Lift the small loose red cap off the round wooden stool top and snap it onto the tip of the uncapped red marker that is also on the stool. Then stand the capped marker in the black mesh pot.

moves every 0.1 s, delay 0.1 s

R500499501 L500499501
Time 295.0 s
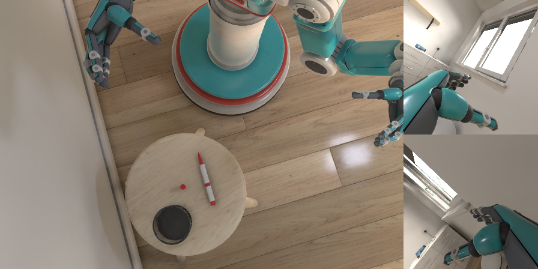C582 R479614284556483419418506443063t510492581i514569582m503570583r492570580l481569568e433646338 L563654276406485470467533589063t510508581i514431582m503430583r492430580l481431568e563708320

Lm500501500
Li499500500m500513499r500507501l500501501
R500500502 Lt500500499i497500499m500529490r500528496l501516505
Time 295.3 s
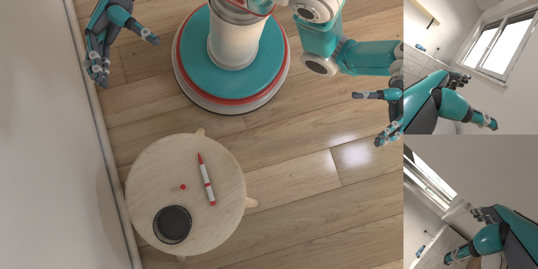C582 R479614284556483419418506443063t510492581i514569582m503570583r492570580l481569568e433646338 L563654276406485470467533589063t510508581i514431582m503431583r492430580l481431568e563708320

Li496500498m501537475r501542478l504536497
Lt500500498i497500498m501528471r502535465l505541479
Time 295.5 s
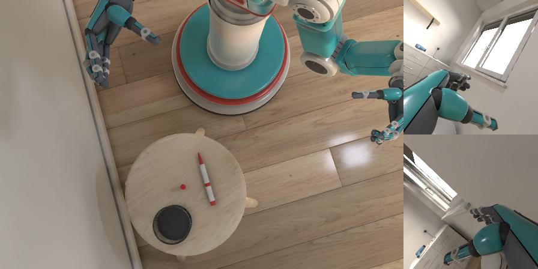C582 R479614285556483419418506443063t510492581i514569582m503570583r492570580l481569568e433646338 L563654276406485470467533589052t510507581i511432582m503458574r492456576l483447572e563708320

Lr501517470l504528470
Ll501508475
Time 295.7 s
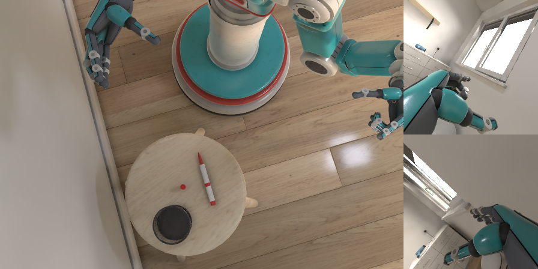C582 R479614285556483419418506443063t510492581i514569582m503570583r492570580l481569568e433646338 L563654276406485470467533589046t510507580i510432581m504470555r493474550l486475553e563708320

Lm501501495l500500488
Lm501500496r500500497l500499495
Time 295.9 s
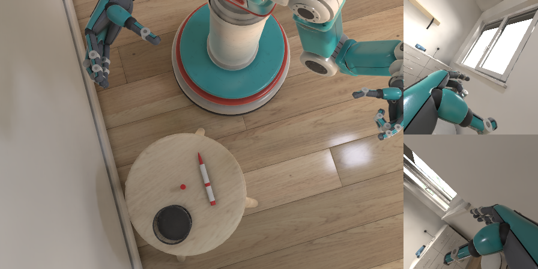C582 R479614285556483419418506443063t510492581i514569582m503570583r492570580l481569568e433646338 L563654276406485470467533589046t510507579i510431580m504471552r493473547l486474542e563708320

L498503499499502497500t500494497i500509494
L494509496498504493500t500488493i500511493
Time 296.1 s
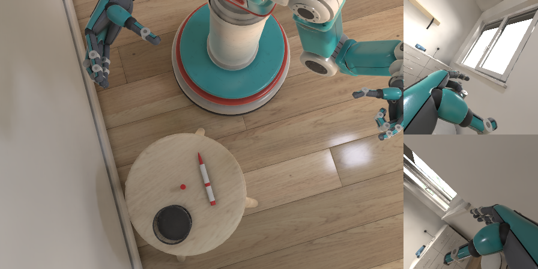C582 R479614285556483419418506443063t510492581i514569582m503570583r492570580l481569568e433646338 L563655276405487471468533589044t510506579i510433580m504471549r493473545l486474540e563708320

L488518492496508487500i500511493
L482527487494512480500t500491495i500509497r500500499
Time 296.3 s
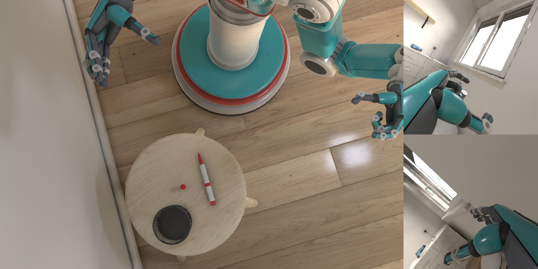C582 R479614285556483419418506443063t510492581i514569582m503570583r492570580l481569568e433646338 L561657274404491475473536589033t510499576i510441575m504471549r493473544l486474540e563708320

L478532484493514476500t500490498i500509499
L476533484492515474500t500490498i501509498m500500499r500500499l500500499
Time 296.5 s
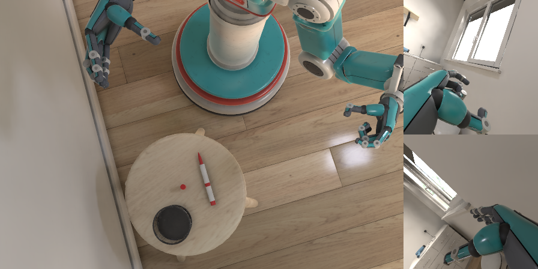C582 R479614285556483419418506443063t510492581i514569582m503570583r492570580l481569568e433646338 L556666270401510487493545589024t510493573i510447573m505471549r493474544l486474540e563708318

L475533485492515474500t500495500i500504500m499500500
L474533485491514474500
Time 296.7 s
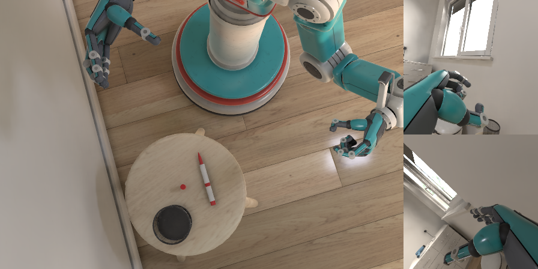C582 R479614285556483419418506443063t510492581i514569582m503570583r492570580l481569568e433646338 L552672268403524494507549587017t510488572i511451572m504471549r493474544l486474539e564707317

L473533486490514474500i500499501
L473533488490514475500l500500501
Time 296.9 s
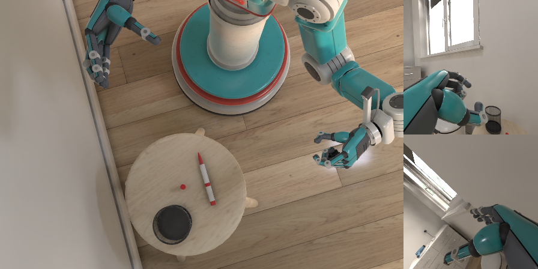C582 R479614285556483419418506443063t510492581i514569582m503570583r492570580l481569568e433646338 L547680265409542502526551582017t510488572i510451573m504471549r493474543l486474539e564707315

L472533489489514475500
L469534490488514475500e495498489
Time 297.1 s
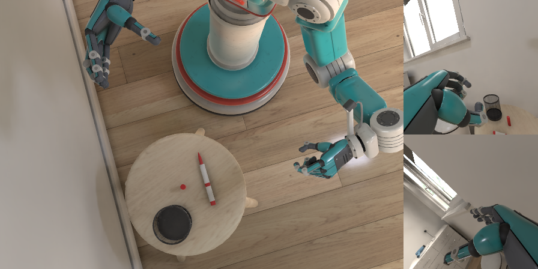C582 R479614285556483419418506443063t510492581i514569582m503570583r492570580l481569568e433646338 L539689261422562509548550572017t510488573i511451573m504471549r493474543l486474539e565706312

L467535492487513475500e492500491
L465535494486512475500e491500493
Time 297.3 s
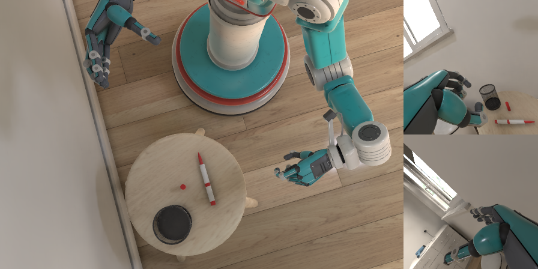C582 R479614285556483419418506443063t510492581i514569582m503570583r492570580l481569568e433646338 L534695260432573510560547565017t510488573i511451573m504471549r493474543l486474540e564706311

L464535496485511475500
L463534498485510476500
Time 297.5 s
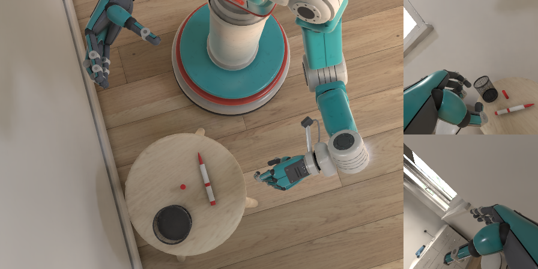C582 R479614285556483419418506443063t510492581i514569582m503570583r492570580l481569568e433646338 L525705258452587506576539552017t510488573i511451573m504471549r493474543l486474540e561706310

L462532502484508476500
L462530505483507475500
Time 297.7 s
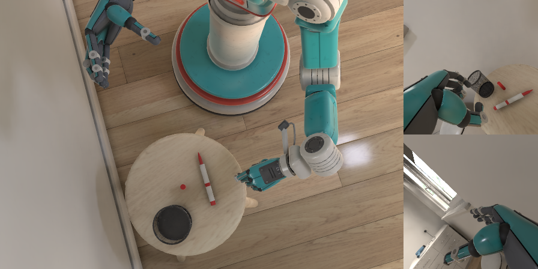C582 R479614285556483419418506443063t510492581i514569582m503570583r492570580l481569568e433646338 L520711257464593501583532545017t510488573i511451573m504471549r493474543l486474540e560706310

L467532508483506475500
L474537510483506475500
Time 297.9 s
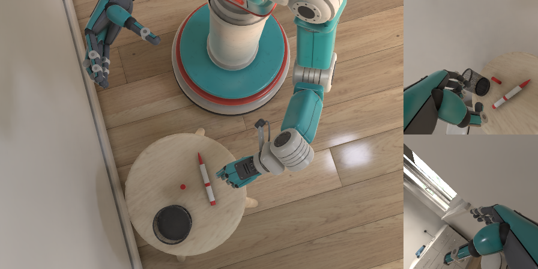C582 R479614285556483419418506443063t510492581i514569582m503570583r492570580l481569568e433646338 L512718258482598490590521537017t510488573i511451573m504471549r493474543l486474540e558707310

L483535509486505479500
L492526506491503485500
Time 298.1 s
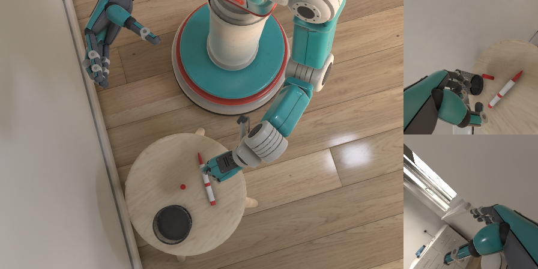C582 R479614285556483419418506443063t510492581i514569582m503570583r492570580l481569568e433646338 L508726260499598479594508532017t510488573i511451573m504471549r493474543l486474540e555708312

L498515503496502492500
hold
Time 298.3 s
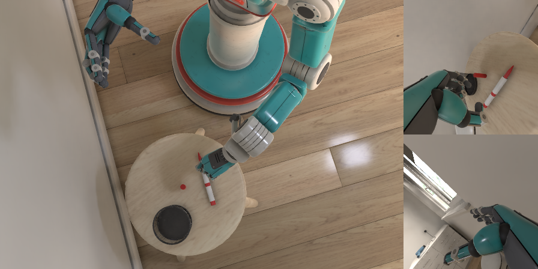C582 R479614285556483419418506443063t510492581i514569582m503570583r492570580l481569568e433646338 L507731261507596474595501530017t510488573i511451573m504471549r493474543l486474540e554709313

hold
hold
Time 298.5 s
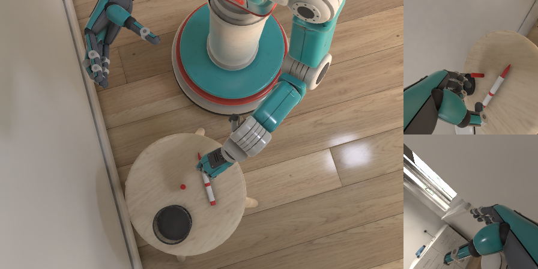C582 R479614285556483419418506443063t510492581i514569582m503570583r492570580l481569568e433646338 L507732261508596474596500529017t510488573i511451573m504471549r493474543l486474540e554709313

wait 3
L501499501
hold
hold
L500501500499500500500
L497509498497500499500
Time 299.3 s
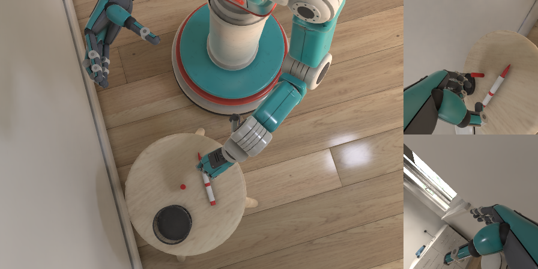C582 R479614285556483419418506443063t510492581i514569582m503570583r492570580l481569568e433646338 L507731261508596474596500529017t510488573i511451573m504471549r493474543l486474540e554709313

L494519496495501498500
L492526495494501498500
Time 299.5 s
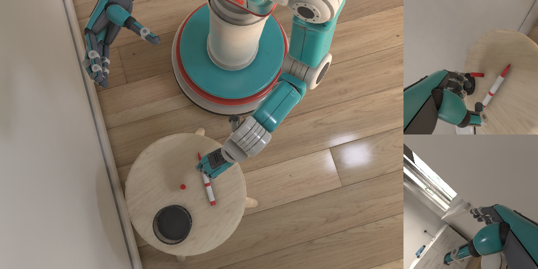C582 R479614285556483419418506443063t510492581i514569582m503570583r492570580l481569568e433646338 L506733260509596472596500529017t510488573i511451573m504471549r493474543l486474540e554709314

L491528494494501499500e494500497
L493524495495501499500e495499495
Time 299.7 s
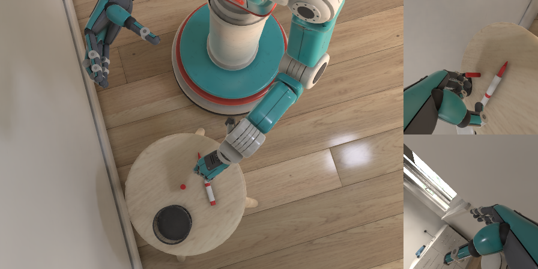C582 R479614285556483419418506443063t510492581i514569582m503570583r492570580l481569568e433646338 L504740258510594467596500528017t510488573i511451573m504471549r493474543l486474540e552709314

L496519497497501499500
L497515499498500499500
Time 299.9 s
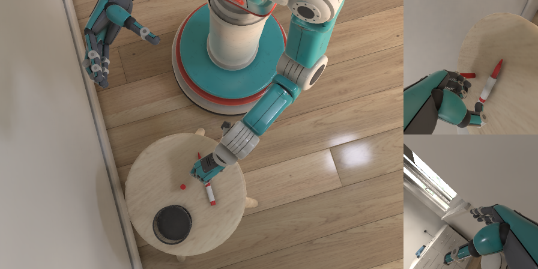C582 R479614285556483419418506443063t510492581i514569582m503570583r492570580l481569568e433646338 L503744257510593464596500528017t510488573i511451573m504471549r493474543l486474540e551709313

L498512499498500500500
L499507500
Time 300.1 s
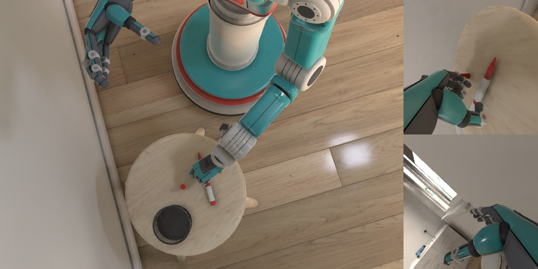C582 R479614285556483419418506443063t510492581i514569582m503570583r492570580l481569568e433646338 L502748257511592463596499528017t510488573i511451573m504471549r493474543l486474540e550709313

L500504500
hold
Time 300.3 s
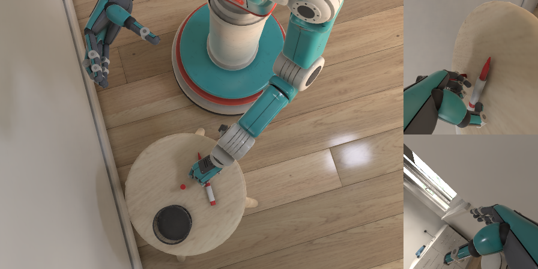C582 R479614285556483419418506443063t510492581i514569582m503570583r492570580l481569568e433646338 L502750257511592462596500527017t510488573i511451573m504471549r493474543l486474540e550709313

hold
L501499501
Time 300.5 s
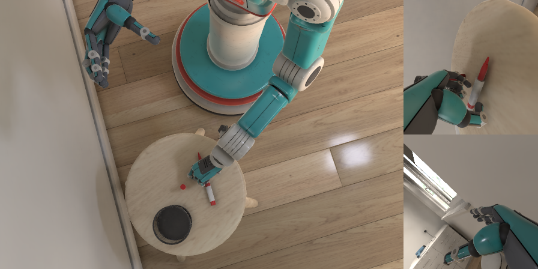C582 R479614285556483419418506443063t510492581i514569582m503570583r492570580l481569568e433646338 L502750256511592462596500527017t510488573i511451573m504471549r493474543l486474540e550709313

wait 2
L501500501
L501501501
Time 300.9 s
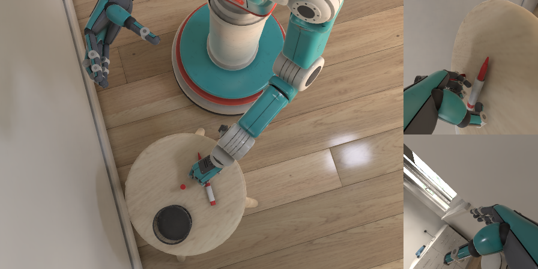C582 R479614285556483419418506443063t510492581i514569582m503570583r492570580l481569568e433646338 L502750257511592462596500527017t510488573i511451573m504471549r493474543l486474540e550709313

hold
L500500500
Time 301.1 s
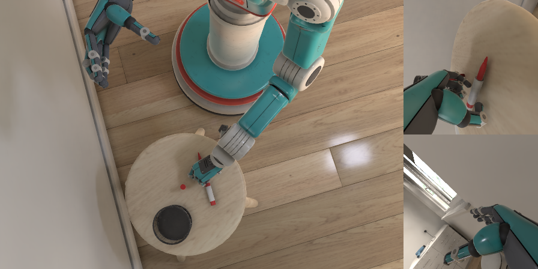C582 R479614285556483419418506443063t510492581i514569582m503570583r492570580l481569568e433646338 L502751257511592462596500527017t510488573i511451573m504471549r493474543l486474540e550709313

L500500500
L500500501
L500500501
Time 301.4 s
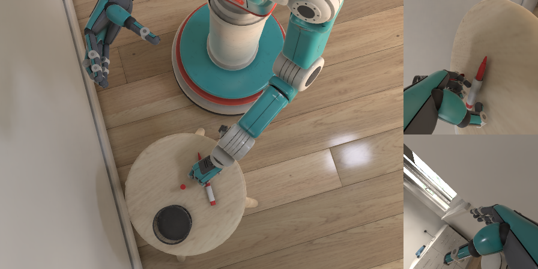C582 R479614285556483419418506443063t510492581i514569582m503570583r492570580l481569568e433646338 L502751256511592462596500527017t510488573i511451573m504471549r493474543l486474540e550709313

L501501501t501494500i500505500
hold
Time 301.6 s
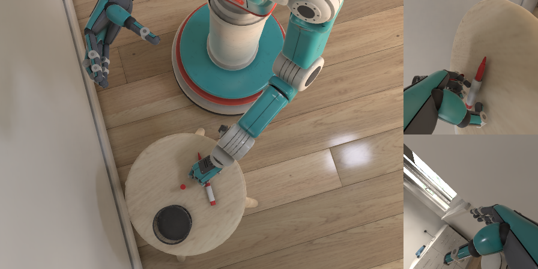C582 R479614285556483419418506443063t510492581i514569582m503570583r492570580l481569568e433646338 L502751257511592462596500527017t510488573i511451573m504471549r493474543l486474540e550709313

Li501505500
Li501505500
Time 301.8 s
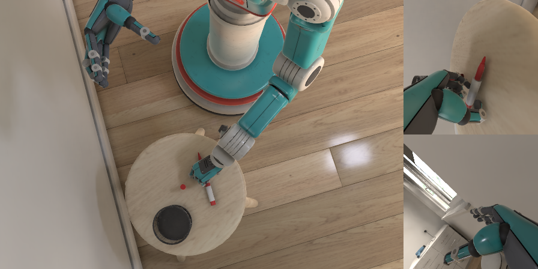C582 R479614285556483419418506443063t510492581i514569582m503570583r492570580l481569568e433646338 L502751257511592462596500527011t511484573i511454573m504471549r493474543l486474540e550709313

Li501505500
Lt500499500i500505500
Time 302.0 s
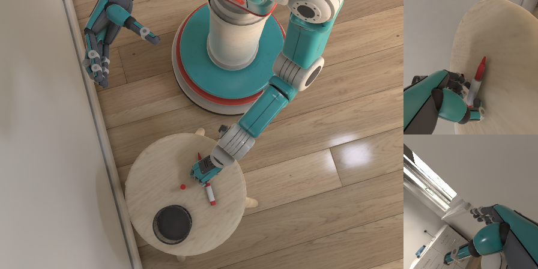C582 R479614285556483419418506443063t510492581i514569582m503570583r492570580l481569568e433646338 L502751257511592462596500527008t511482572i512457573m504471549r493474543l486474540e550709313

Lt500498500i500505500
Lt500497500i500505500
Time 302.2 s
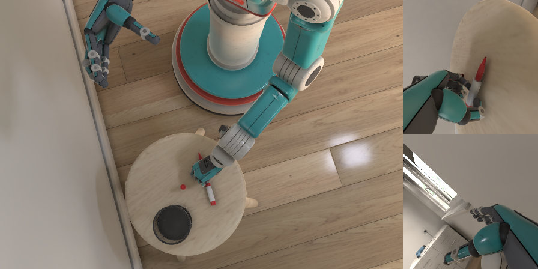C582 R479614285556483419418506443063t510492581i514569582m503570583r492570580l481569568e433646338 L502751257511592462596500527007t511482572i511459573m504471549r493474543l486474540e550709313

Lt501496500i501505500
Li501505500
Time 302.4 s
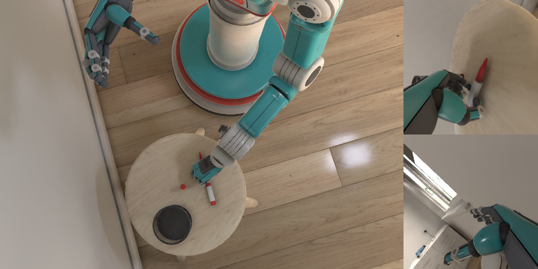C582 R479614285556483419418506443063t510492581i514569582m503570583r492570580l481569568e433646338 L502751257511592462596500527005t511480573i512461573m504471549r493474543l486474540e550709313

Lt501498498i501503498l501500499
L501500501t501495497i501506497m501500498r500500498l501500498
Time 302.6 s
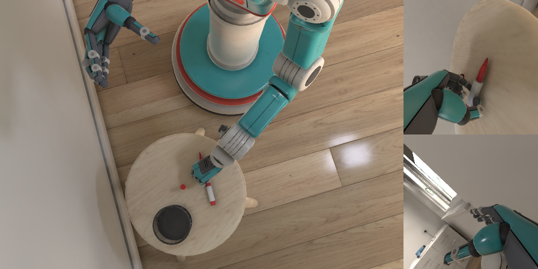C582 R479614285556483419418506443063t510492581i514569582m503570583r492570580l481569568e433646338 L502751257511592462596500527004t511480573i512461574m504471549r493474543l486474540e550709313

Li501506496
Lt500494498i500505498
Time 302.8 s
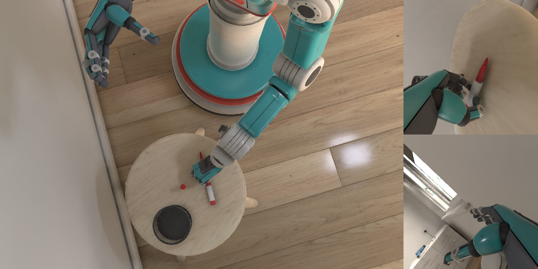C582 R479615285556483419418506443063t510492581i514569582m503570583r492570580l481569568e433646338 L502751257511592462596500527003t511480572i512462573m504471547r493474542l486474538e550709313

L500499500t500497499i500503499m500500498r500500498l500500498
Lm500500498
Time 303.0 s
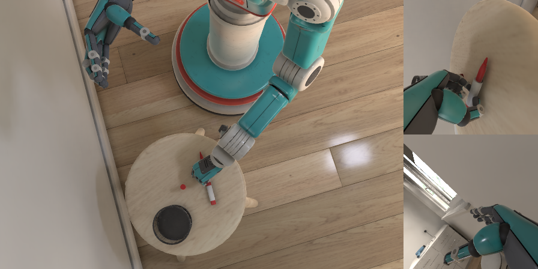C582 R479614285556483419418506443063t510492581i514569582m503570583r492570580l481569568e433646338 L502751257511592462596500527003t511480572i512462573m505471547r493474541l486474537e550709313

hold
L500498501r500499499
L500491501503499502500
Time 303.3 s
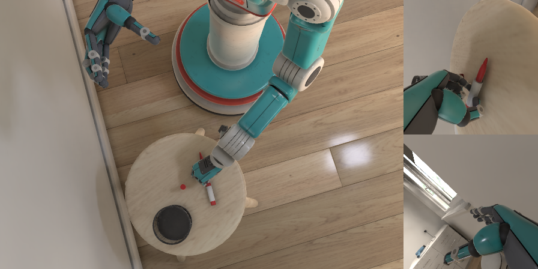C582 R479614285556483419418506443063t510492581i514569582m503570583r492570580l481569568e433646338 L502751256511592462596500527004t511480572i512462573m504471545r493474540l486474536e550709313

L499483502507498504500
L498477502511497506500
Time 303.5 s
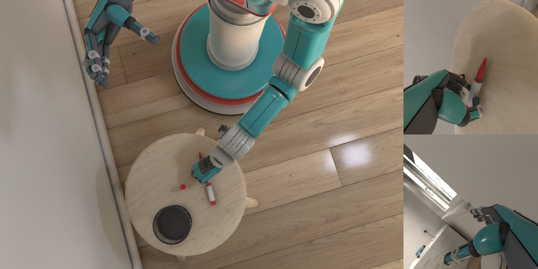C582 R479614285556483419418506443063t510492581i514569582m503570583r492570580l481569568e433646338 L502749257509593465596501528004t511480572i512462573m504471545r493473540l486474536e550709312

L497475503513496508500
L496476504515495509500
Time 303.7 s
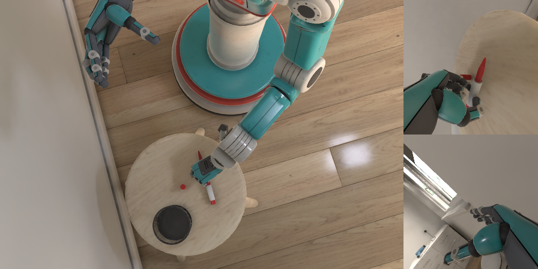C582 R479614285556483419418506443063t510492581i514569582m503570583r492570580l481569568e433646338 L501745257507596471595502530004t511480572i512462573m504471545r493473540l486474536e550708312

L496479504516495509500
L496483504516495509500
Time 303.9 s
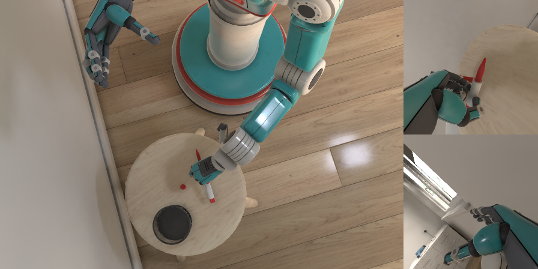C582 R479614285556483419418506443063t510492581i514569582m503570583r492570580l481569568e433646338 L500739258500599485593506535004t511480572i512462573m504471545r493473540l486474536e550708309

L495485505515496509500
L495487505515496509500
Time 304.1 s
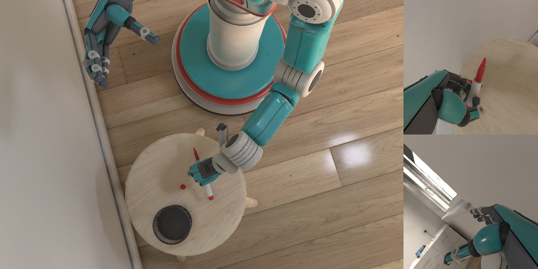C582 R479614285556483419418506443063t510492581i514569582m503570583r492570580l481569568e433646338 L499737259495600493592507538004t511480572i512462573m504471545r493473540l486474536e549708309

L494488505515495509500e499497492
L494490506516495509500e500497492
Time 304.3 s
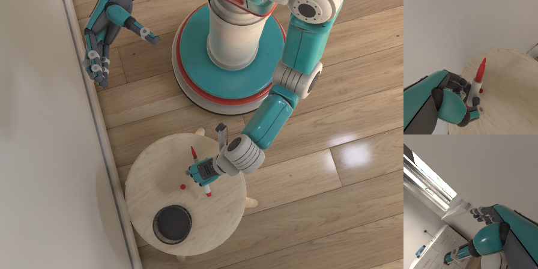C582 R479614285556483419418506443063t510492581i514569582m503570583r492570580l481569568e433646338 L497734261486599507590509543004t511480572i512462573m504471545r493473540l486474536e549707307

L495492506516495509500
L494493506515495510500
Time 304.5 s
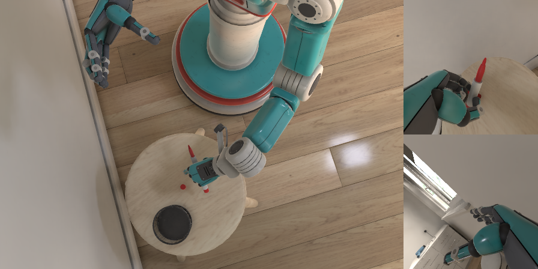C582 R479615285556483419418506443063t510492581i514569582m503570583r492570580l481569568e433646338 L496732262481597515588510546004t511480572i512462573m504471545r493473540l486474536e549707306

L494494506515495510500
L494495506515495509500e499498496
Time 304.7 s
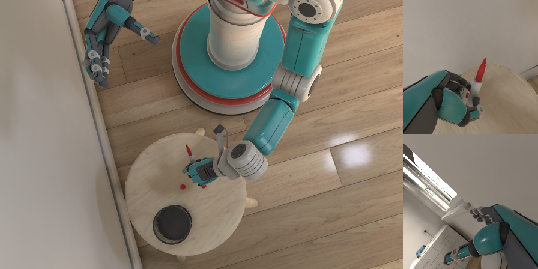C582 R479614285556483419418506443063t510492581i514569582m503570583r492570580l481569568e433646338 L494730263471592527585511552004t511480572i512462573m504471545r493473540l486474536e547707306

L495497506515495509500e501498495
L495498506516495509500e500499496
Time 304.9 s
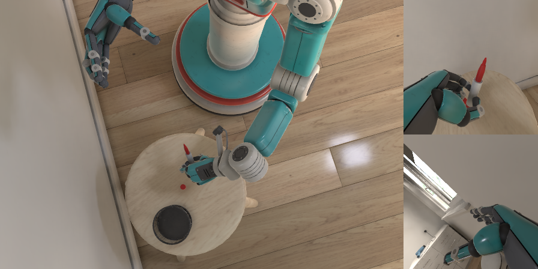C582 R479614285556483419418506443063t510492581i514569582m503570583r492570580l481569568e433646338 L493729264466588534583511555004t511480572i512462573m504471545r493473540l486474536e548707306

L495499506516495509500e500499497
L496500505515495509500
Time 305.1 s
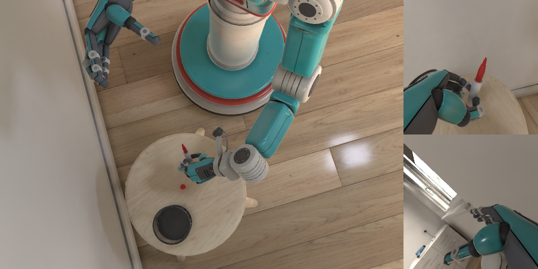C582 R479615285556483419418506443063t510492581i514569582m503570583r492570580l481569568e433646338 L491729266457579544579509560004t511480572i512462573m504471545r493473540l486474536e548706305

L496502505515495509500
L496503505515495509500e496500500
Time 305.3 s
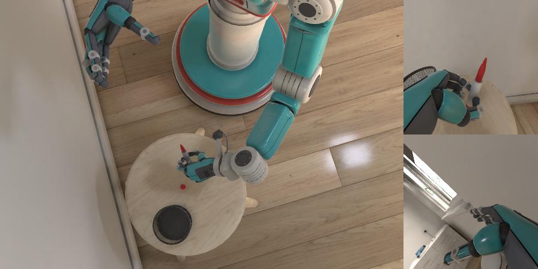C582 R479614285556483419418506443063t510492581i514569582m503570583r492570580l481569568e433646338 L490729267450570551576508564004t511480572i512462573m504471545r493473540l486474536e548707306

L496503505515495509500e499499498
L497504505515496509500e500499497
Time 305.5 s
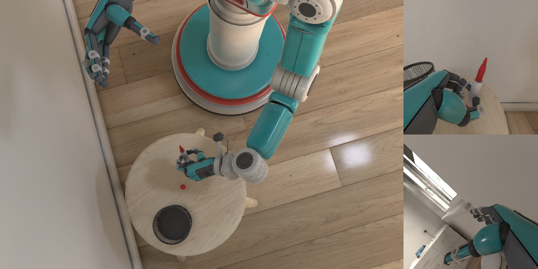C582 R479614285556483419418506443063t510492581i514569582m503570583r492570580l481569568e433646338 L489730268444561556574505567004t511480572i512462573m504471545r493473540l486474536e548707306

L497505505515496509500e498499497
L497504504512496507500e498499497
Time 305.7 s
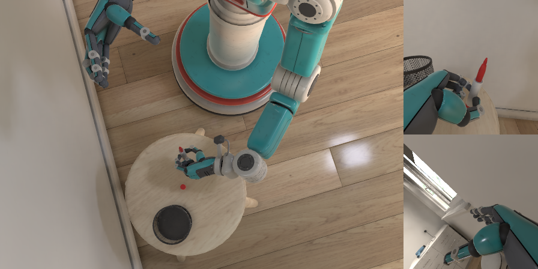C582 R479615285556483419418506443063t510492581i514569582m503570583r492570580l481569568e433646338 L488730269440553560572503569004t511480572i512462573m504471545r493473540l486474536e548707306

L498502503508497505500e498498497
hold
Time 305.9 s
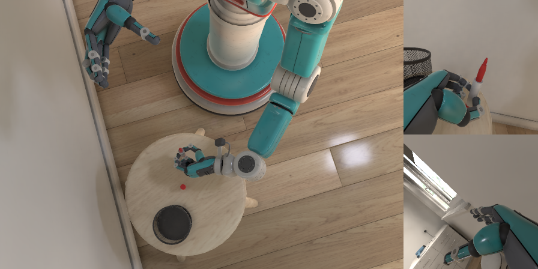C582 R479614285556483419418506443063t510492581i514569582m503570583r492570580l481569568e433646338 L487731270434542563569500572004t511480572i512462573m504471545r493473540l486474536e548706306

L500500501501500501500
hold
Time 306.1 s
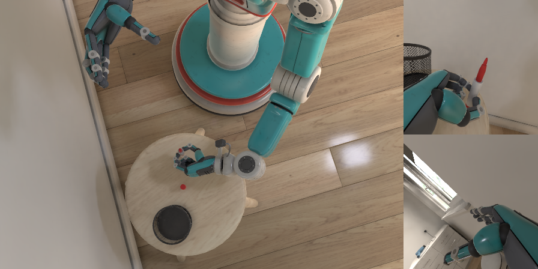C582 R479614285556483419418506443063t510492581i514569582m503570583r492570580l481569568e433646338 L487731270433540563569500573004t511480572i512462573m504471545r493473540l486474536e548706306

hold
L501500501
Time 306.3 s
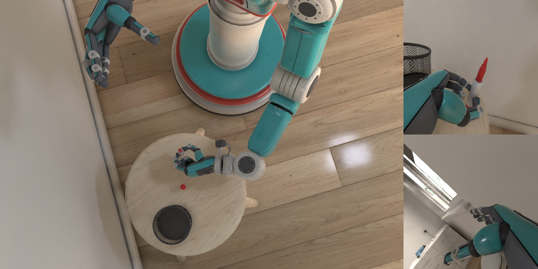C582 R479615285556483419418506443063t510492581i514569582m503570583r492570580l481569568e433646338 L487731270433539563569500573004t511480572i512462573m504471545r493473540l486474536e548706305

L501502501501500499500
L500504500
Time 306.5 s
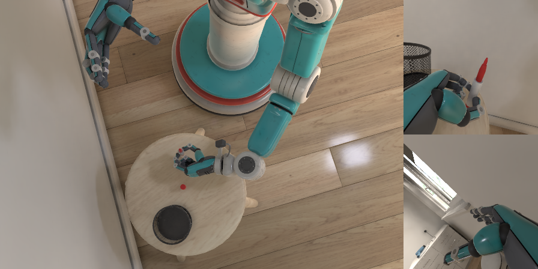C582 R479614285556483419418506443063t510492581i514569582m503570583r492570580l481569568e433646338 L487732270433539563569500573004t511480572i512462573m504471545r493473540l486474536e548706305

L500504500
L500503501
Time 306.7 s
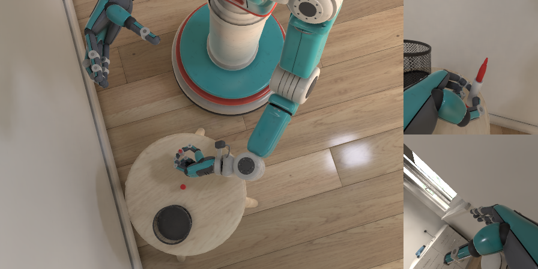C582 R479614285556483419418506443063t510492581i514569582m503570583r492570580l481569568e433646338 L487733269434539564569498573004t511480572i512462573m504471545r493473540l486474536e547706305

L500502501
L500501501
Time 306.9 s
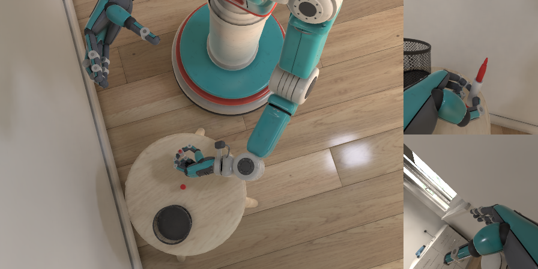C582 R479614285556483419418506443063t510492581i514569582m503570583r492570580l481569568e433646338 L487734269434539564569498572004t511480572i512462573m504471545r493473540l486474536e546706305

L501501501
hold
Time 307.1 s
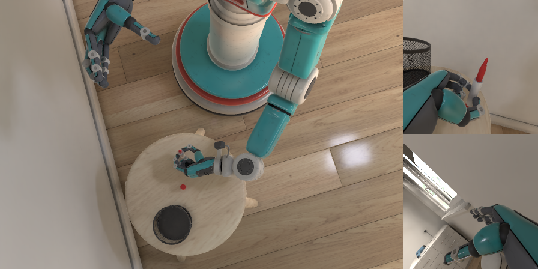C582 R479614285556483419418506443063t510492581i514569582m503570583r492570580l481569568e433646338 L487734269434539564569498573004t511480572i512462573m504471545r493473540l486474536e546706305

L501500501
hold
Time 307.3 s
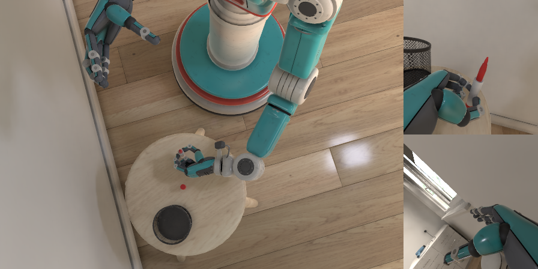C582 R479614285556483419418506443063t510492581i514569582m503570583r492570580l481569568e433646338 L487734269434539564569499572004t511480572i512462573m504471545r493473540l486474536e546706305

hold
hold
L500500501
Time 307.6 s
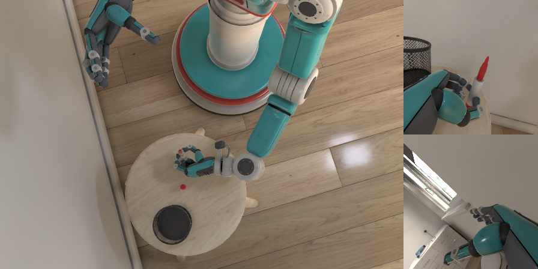C582 R479614285556483419418506443063t510492581i514569582m503570583r492570580l481569568e433646338 L487734269434539564569499572004t511480572i512462573m504471545r493473540l486474536e546706305

Lt500498500
Lt500499500i500501500
Lt500501500i500499500
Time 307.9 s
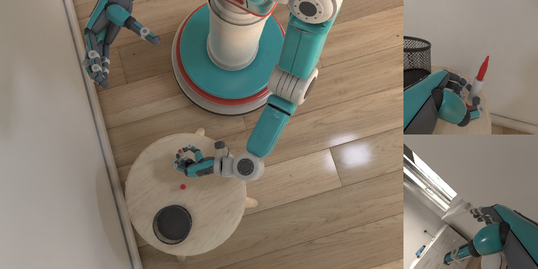C582 R479614285556483419418506443063t510492581i514569582m503570583r492570580l481569568e433646338 L487735269434539564569499572004t511480572i512462573m504471545r493473540l486474536e546706305

Lt500503500i500497500
Lt499506501i499495500
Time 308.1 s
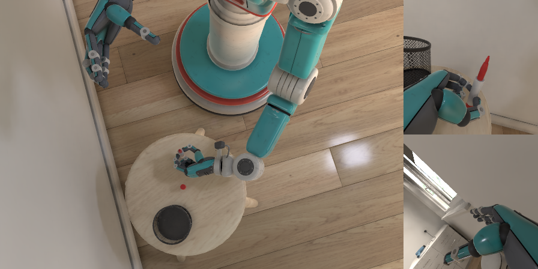C582 R479614285556483419418506443063t510492581i514569582m503570583r492570580l481569568e433646338 L487735269434539564569498572005t511481572i512461573m504471545r493473540l486474536e546706305

Lt498512500i498487500m500500502r500500501l500500501
Lt499508500m500500503r500501503l500500502
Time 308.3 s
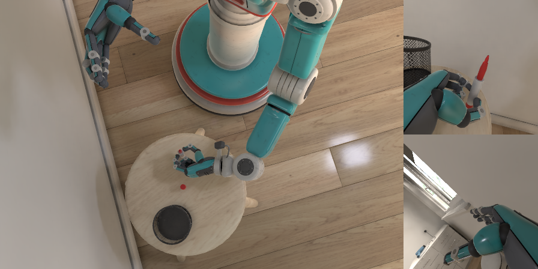C582 R479615285556483419418506443063t510492581i514569582m503570583r492570580l481569568e433646338 L487735269434539564569498572008t511483572i512459573m504471545r493473540l486474536e546706305

Lt500504499i499492499
Lm500500502r500500503
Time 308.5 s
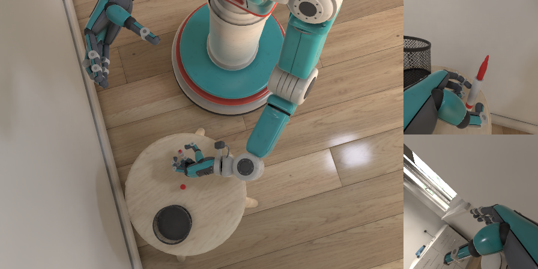C582 R479614285556483419418506443063t510492581i514569582m503570583r492570580l481569568e433646338 L487735269434539564569498572021t510491573i510449573m504471547r493473541l486474537e546706305

Lr500500501l500500501
L502498500r500500501
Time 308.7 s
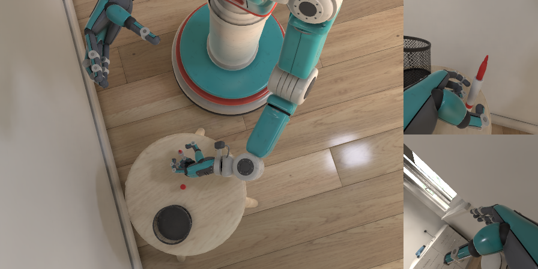C582 R479614285556483419418506443063t510492581i514569582m503570583r492570580l481569568e433646338 L487735269434539564569498572021t510490572i510448573m504471548r493474542l486474538e546706305

L507494494498500500500
L513488487496500499500
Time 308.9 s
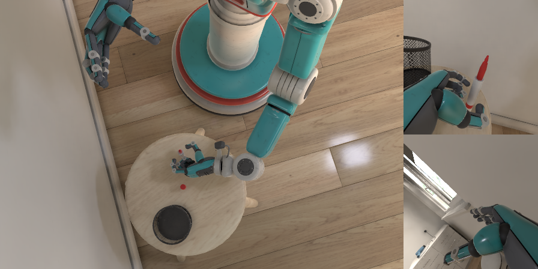C582 R479614285556483419418506443063t510492581i514569582m503570583r492570580l481569568e433646338 L488734269434539564569499572021t510490572i510448572m504471548r493474543l486474539e547706304

L514482482490501497500l501500501
L512479479484502495500
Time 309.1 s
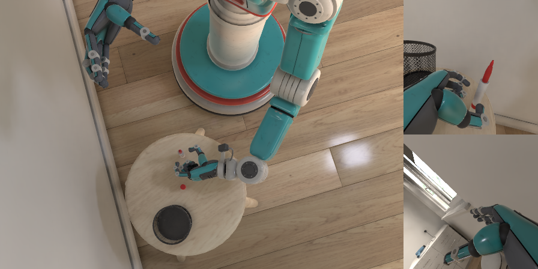C582 R479614285556483419418506443063t510492581i514569582m503570583r492570580l481569568e433646338 L490733267434541563569500573021t510490572i510448572m504471548r493474543l486474539e548705303

L509480477482502495500
L506481475482502495500m500500501
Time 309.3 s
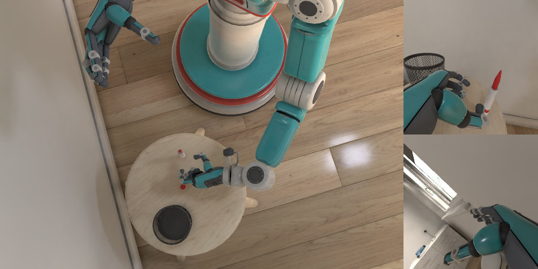C582 R479614285556483419418506443063t510492581i514569582m503570583r492570580l481569568e433646338 L492729262437551559570505571021t510490572i510448572m504471548r493474543l486474539e550704301

L503481475482502495500
L501482476482502495500
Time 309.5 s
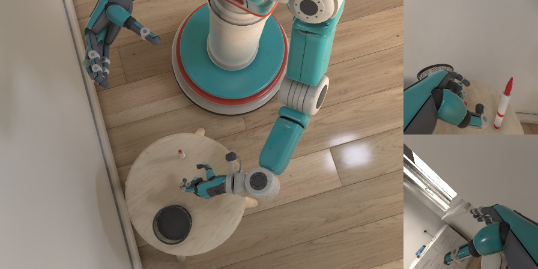C582 R479614285556483419418506443063t510492581i514569582m503570583r492570580l481569568e433646338 L494724255440563550572513568021t510490572i510448572m504471549r493474544l486474539e550700296

L501484479482502495500
L500487483482502495500
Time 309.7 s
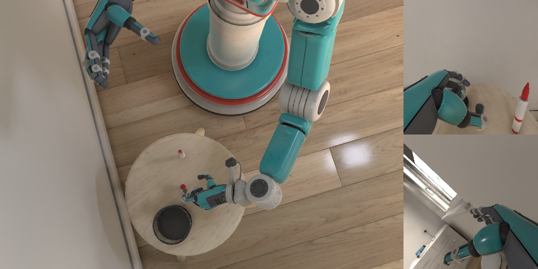C582 R479615285556483419418506443063t510492581i514569582m503570583r492570580l481569568e433646338 L494721249444571542573519565021t510490572i510448572m504471549r493474544l486474539e550698292

L498490488482502495500
L497494493481501495500
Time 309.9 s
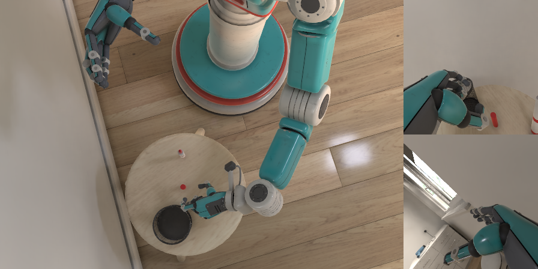C582 R479614285556483419418506443063t510492581i514569582m503570583r492570580l481569568e433646338 L494719245447578533575525561021t510490572i510448572m504471549r493474544l486474539e550697291

L496499500481501495500
L495503506482502495500
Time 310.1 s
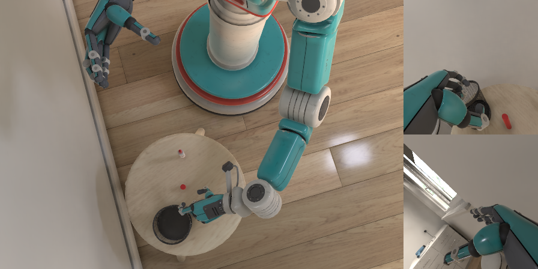C582 R479614285556483419418506443063t510492581i514569582m503570583r492570580l481569568e433646338 L494718244450583525577529558021t510490572i510448572m504471549r493474544l486474539e550697291

L493507511482502495500
L492512514482502494500
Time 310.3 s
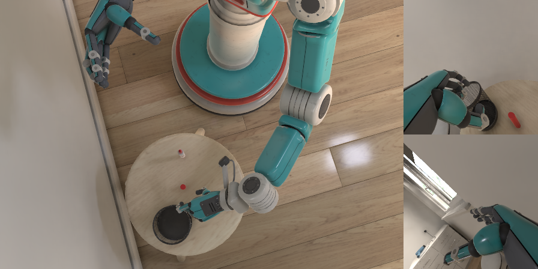C582 R479614285556483419418506443063t510492581i514569582m503570583r492570580l481569568e433646338 L493719245455588512579534551021t510490572i510448572m504471549r493474544l486474539e551699294

L492518515482502494500
L494523514483502495500
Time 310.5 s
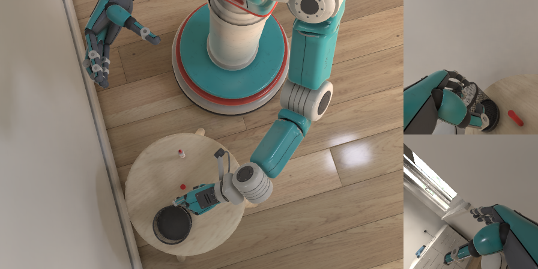C582 R479614285556483419418506443063t510492581i514569582m503570583r492570580l481569568e433646338 L491722247458591503581536547021t510490572i510448572m504471549r493474544l486474539e552700296

L496523510486501496500
L498520506490501497500
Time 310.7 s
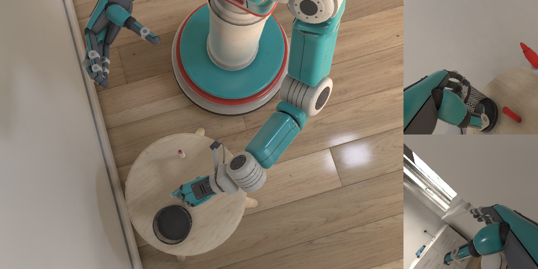C582 R479614285556483419418506443063t510492581i514569582m503570583r492570580l481569568e433646338 L490728250462592490583539539021t510490572i510448572m504471549r493474544l486474539e552703301

L500512503
L500504502
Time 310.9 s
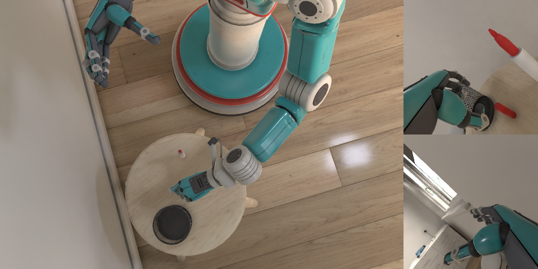C582 R479614285556483419418506443063t510492581i514569582m503570583r492570580l481569568e433646338 L489732250464592484584539536021t510490572i510448572m504471549r493474544l486474539e552704302

hold
hold
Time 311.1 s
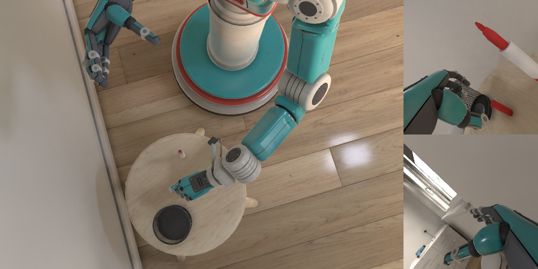C582 R479614285556483419418506443063t510492581i514569582m503570583r492570580l481569568e433646338 L489732250464592484584539536021t510490572i510448572m504471549r493474544l486474539e551704302

Li500500501
Lt500501502i500498503m499500502
Lt500505507i501493508m499497514
Lt500512510i502487509m499484528
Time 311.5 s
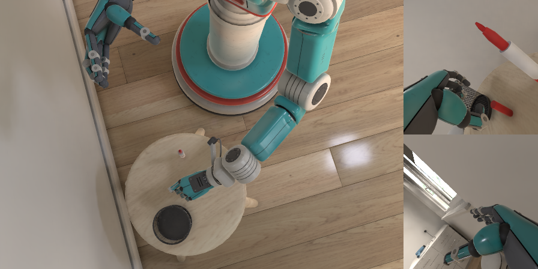C582 R479614285556483419418506443063t510492581i514569582m503570583r492570580l481569568e433646338 L489732250464592484584539536021t510491572i510447573m504471550r493474544l486474539e551704302

Lt501515507i504486506m500464530
Lt500512503i504492503m501463520
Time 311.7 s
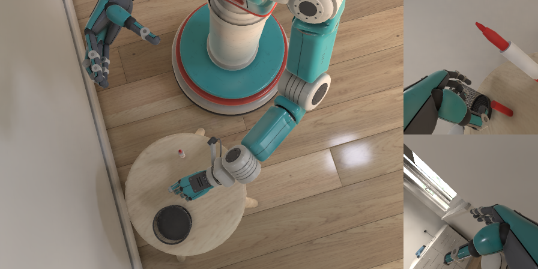C582 R479614285556483419418506443063t510492581i514569582m503570583r492570580l481569568e433646338 L489732250464592485584539537030t510495579i511440580m503469563r493474544l486474539e551704302

Li504496500m501474506
Lt499503499m501487500
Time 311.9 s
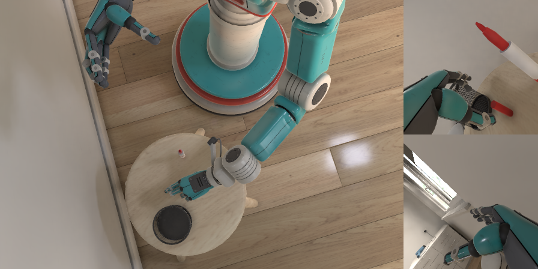C582 R479614285556483419418506443063t510492581i514569582m503570583r492570580l481569568e433646338 L489732250464592485584539537058t511505582i513432582m503443583r493474544l486474539e551704302

hold
L501500501t500494501i500503500m500507500
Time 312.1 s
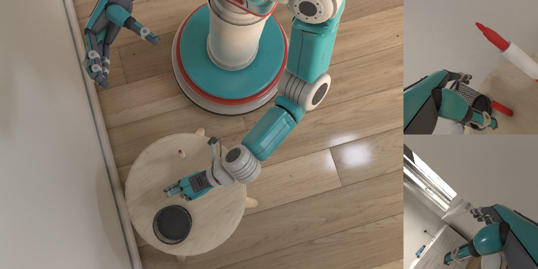C582 R479614285556483419418506443063t510492581i514569582m503570583r492570580l481569568e433646338 L489732250464592485584539537063t510507581i515432583m504432583r493474544l486474539e551704302

L501504501t500485501i500510500m500512500
L500510501t500485501m500512500
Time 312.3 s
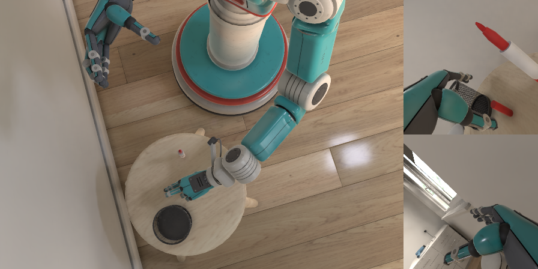C582 R479614285556483419418506443063t510492581i514569582m503570583r492570580l481569568e433646338 L489733250464592484584539537060t510505582i515435583m504435583r493474544l486474539e551704302

L500514501t500488500i500508499m500512500
L500515500t500491500i500507499m500510500
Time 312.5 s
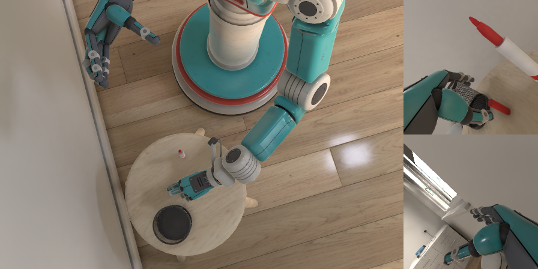C582 R479614285556483419418506443063t510492581i514569582m503570583r492570580l481569568e433646338 L489735250464592485584539536045t510496582i515441584m504441583r493474544l486474539e551704302

L500513500i500509500m500505500
L501511501i500504500m500504500
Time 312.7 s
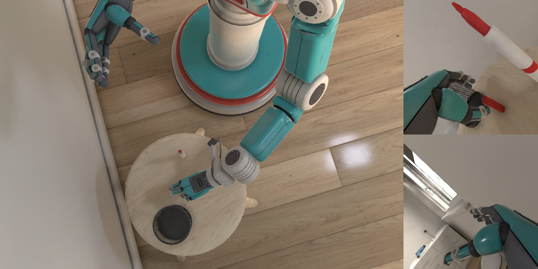C582 R479614285556483419418506443063t510492581i514569582m503570583r492570580l481569568e433646338 L489739250464592485584539537032t510490582i515446583m504449583r493474544l486474539e549704302

L501509501t500499500m500501500
L500507501t500493498i500502499m500505499r500500499l500500499
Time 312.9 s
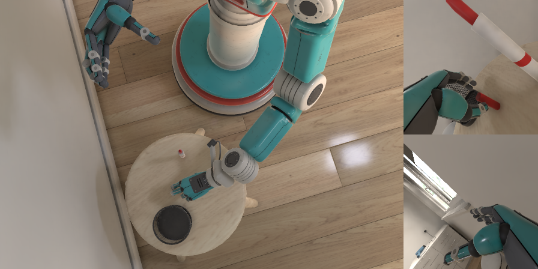C582 R479614285556483419418506443063t510492581i514569582m503570583r492570580l481569568e433646338 L489741250464592485584539537028t510487582i515450583m504450583r493474544l486474539e549704302

L500505501t500499500i500501500m500501500r500499500l499500500
L500504501i500502500r500499500l500501500
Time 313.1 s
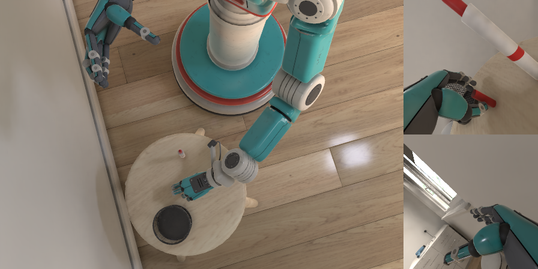C582 R479614285556483419418506443063t510492581i514569582m503570583r492570580l481569568e433646338 L489743250464592485584539537026t510486582i515449583m504451583r493474543l486474539e548704302

L500502501r500500501l500500501
L501501501
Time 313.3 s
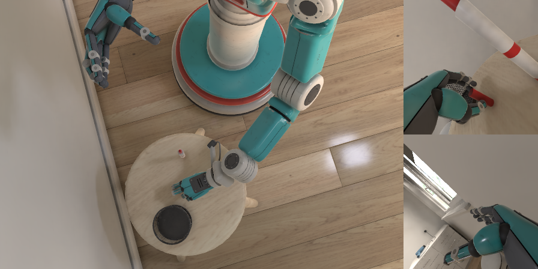C582 R479614285556483419418506443063t510492581i514569582m503570583r492570580l481569568e433646338 L489744250464592484584539536024t510485582i515450583m504452583r493473543l486474539e548704302

L501500501
hold
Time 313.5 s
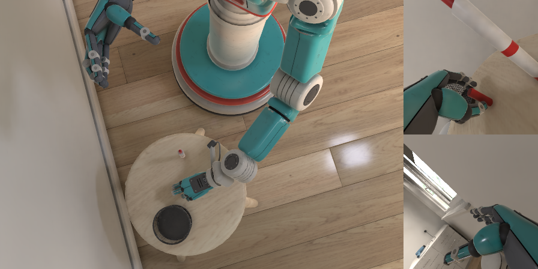C582 R479614285556483419418506443063t510492581i514569582m503570583r492570580l481569568e433646338 L489744250464592484584539536025t510486582i515451583m504452583r494473544l486474540e547704302

Ll500500499
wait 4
L500498502
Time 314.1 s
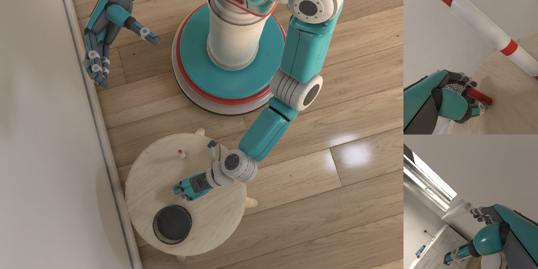C582 R479614285556483419418506443063t510492581i514569582m503570583r492570580l481569568e433646338 L489744250464592485584539537025t510486582i515451583m504452583r494474544l486474539e547704301

hold
hold
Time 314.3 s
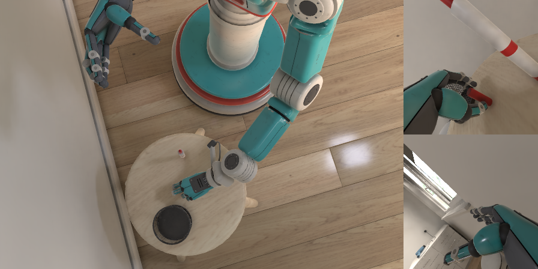C582 R479614285556483419418506443063t510492581i514569582m503570583r492570580l481569568e433646338 L489744250464592485584539537025t510486582i515451583m504452583r494474544l486474539e548704302

hold
Lt500494500i500505500m500505500
hold
Lt500494500i500505500m500505500
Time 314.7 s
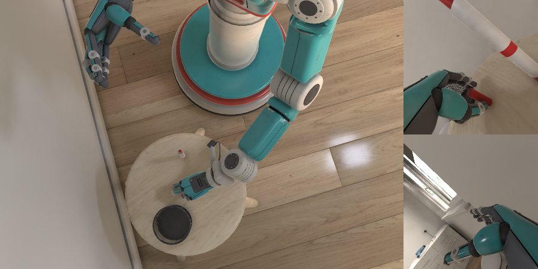C582 R479614285556483419418506443063t510492581i514569582m503570583r492570580l481569568e433646338 L489744250464592485584539537021t510484583i515453583m504454583r494474544l486474539e548704302

Lt500494500i500505500m500505500
Lt500494500i500505500m500505500
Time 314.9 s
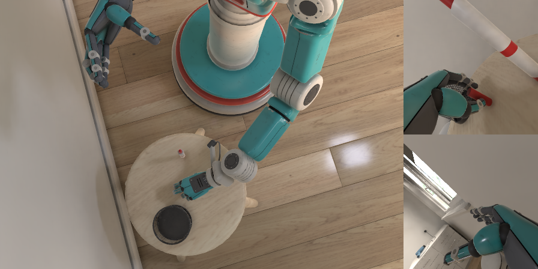C582 R479614285556483419418506443063t510492581i514569582m503570583r492570580l481569568e433646338 L489744250464592485584539537014t510480583i515456583m504457583r494474544l486474539e548704302

Lt500494500i500505500m500505500
Lt500499500i500506500m500502500
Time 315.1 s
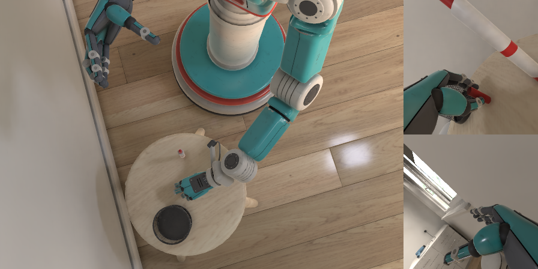C582 R479614285556483419418506443063t510492581i514569582m503570583r492570580l481569568e433646338 L489744250464592485584539537009t510478583i516459583m504459583r494474544l486474539e548704302

Lt500494498i500502499m500502499r500500499
Lt501488495i499504498m500505497r500500498l500500499
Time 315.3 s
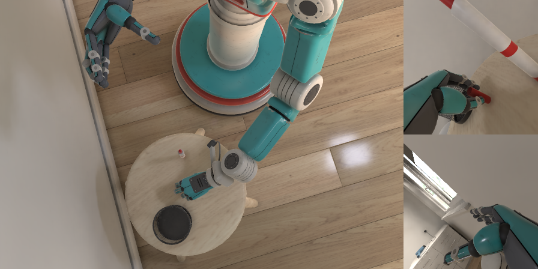C582 R479614285556483419418506443063t510492581i514569582m503570583r492570580l481569568e433646338 L489744250464592485584539537008t510479583i516461584m504460584r494474544l486474539e548704302

Lt501487495l501500498
L501494501t501488496i499504498m499506497r500500498
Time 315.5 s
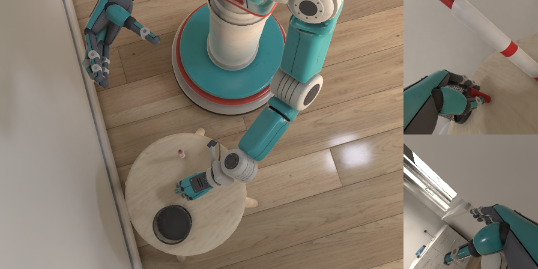C582 R479614285556483419418506443063t510492581i514569582m503570583r492570580l481569568e433646338 L489744250464592485584539537007t510477583i516460583m504460583r494474543l486474539e548704302

L501486501t501490497i499505499r500500498
L500473501500500499500l500500498
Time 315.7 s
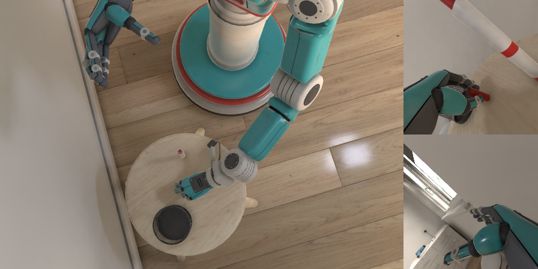C582 R479615285556483419418506443063t510492581i514569582m503570583r492570580l481569568e433646338 L489743250464592485584539536006t510476582i516460583m504460583r494474542l486474537e549704302

L500458501501500497500m500506498r500500498
L500449501502500495500
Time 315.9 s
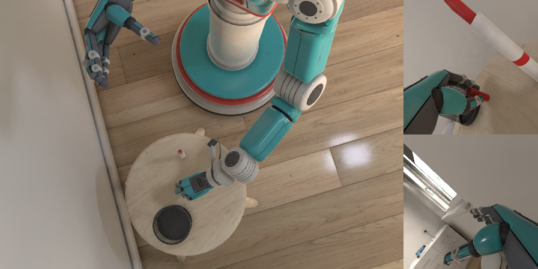C582 R479614285556483419418506443063t510492581i514569582m503570583r492570580l481569568e433646338 L489739250464592485585539536006t511476582i516460583m503460582r494474541l486474537e550704301

L500446501503500494500
L499447505503500494500
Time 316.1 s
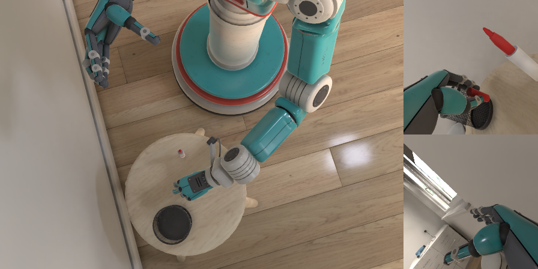C582 R479614285556483419418506443063t510492581i514569582m503570583r492570580l481569568e433646338 L489725250469594486586534537006t511476582i515460583m504460583r494474540l486474536e552702298

L499449511503500493500t499489496i499505498r500499499l500499499
L499460523503500492500
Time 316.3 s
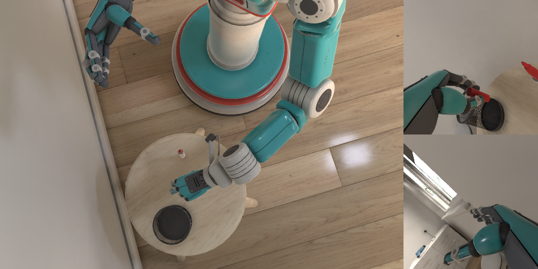C582 R479614285556483419418506443063t510492581i514569582m503570583r492570580l481569568e433646338 L489714252473596488588529538006t511476582i515460583m504460583r494474540l486474536e552700295

L498479537504500492500e494503502
L498496541503500493500
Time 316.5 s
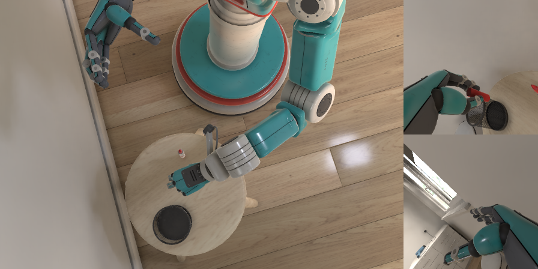C582 R479614285556483419418506443063t510492581i514569582m503570583r492570580l481569568e433646338 L489708255478597490589524538006t510476582i515461583m504460583r494473539l486473535e552699294

L499506533502500496500
L500507520501500498500
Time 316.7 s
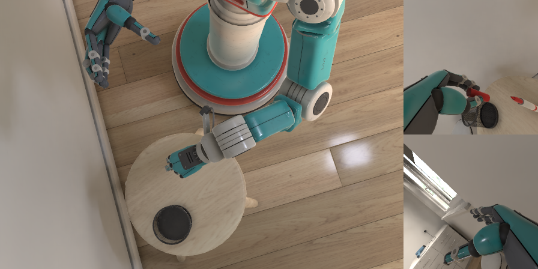C582 R479615285556483419418506443063t510492581i514569582m503570583r492570580l481569568e433646338 L488707264483598492590519539006t510476582i515461583m504460583r494473539l486473535e551701296

L500504509
hold
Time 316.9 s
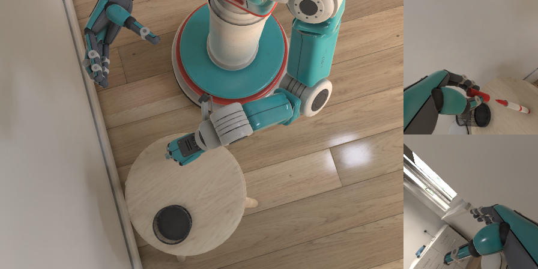C582 R479614285556483419418506443063t510492581i514569582m503570583r492570580l481569568e433646338 L488708269484599493590517539006t510476582i515461583m504460583r494473539l486473535e551702298

hold
hold
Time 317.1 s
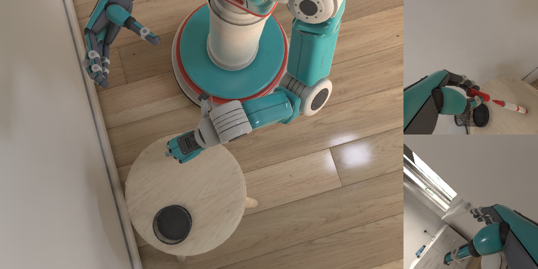C582 R479614285556483419418506443063t510492581i514569582m503570583r492570580l481569568e433646338 L488709269485599493591517539006t510476582i515461583m504460583r494473539l486473535e551703299

hold
hold
L500500500
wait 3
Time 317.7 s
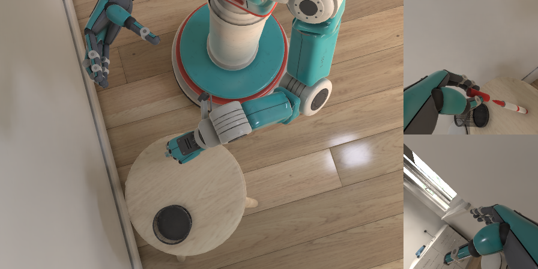C582 R479614285556483419418506443063t510492581i514569582m503570583r492570580l481569568e433646338 L488709269485599493591517539006t510476582i515461583m504460583r494473539l486473535e551703299

L502503501501500500500
L503506502502500500500
L502506502
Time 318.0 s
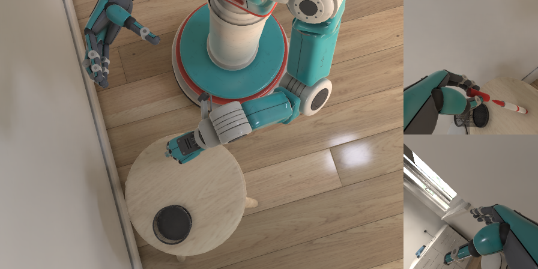C582 R479614285556483419418506443063t510492581i514569582m503570583r492570580l481569568e433646338 L488710269485599494591517539006t510476582i515461583m504460583r494473539l486473535e552703299

L501506501
L501507500
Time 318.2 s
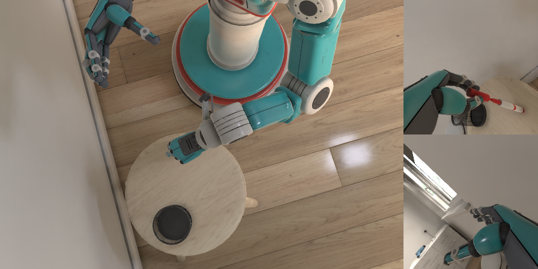C582 R479614285556483419418506443063t510492581i514569582m503570583r492570580l481569568e433646338 L489711269485599495591516539006t510476582i515461583m504460583r494473539l486473535e552703300

L501508500
L500510501
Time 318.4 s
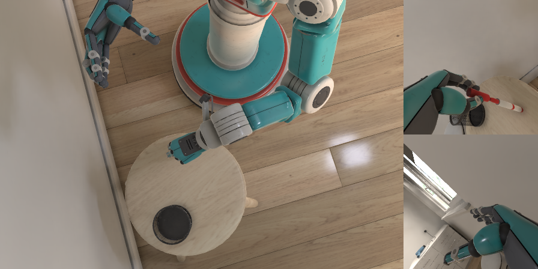C582 R479614285556483419418506443063t510492581i514569582m503570583r492570580l481569568e433646338 L489713269485599495591516539006t510476582i515461583m504460583r494473539l486473535e553703300

L500511501
L501511501
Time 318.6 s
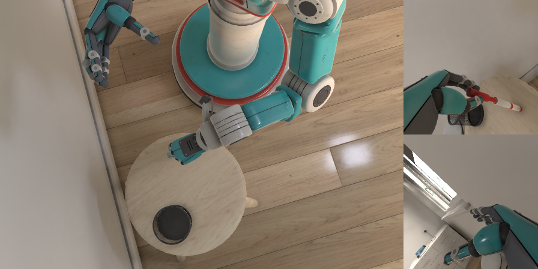C582 R479614285556483419418506443063t510492581i514569582m503570583r492570580l481569568e433646338 L489715269485599495591516539006t510476582i515461583m504460583r494473539l486473535e553704302

L501509501
L500506501
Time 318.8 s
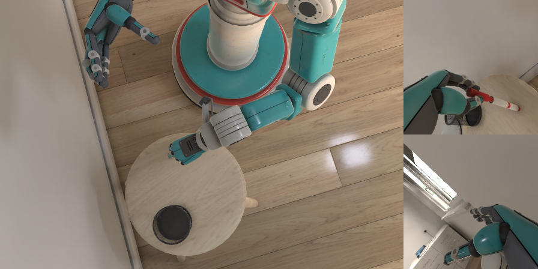C582 R479614285556483419418506443063t510492581i514569582m503570583r492570580l481569568e433646338 L489718269485599495591516539006t510476582i515461583m504460583r494473539l486473535e554704302

L500503501t500492498i500504499m500504498r500500499
L500501501t500497499i500501499m500502499
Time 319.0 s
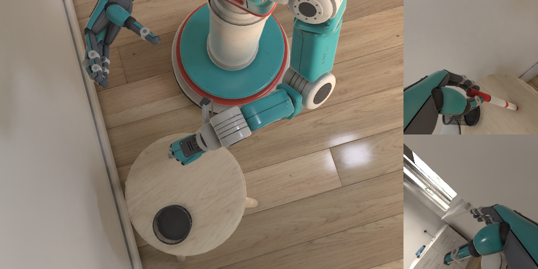C582 R479614285556483419418506443063t510492581i514569582m503570583r492570580l481569568e433646338 L489719269485599495591516539006t510476582i515461583m504460583r494473539l486473535e554705303

Lt500501500i500499500m500499500r500500501
Lt500503500i500496500m500497500r500500501
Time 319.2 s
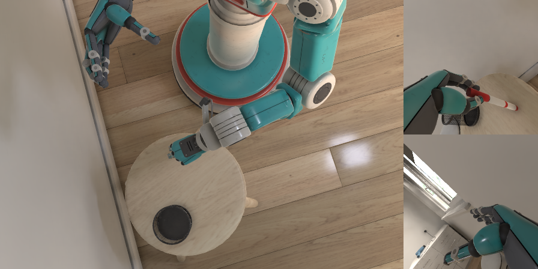C582 R479614285556483419418506443063t510492581i514569582m503570583r492570580l481569568e433646338 L489719269485599495591516539007t510477583i516461583m504460583r494473538l486473535e554705303

Lt500505500i500495500m500495500
Lt500512499i500489500m500489500r500500501l500500502
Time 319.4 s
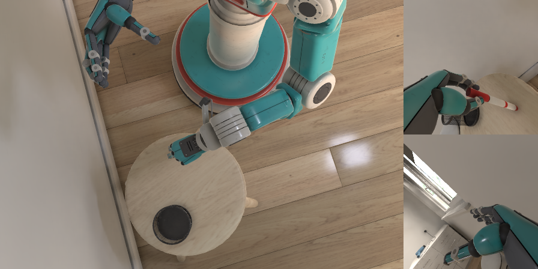C582 R479614285556483419418506443063t510492581i514569582m503570583r492570580l481569568e433646338 L489719269485599495591516539009t510478583i516459583m504459583r494473539l486473535e554705303

Lt500509499i500493500m500493500r500501502
hold
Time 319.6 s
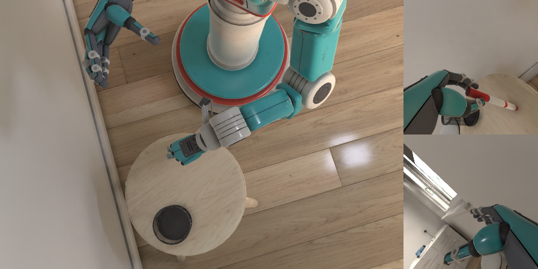C582 R479615285556483419418506443063t510492581i514569582m503570583r492570580l481569568e433646338 L489719269485599495591516539017t510482583i516455583m504455583r494473539l486473535e554705303

Lt500501500r500500503l500501503
hold
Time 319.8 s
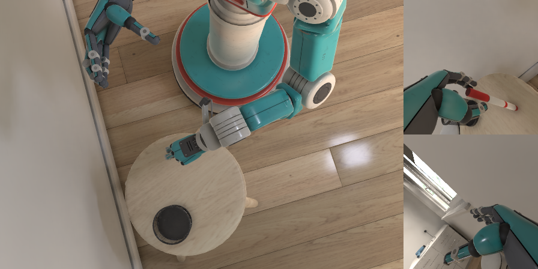C582 R479614285556483419418506443063t510492581i514569582m503570583r492570580l481569568e433646338 L489719269485599495591516539027t510488582i516451583m504450583r494474541l486473536e554705303

L501500500r500500502
L500503500
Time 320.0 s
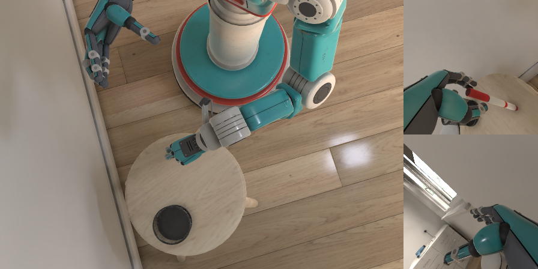C582 R479614285556483419418506443063t510492581i514569582m503570583r492570580l481569568e433646338 L489719269485599495591516539027t510488582i516451583m504450583r494473543l486474539e554705303

L499508500499500499500
L499512501499500497500
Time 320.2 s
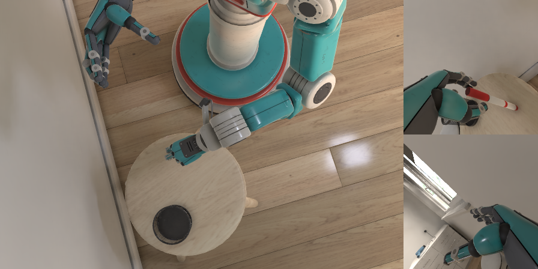C582 R479614285556483419418506443063t510492581i514569582m503570583r492570580l481569568e433646338 L488720269485599495591516539027t510487582i516451583m504450583r494474543l486474539e554705303

L500513501499500497500
L500513501499500498500
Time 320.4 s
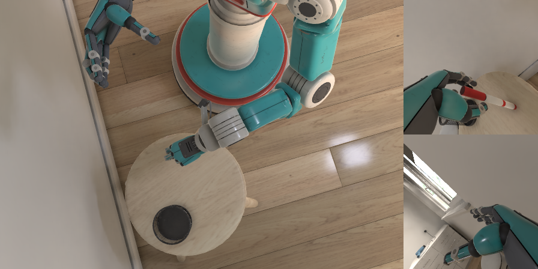C582 R479614285556483419418506443063t510492581i514569582m503570583r492570580l481569568e433646338 L488723269487599494591515539027t510487582i516451583m504450583r494474543l486474539e553705303

L500512501
L501511501
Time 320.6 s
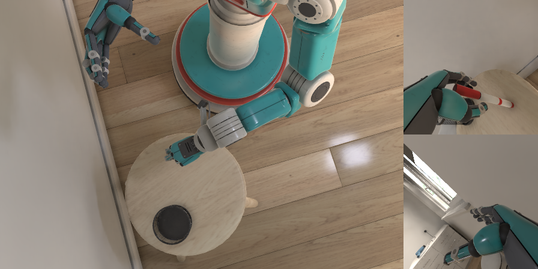C582 R479614285556483419418506443063t510492581i514569582m503570583r492570580l481569568e433646338 L488726269488599494591513539027t510487582i516451583m504450583r494474543l486474539e553706304

L501509501
L501508500
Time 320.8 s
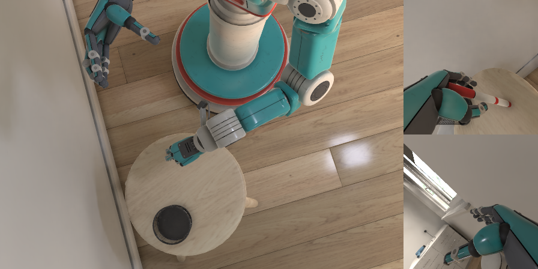C582 R479614285556483419418506443063t510492581i514569582m503570583r492570580l481569568e433646338 L488728269488599494591513539027t510487582i516451583m504450583r494474543l486474539e553706305

L501509500
L501509500500500499500
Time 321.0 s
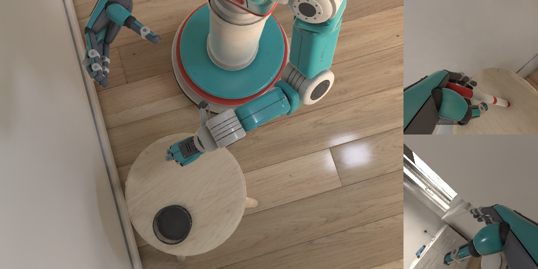C582 R479614285556483419418506443063t510492581i514569582m503570583r492570580l481569568e433646338 L488729269488599493591514539027t510487582i516451583m504450583r494474543l486474539e553706305

hold
hold
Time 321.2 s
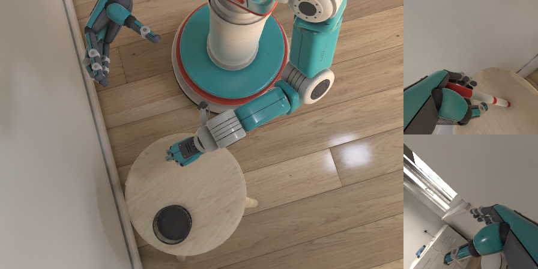C582 R479614285556483419418506443063t510492581i514569582m503570583r492570580l481569568e433646338 L488729269488599493591514539027t510487582i516451583m504450583r494474543l486474539e553706305

L501504501
L501501501
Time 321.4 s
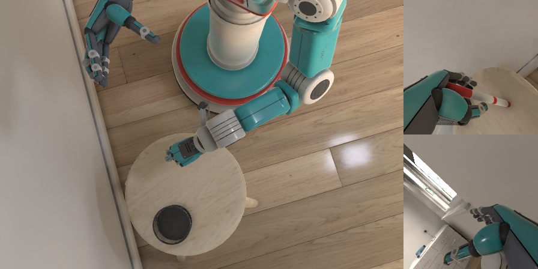C582 R479615285556483419418506443063t510492581i514569582m503570583r492570580l481569568e433646338 L488729269488599493591514539027t510487582i516451583m504450583r494474543l486474539e553706305

L501498501
L501494501
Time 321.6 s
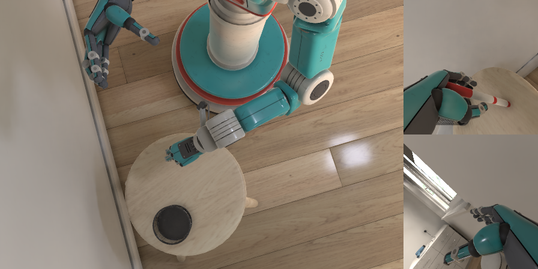C582 R478615284556483419418507443063t510492581i514569582m503570583r492570580l481569568e433646338 L488729269489599493591513539027t510487582i516451583m504450583r494474543l486474539e553706305

L501487501501500499500
L501481501502500498500
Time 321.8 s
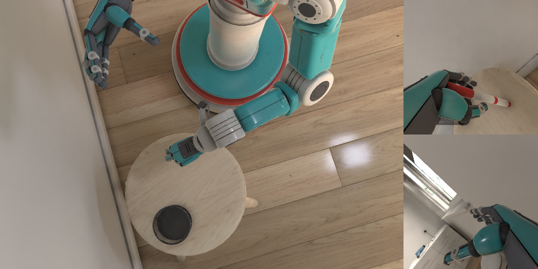C582 R479615284556483419418506443063t510492581i514569582m503570583r492570580l481569568e433646338 L488727269489599494591513539027t510487582i516451583m504450583r494474543l486474539e553706305

L500480500502500497500
L500482500502500497500
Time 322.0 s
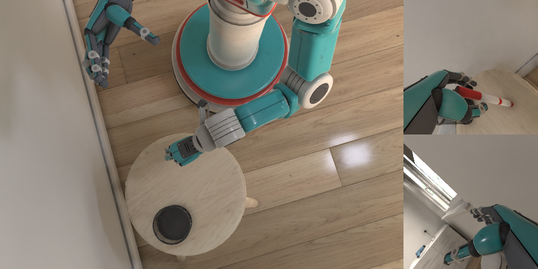C582 R479614285556483419418506443063t510492581i514569582m503570583r492570580l481569568e433646338 L488723269491599495591510539027t510487582i516451583m504450583r494474543l486474539e553705303

L500489501
hold
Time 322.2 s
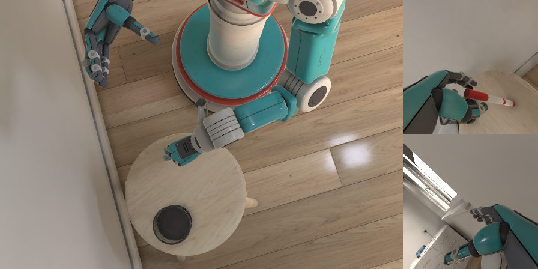C582 R479614285556483419418506443063t510492581i514569582m503570583r492570580l481569568e433646338 L488720269493600497592508539027t510487582i516451583m504450583r494474543l486474539e551704301

hold
Lt500495500i500505500m500505500
hold
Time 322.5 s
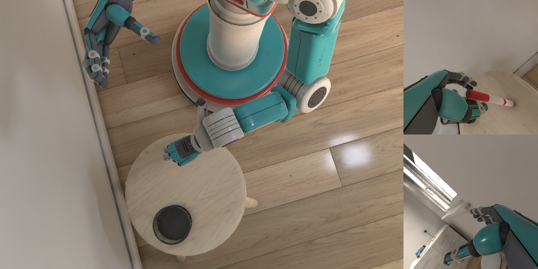C582 R479614285556483419418506443063t510492581i514569582m503570583r492570580l481569568e433646338 L488720269493600497592508539027t510487582i516451583m504450583r494474543l486474539e551704301

Lt500495500i500505500m500505500
Lt500495500i500505500m500505500
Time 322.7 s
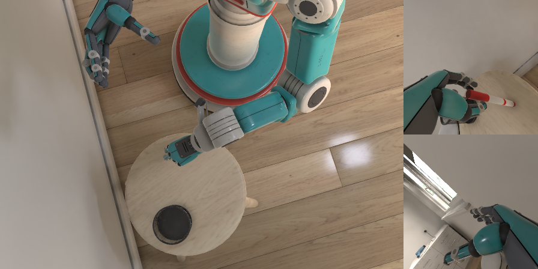C582 R479614285556483419418506443063t510492581i514569582m503570583r492570580l481569568e433646338 L488720269493600497592508539019t510484582i516455583m504454583r494474543l486474539e551704301

Lt500496500i500505500m500505500
Lt500496500i500505500m500505500
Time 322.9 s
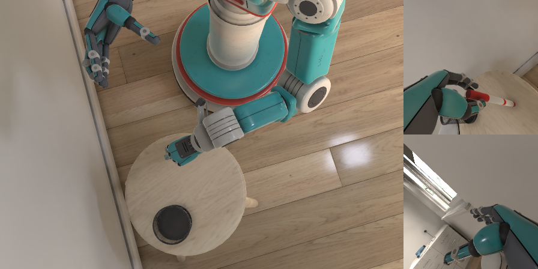C582 R479614285556483419418506443063t510492581i514569582m503570583r492570580l481569568e433646338 L488720269493600497592508539014t510481582i516457583m504457583r494474543l486474539e551704301

Lt500496500i500505500m500506500
Lt500495500i500505500m500505500
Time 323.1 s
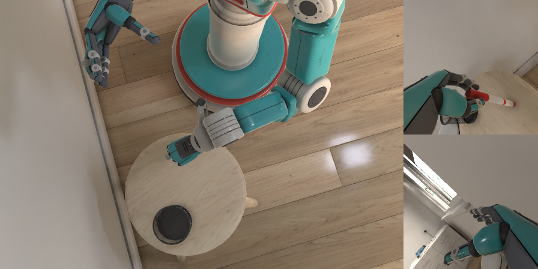C582 R479614285556483419418506443063t510492581i514569582m503570583r492570580l481569568e433646338 L488720269493600497592508539010t510479582i516460583m504459583r494474543l486474539e551704301

Lt500500499i500506500m500501500
Lt500497499i500504500m500502499
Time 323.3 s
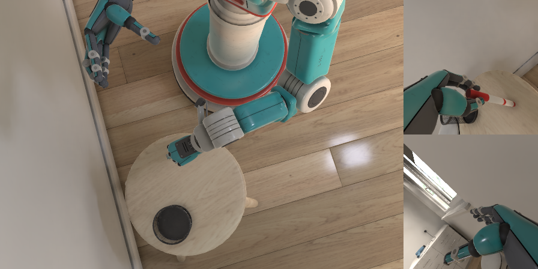C582 R479614285556483419418506443063t510492581i514569582m503570583r492570580l481569568e433646338 L488720269493600497592508539007t510479583i516462583m504461584r494474543l486474539e551704301

Lt501491497i499503498m500505497
Lt501487496i498503498m500506497r500500498l501500498
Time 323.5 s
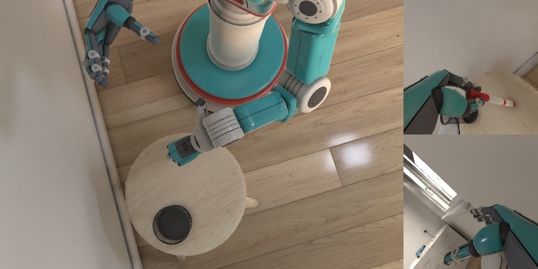C582 R479614285556483419418506443063t510492581i514569582m503570583r492570580l481569568e433646338 L488720269493600497592508539007t510480582i517464584m504461583r494474543l486474539e551704301

Lt501491497i499501498m500504498
Lt501492498i499502499
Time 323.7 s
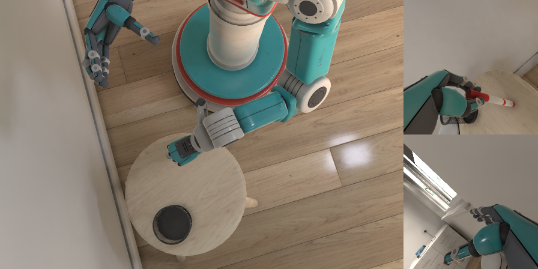C582 R479614285556483419418506443063t510492581i514569582m503570583r492570580l481569568e433646338 L488720269493600497592508539006t510478582i516463583m504462583r494474543l486474539e551704301

Li499503499r500500498l500500499
Lt500493498i499504499m500505498
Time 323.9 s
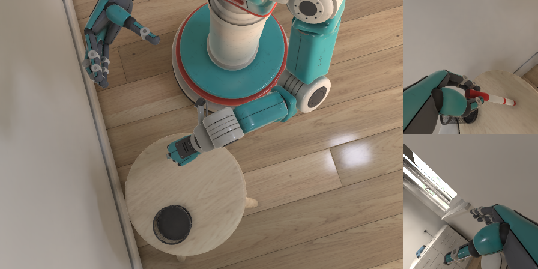C582 R479614285556483419418506443063t510492581i514569582m503570583r492570580l481569568e433646338 L488720269493600497592508539006t510478582i516462583m504461583r494474541l486474537e551704301

hold
L501498500t500492498r500499499l500499499
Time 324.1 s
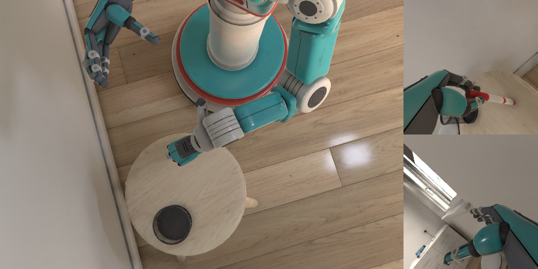C582 R479614285556483419418506443063t510492581i514569582m503570583r492570580l481569568e433646338 L488720269493600497592508539006t510478582i516462583m504461583r494474540l486474537e551704301

L501492500
L500483501500499500500
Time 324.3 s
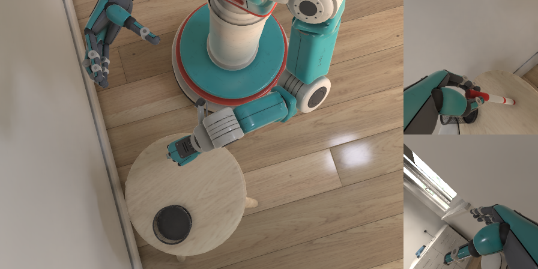C582 R479614285556483419418506443063t510492581i514569582m503570583r492570580l481569568e433646338 L488720269493600497592508539006t510478582i516463583m504462583r494474540l486474536e551704300

L500467502498497502500t500491497r499499499
L500452500496496503500l500500499
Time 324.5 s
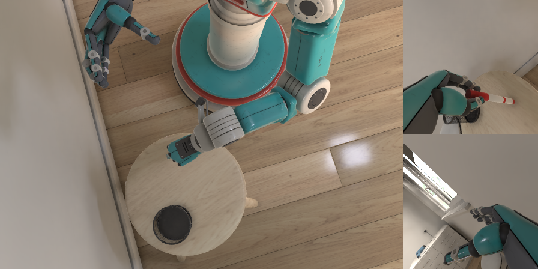C582 R479614285556483419418506443063t510492581i514569582m503570583r492570580l481569568e433646338 L488715269493600496591508540006t510478582i516463583m504462583r494473539l486473536e550702298

L501446495495494505500
L501448488494492506500i499504498
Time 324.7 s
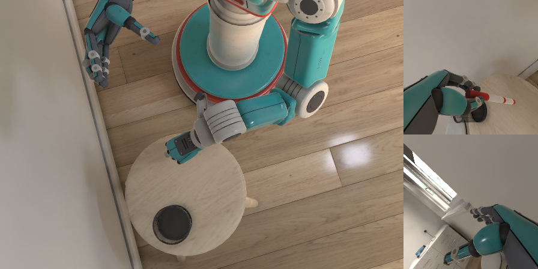C582 R479614285556483419418506443063t510492581i514569582m503570583r492570580l481569568e433646338 L488707269491599494590511542006t510478582i516463583m504461583r493472539l486473536e549701296

L501463473493491506500
L501479458492490507500t500491497m500506497
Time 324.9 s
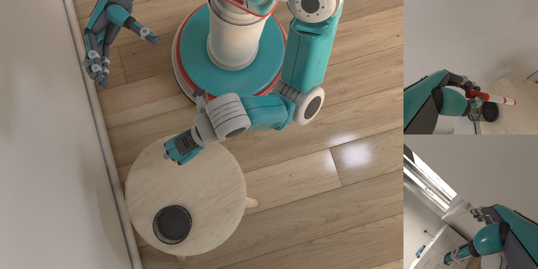C582 R479614285556483419418506443063t510492581i514569582m503570583r492570580l481569568e433646338 L488696266487599489587517547006t510478582i516463583m504461583r493472539l486473535e546698292

L501493448492491506500
L501501448493492505500t500490497r500500499
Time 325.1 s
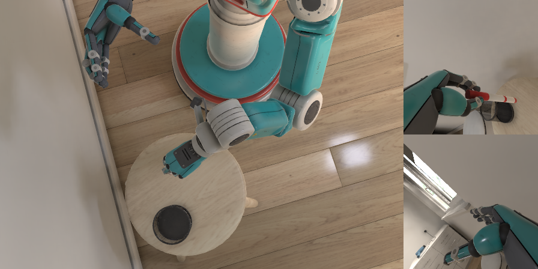C582 R479615285556483419418506443063t510492581i514569582m503570583r492570580l481569568e433646338 L488690254483597481581525553006t510478582i516463582m504462583r493472539l486473535e545694288

L501504457495494504500
L501504469496496503500
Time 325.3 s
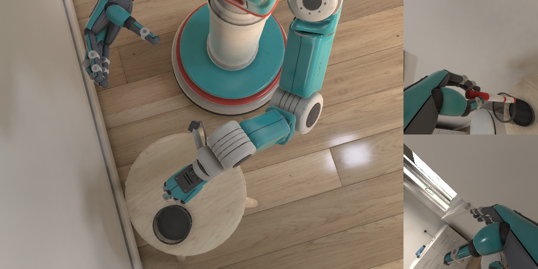C582 R479615285556483419418506443063t510492581i514569582m503570583r492570580l481569568e433646338 L488691243481595475577530556006t510478582i516463582m504462583r493472538l486473535e544693287

L501503484
L501501496499499501500
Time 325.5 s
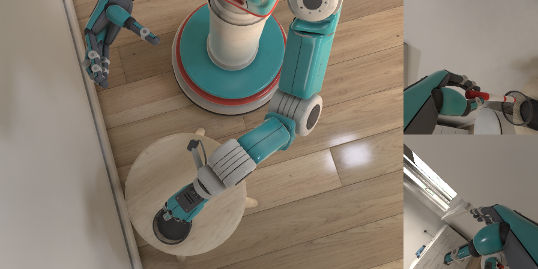C582 R479615285556483419418506443063t510492581i514569582m503570583r492570580l481569568e433646338 L488692237480594473576533557006t510478582i516463582m504462583r493472538l486473535e544692286

hold
hold
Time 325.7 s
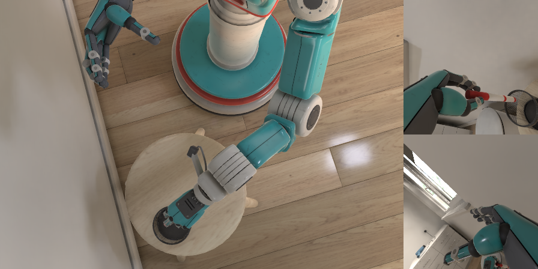C582 R479614285556483419418506443063t510492581i514569582m503570583r492570580l481569568e433646338 L489692237479594472575533557006t510478582i516463582m504462583r493472538l486473535e544692286

L500499501
hold
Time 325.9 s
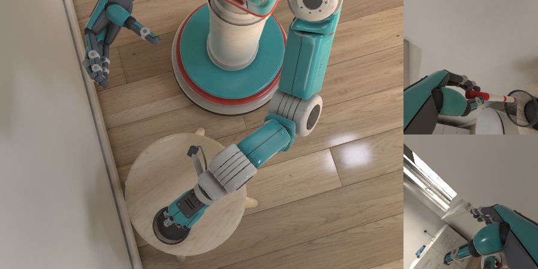C582 R479614285556483419418506443063t510492581i514569582m503570583r492570580l481569568e433646338 L489692237479594472575533557006t510478582i516463582m504462583r493472538l486473535e544692286

hold
hold
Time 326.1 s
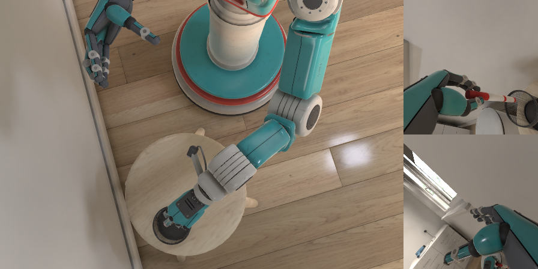C582 R479614285556483419418506443063t510492581i514569582m503570583r492570580l481569568e433646338 L488692237479594472575533557006t510478582i516463582m504462583r493472538l486473535e544692286

L500512501499500498500
L500525502498499496500
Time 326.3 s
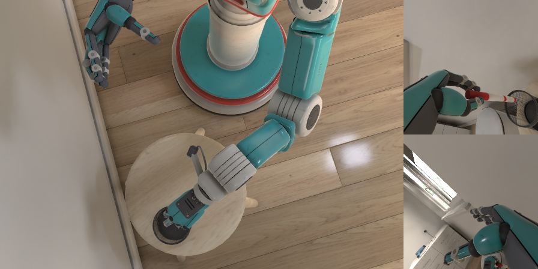C582 R479614285556483419418506443063t510492581i514569582m503570583r492570580l481569568e433646338 L488694237480594472576533557006t510478582i516463582m504462583r493472538l486473535e544693287

L500535502498498496500
L500540501498499497500
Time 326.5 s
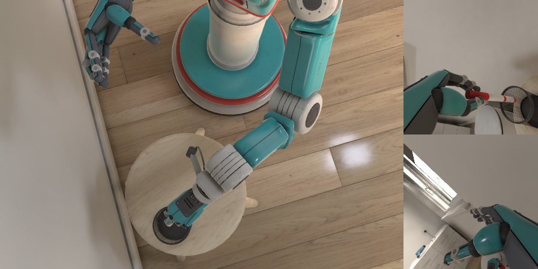C582 R479614285556483419418506443063t510492581i514569582m503570583r492570580l481569568e433646338 L488701237484594470576531557006t510478582i516463582m504462583r493472538l486473535e545695289

L500536501
L501528502500500499500
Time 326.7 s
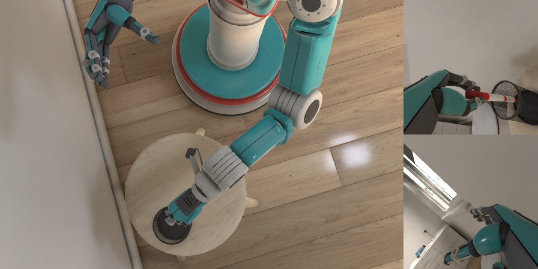C582 R479614285556483419418506443063t510492581i514569582m503570583r492570580l481569568e433646338 L488708237485594470576531557006t510478582i516463582m504462583r493472538l486473535e545697291

L501521502
L501515501
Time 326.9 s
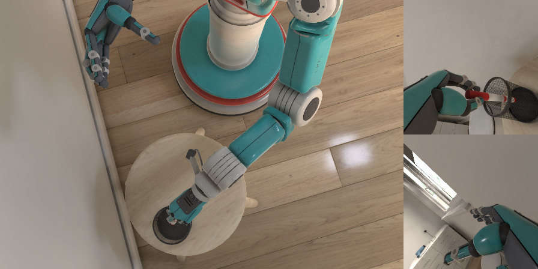C582 R479614285556483419418506443063t510492581i514569582m503570583r492570580l481569568e433646338 L488715237486594470576530557006t510478582i516463582m504462583r493472538l486473535e545699293

L500511501
L500508501
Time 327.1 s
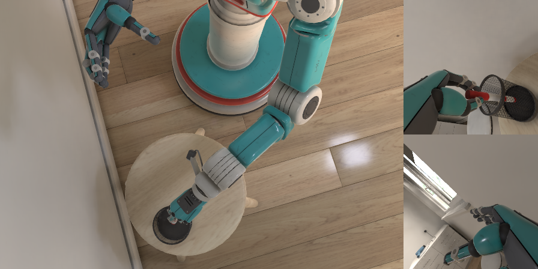C582 R479614285556483419418506443063t510492581i514569582m503570583r492570580l481569568e433646338 L488717237486594470576530557006t510478582i516463582m504462583r493472538l486473535e545699293

L500506501
L501504501
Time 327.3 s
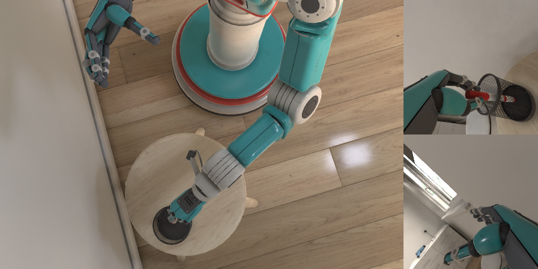C582 R479614285556483419418506443063t510492581i514569582m503570583r492570580l481569568e433646338 L488719237486594470576530557006t510478582i516463582m504462583r493472538l486473535e545699294

L501503501t501489497
hold
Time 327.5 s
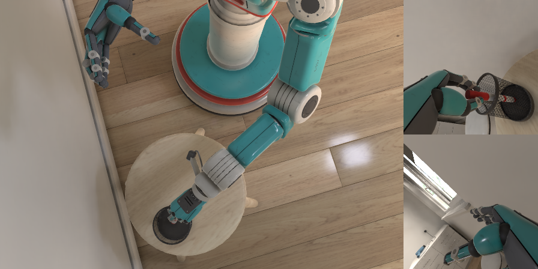C582 R479614285556483419418506443063t510492581i514569582m503570583r492570580l481569568e433646338 L488720237486594470576530557006t510478582i516463582m504462583r493472538l486473535e545700294

L500500501
hold
hold
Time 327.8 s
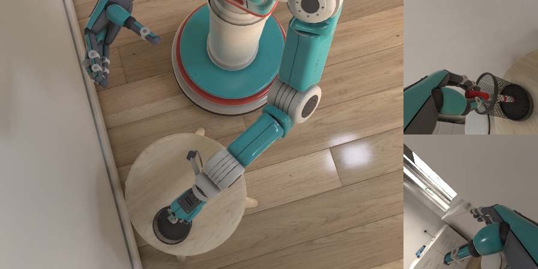C582 R479614285556483419418506443063t510492581i514569582m503570583r492570580l481569568e433646338 L488720237486594470576530557006t510478582i516463582m504461583r493472538l486473535e545700294

Lt501492497i500502499m499505498
Lt500497499i500501500m500502499
Lt500501500i500499500m500499500
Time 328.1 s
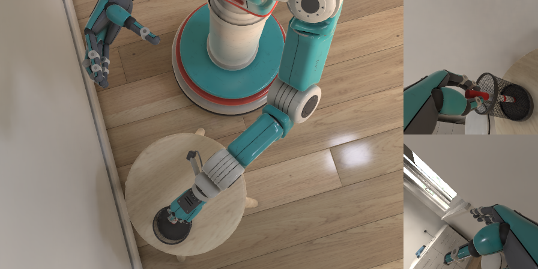C582 R479615285556483419418506443063t510492581i514569582m503570583r492570580l481569568e433646338 L488720237486594470576530557006t510478582i516462583m504461583r493472538l486473535e545700294

Lt500503500i500497500m501497500
Lt500505500i500495500m500495500
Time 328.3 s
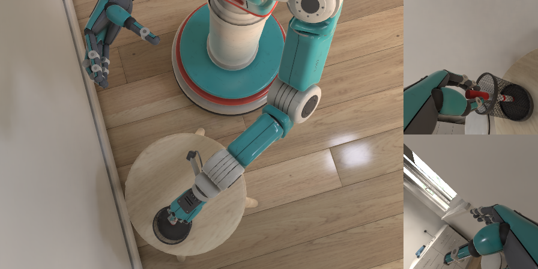C582 R479615285556483419418506443063t510492581i514569582m503570583r492570580l481569568e433646338 L488720237486594470576530557008t510479582i516462583m504460583r493472538l486473535e545700294

Lt500513499i501485500m500486499r500501502l500500501
Lt500511499i500488500m500488499r500502502
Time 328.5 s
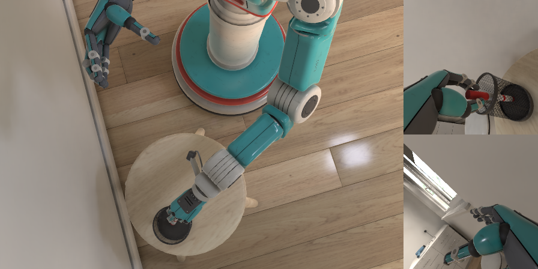C582 R479614285556483419418506443063t510492581i514569582m503570583r492570580l481569568e433646338 L488720237486594470576530557018t510483582i516456583m504455583r493472538l486473535e545700294

Lt500507500i499492500m500492500r500501504l500501504
Lm500498500
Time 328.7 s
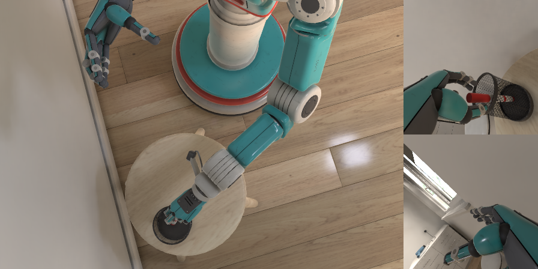C582 R479614285556483419418506443063t510492581i514569582m503570583r492570580l481569568e433646338 L488720237486594470576530557031t510490582i517449583m504448582r493474540l486473536e545700294

hold
L501498501m500501500r500500501
L502491503r500500501
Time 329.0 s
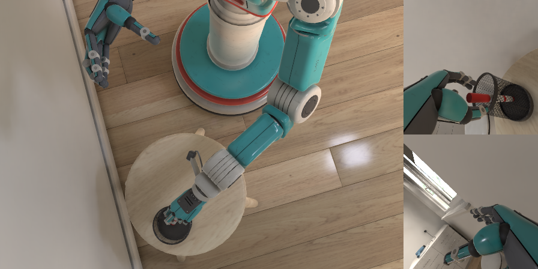C582 R479614285556483419418506443063t510492581i514569582m503570583r492570580l481569568e433646338 L488720237486594470576530557033t510491582i516448583m504447583r493474542l485474539e545700294

L504481506r500500501
L508469511
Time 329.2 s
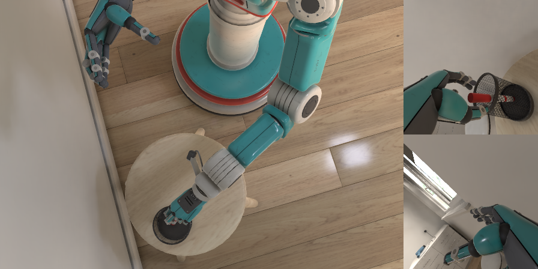C582 R479614285556483419418506443063t510492581i514569582m503570583r492570580l481569568e433646338 L489718238486594470576530557032t510490582i515448583m504448583r493474543l485474539e546700294

L512460518
L518463528
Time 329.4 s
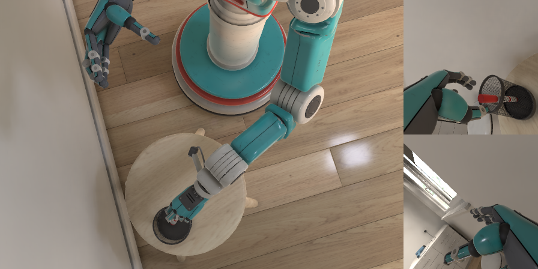C582 R479614285556483419418506443063t510492581i514569582m503570583r492570580l481569568e433646338 L490710240486594470576530557032t510490582i515448583m504448583r493474543l485474539e549699294

L522472534e516505509
L521481532
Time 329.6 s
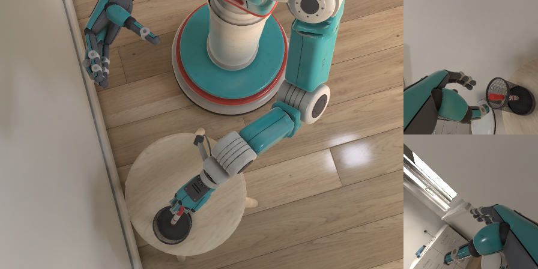C582 R479614285556483419418506443063t510492581i514569582m503570583r492570580l481569568e433646338 L494703247486594470576530557032t510490582i515448583m504448583r493474543l485474539e553700296

L516487524
L509494513
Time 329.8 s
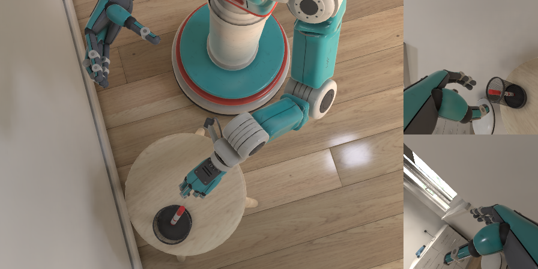C582 R479614285556483419418506443063t510492581i514569582m503570583r492570580l481569568e433646338 L498700252486594470576530557032t510490582i515448583m504448583r493474543l485474539e554701297

L503498505
hold
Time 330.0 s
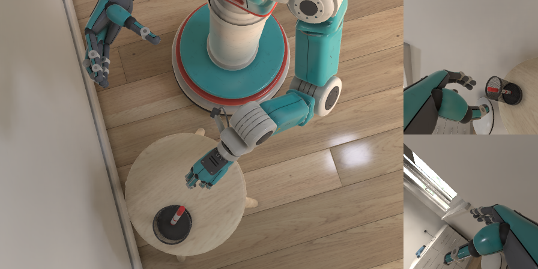C582 R479614285556483419418506443063t510492581i514569582m503570583r492570580l481569568e433646338 L500699255486594470576530557032t510490582i515448583m504448583r493474543l485474539e556701298

hold
hold
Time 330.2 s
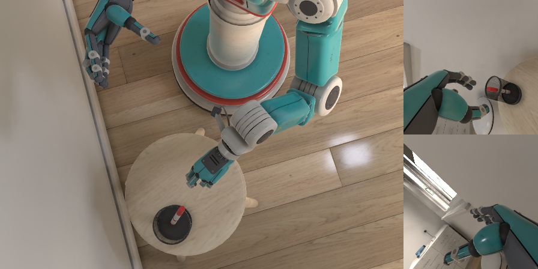C582 R479615285556483419418506443063t510492581i514569582m503570583r492570580l481569568e433646338 L500699255486594470576530557032t510490582i515448583m504448583r493474543l485474539e556701298

hold
hold
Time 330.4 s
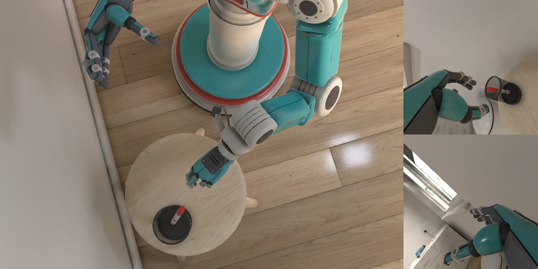C582 R479614285556483419418506443063t510492581i514569582m503570583r492570580l481569568e433646338 L500699255486594470576530557032t510490582i515448583m504448583r493474543l485474539e556701298

hold
hold
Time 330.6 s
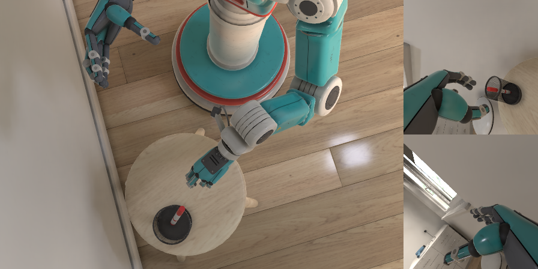C582 R479614285556483419418506443063t510492581i514569582m503570583r492570580l481569568e433646338 L500699255486594470576530557032t510490582i515448583m504448583r493474543l485474539e556701298

hold
hold
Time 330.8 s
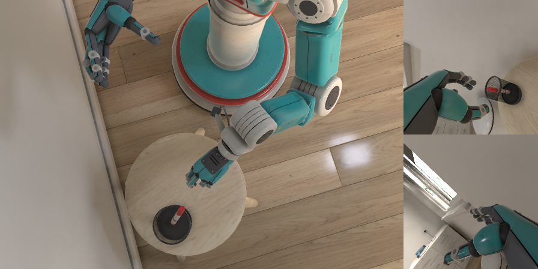C582 R479614285556483419418506443063t510492581i514569582m503570583r492570580l481569568e433646338 L500699255486594470576530557032t510490582i515448583m504448583r493474543l485474539e556701298

done
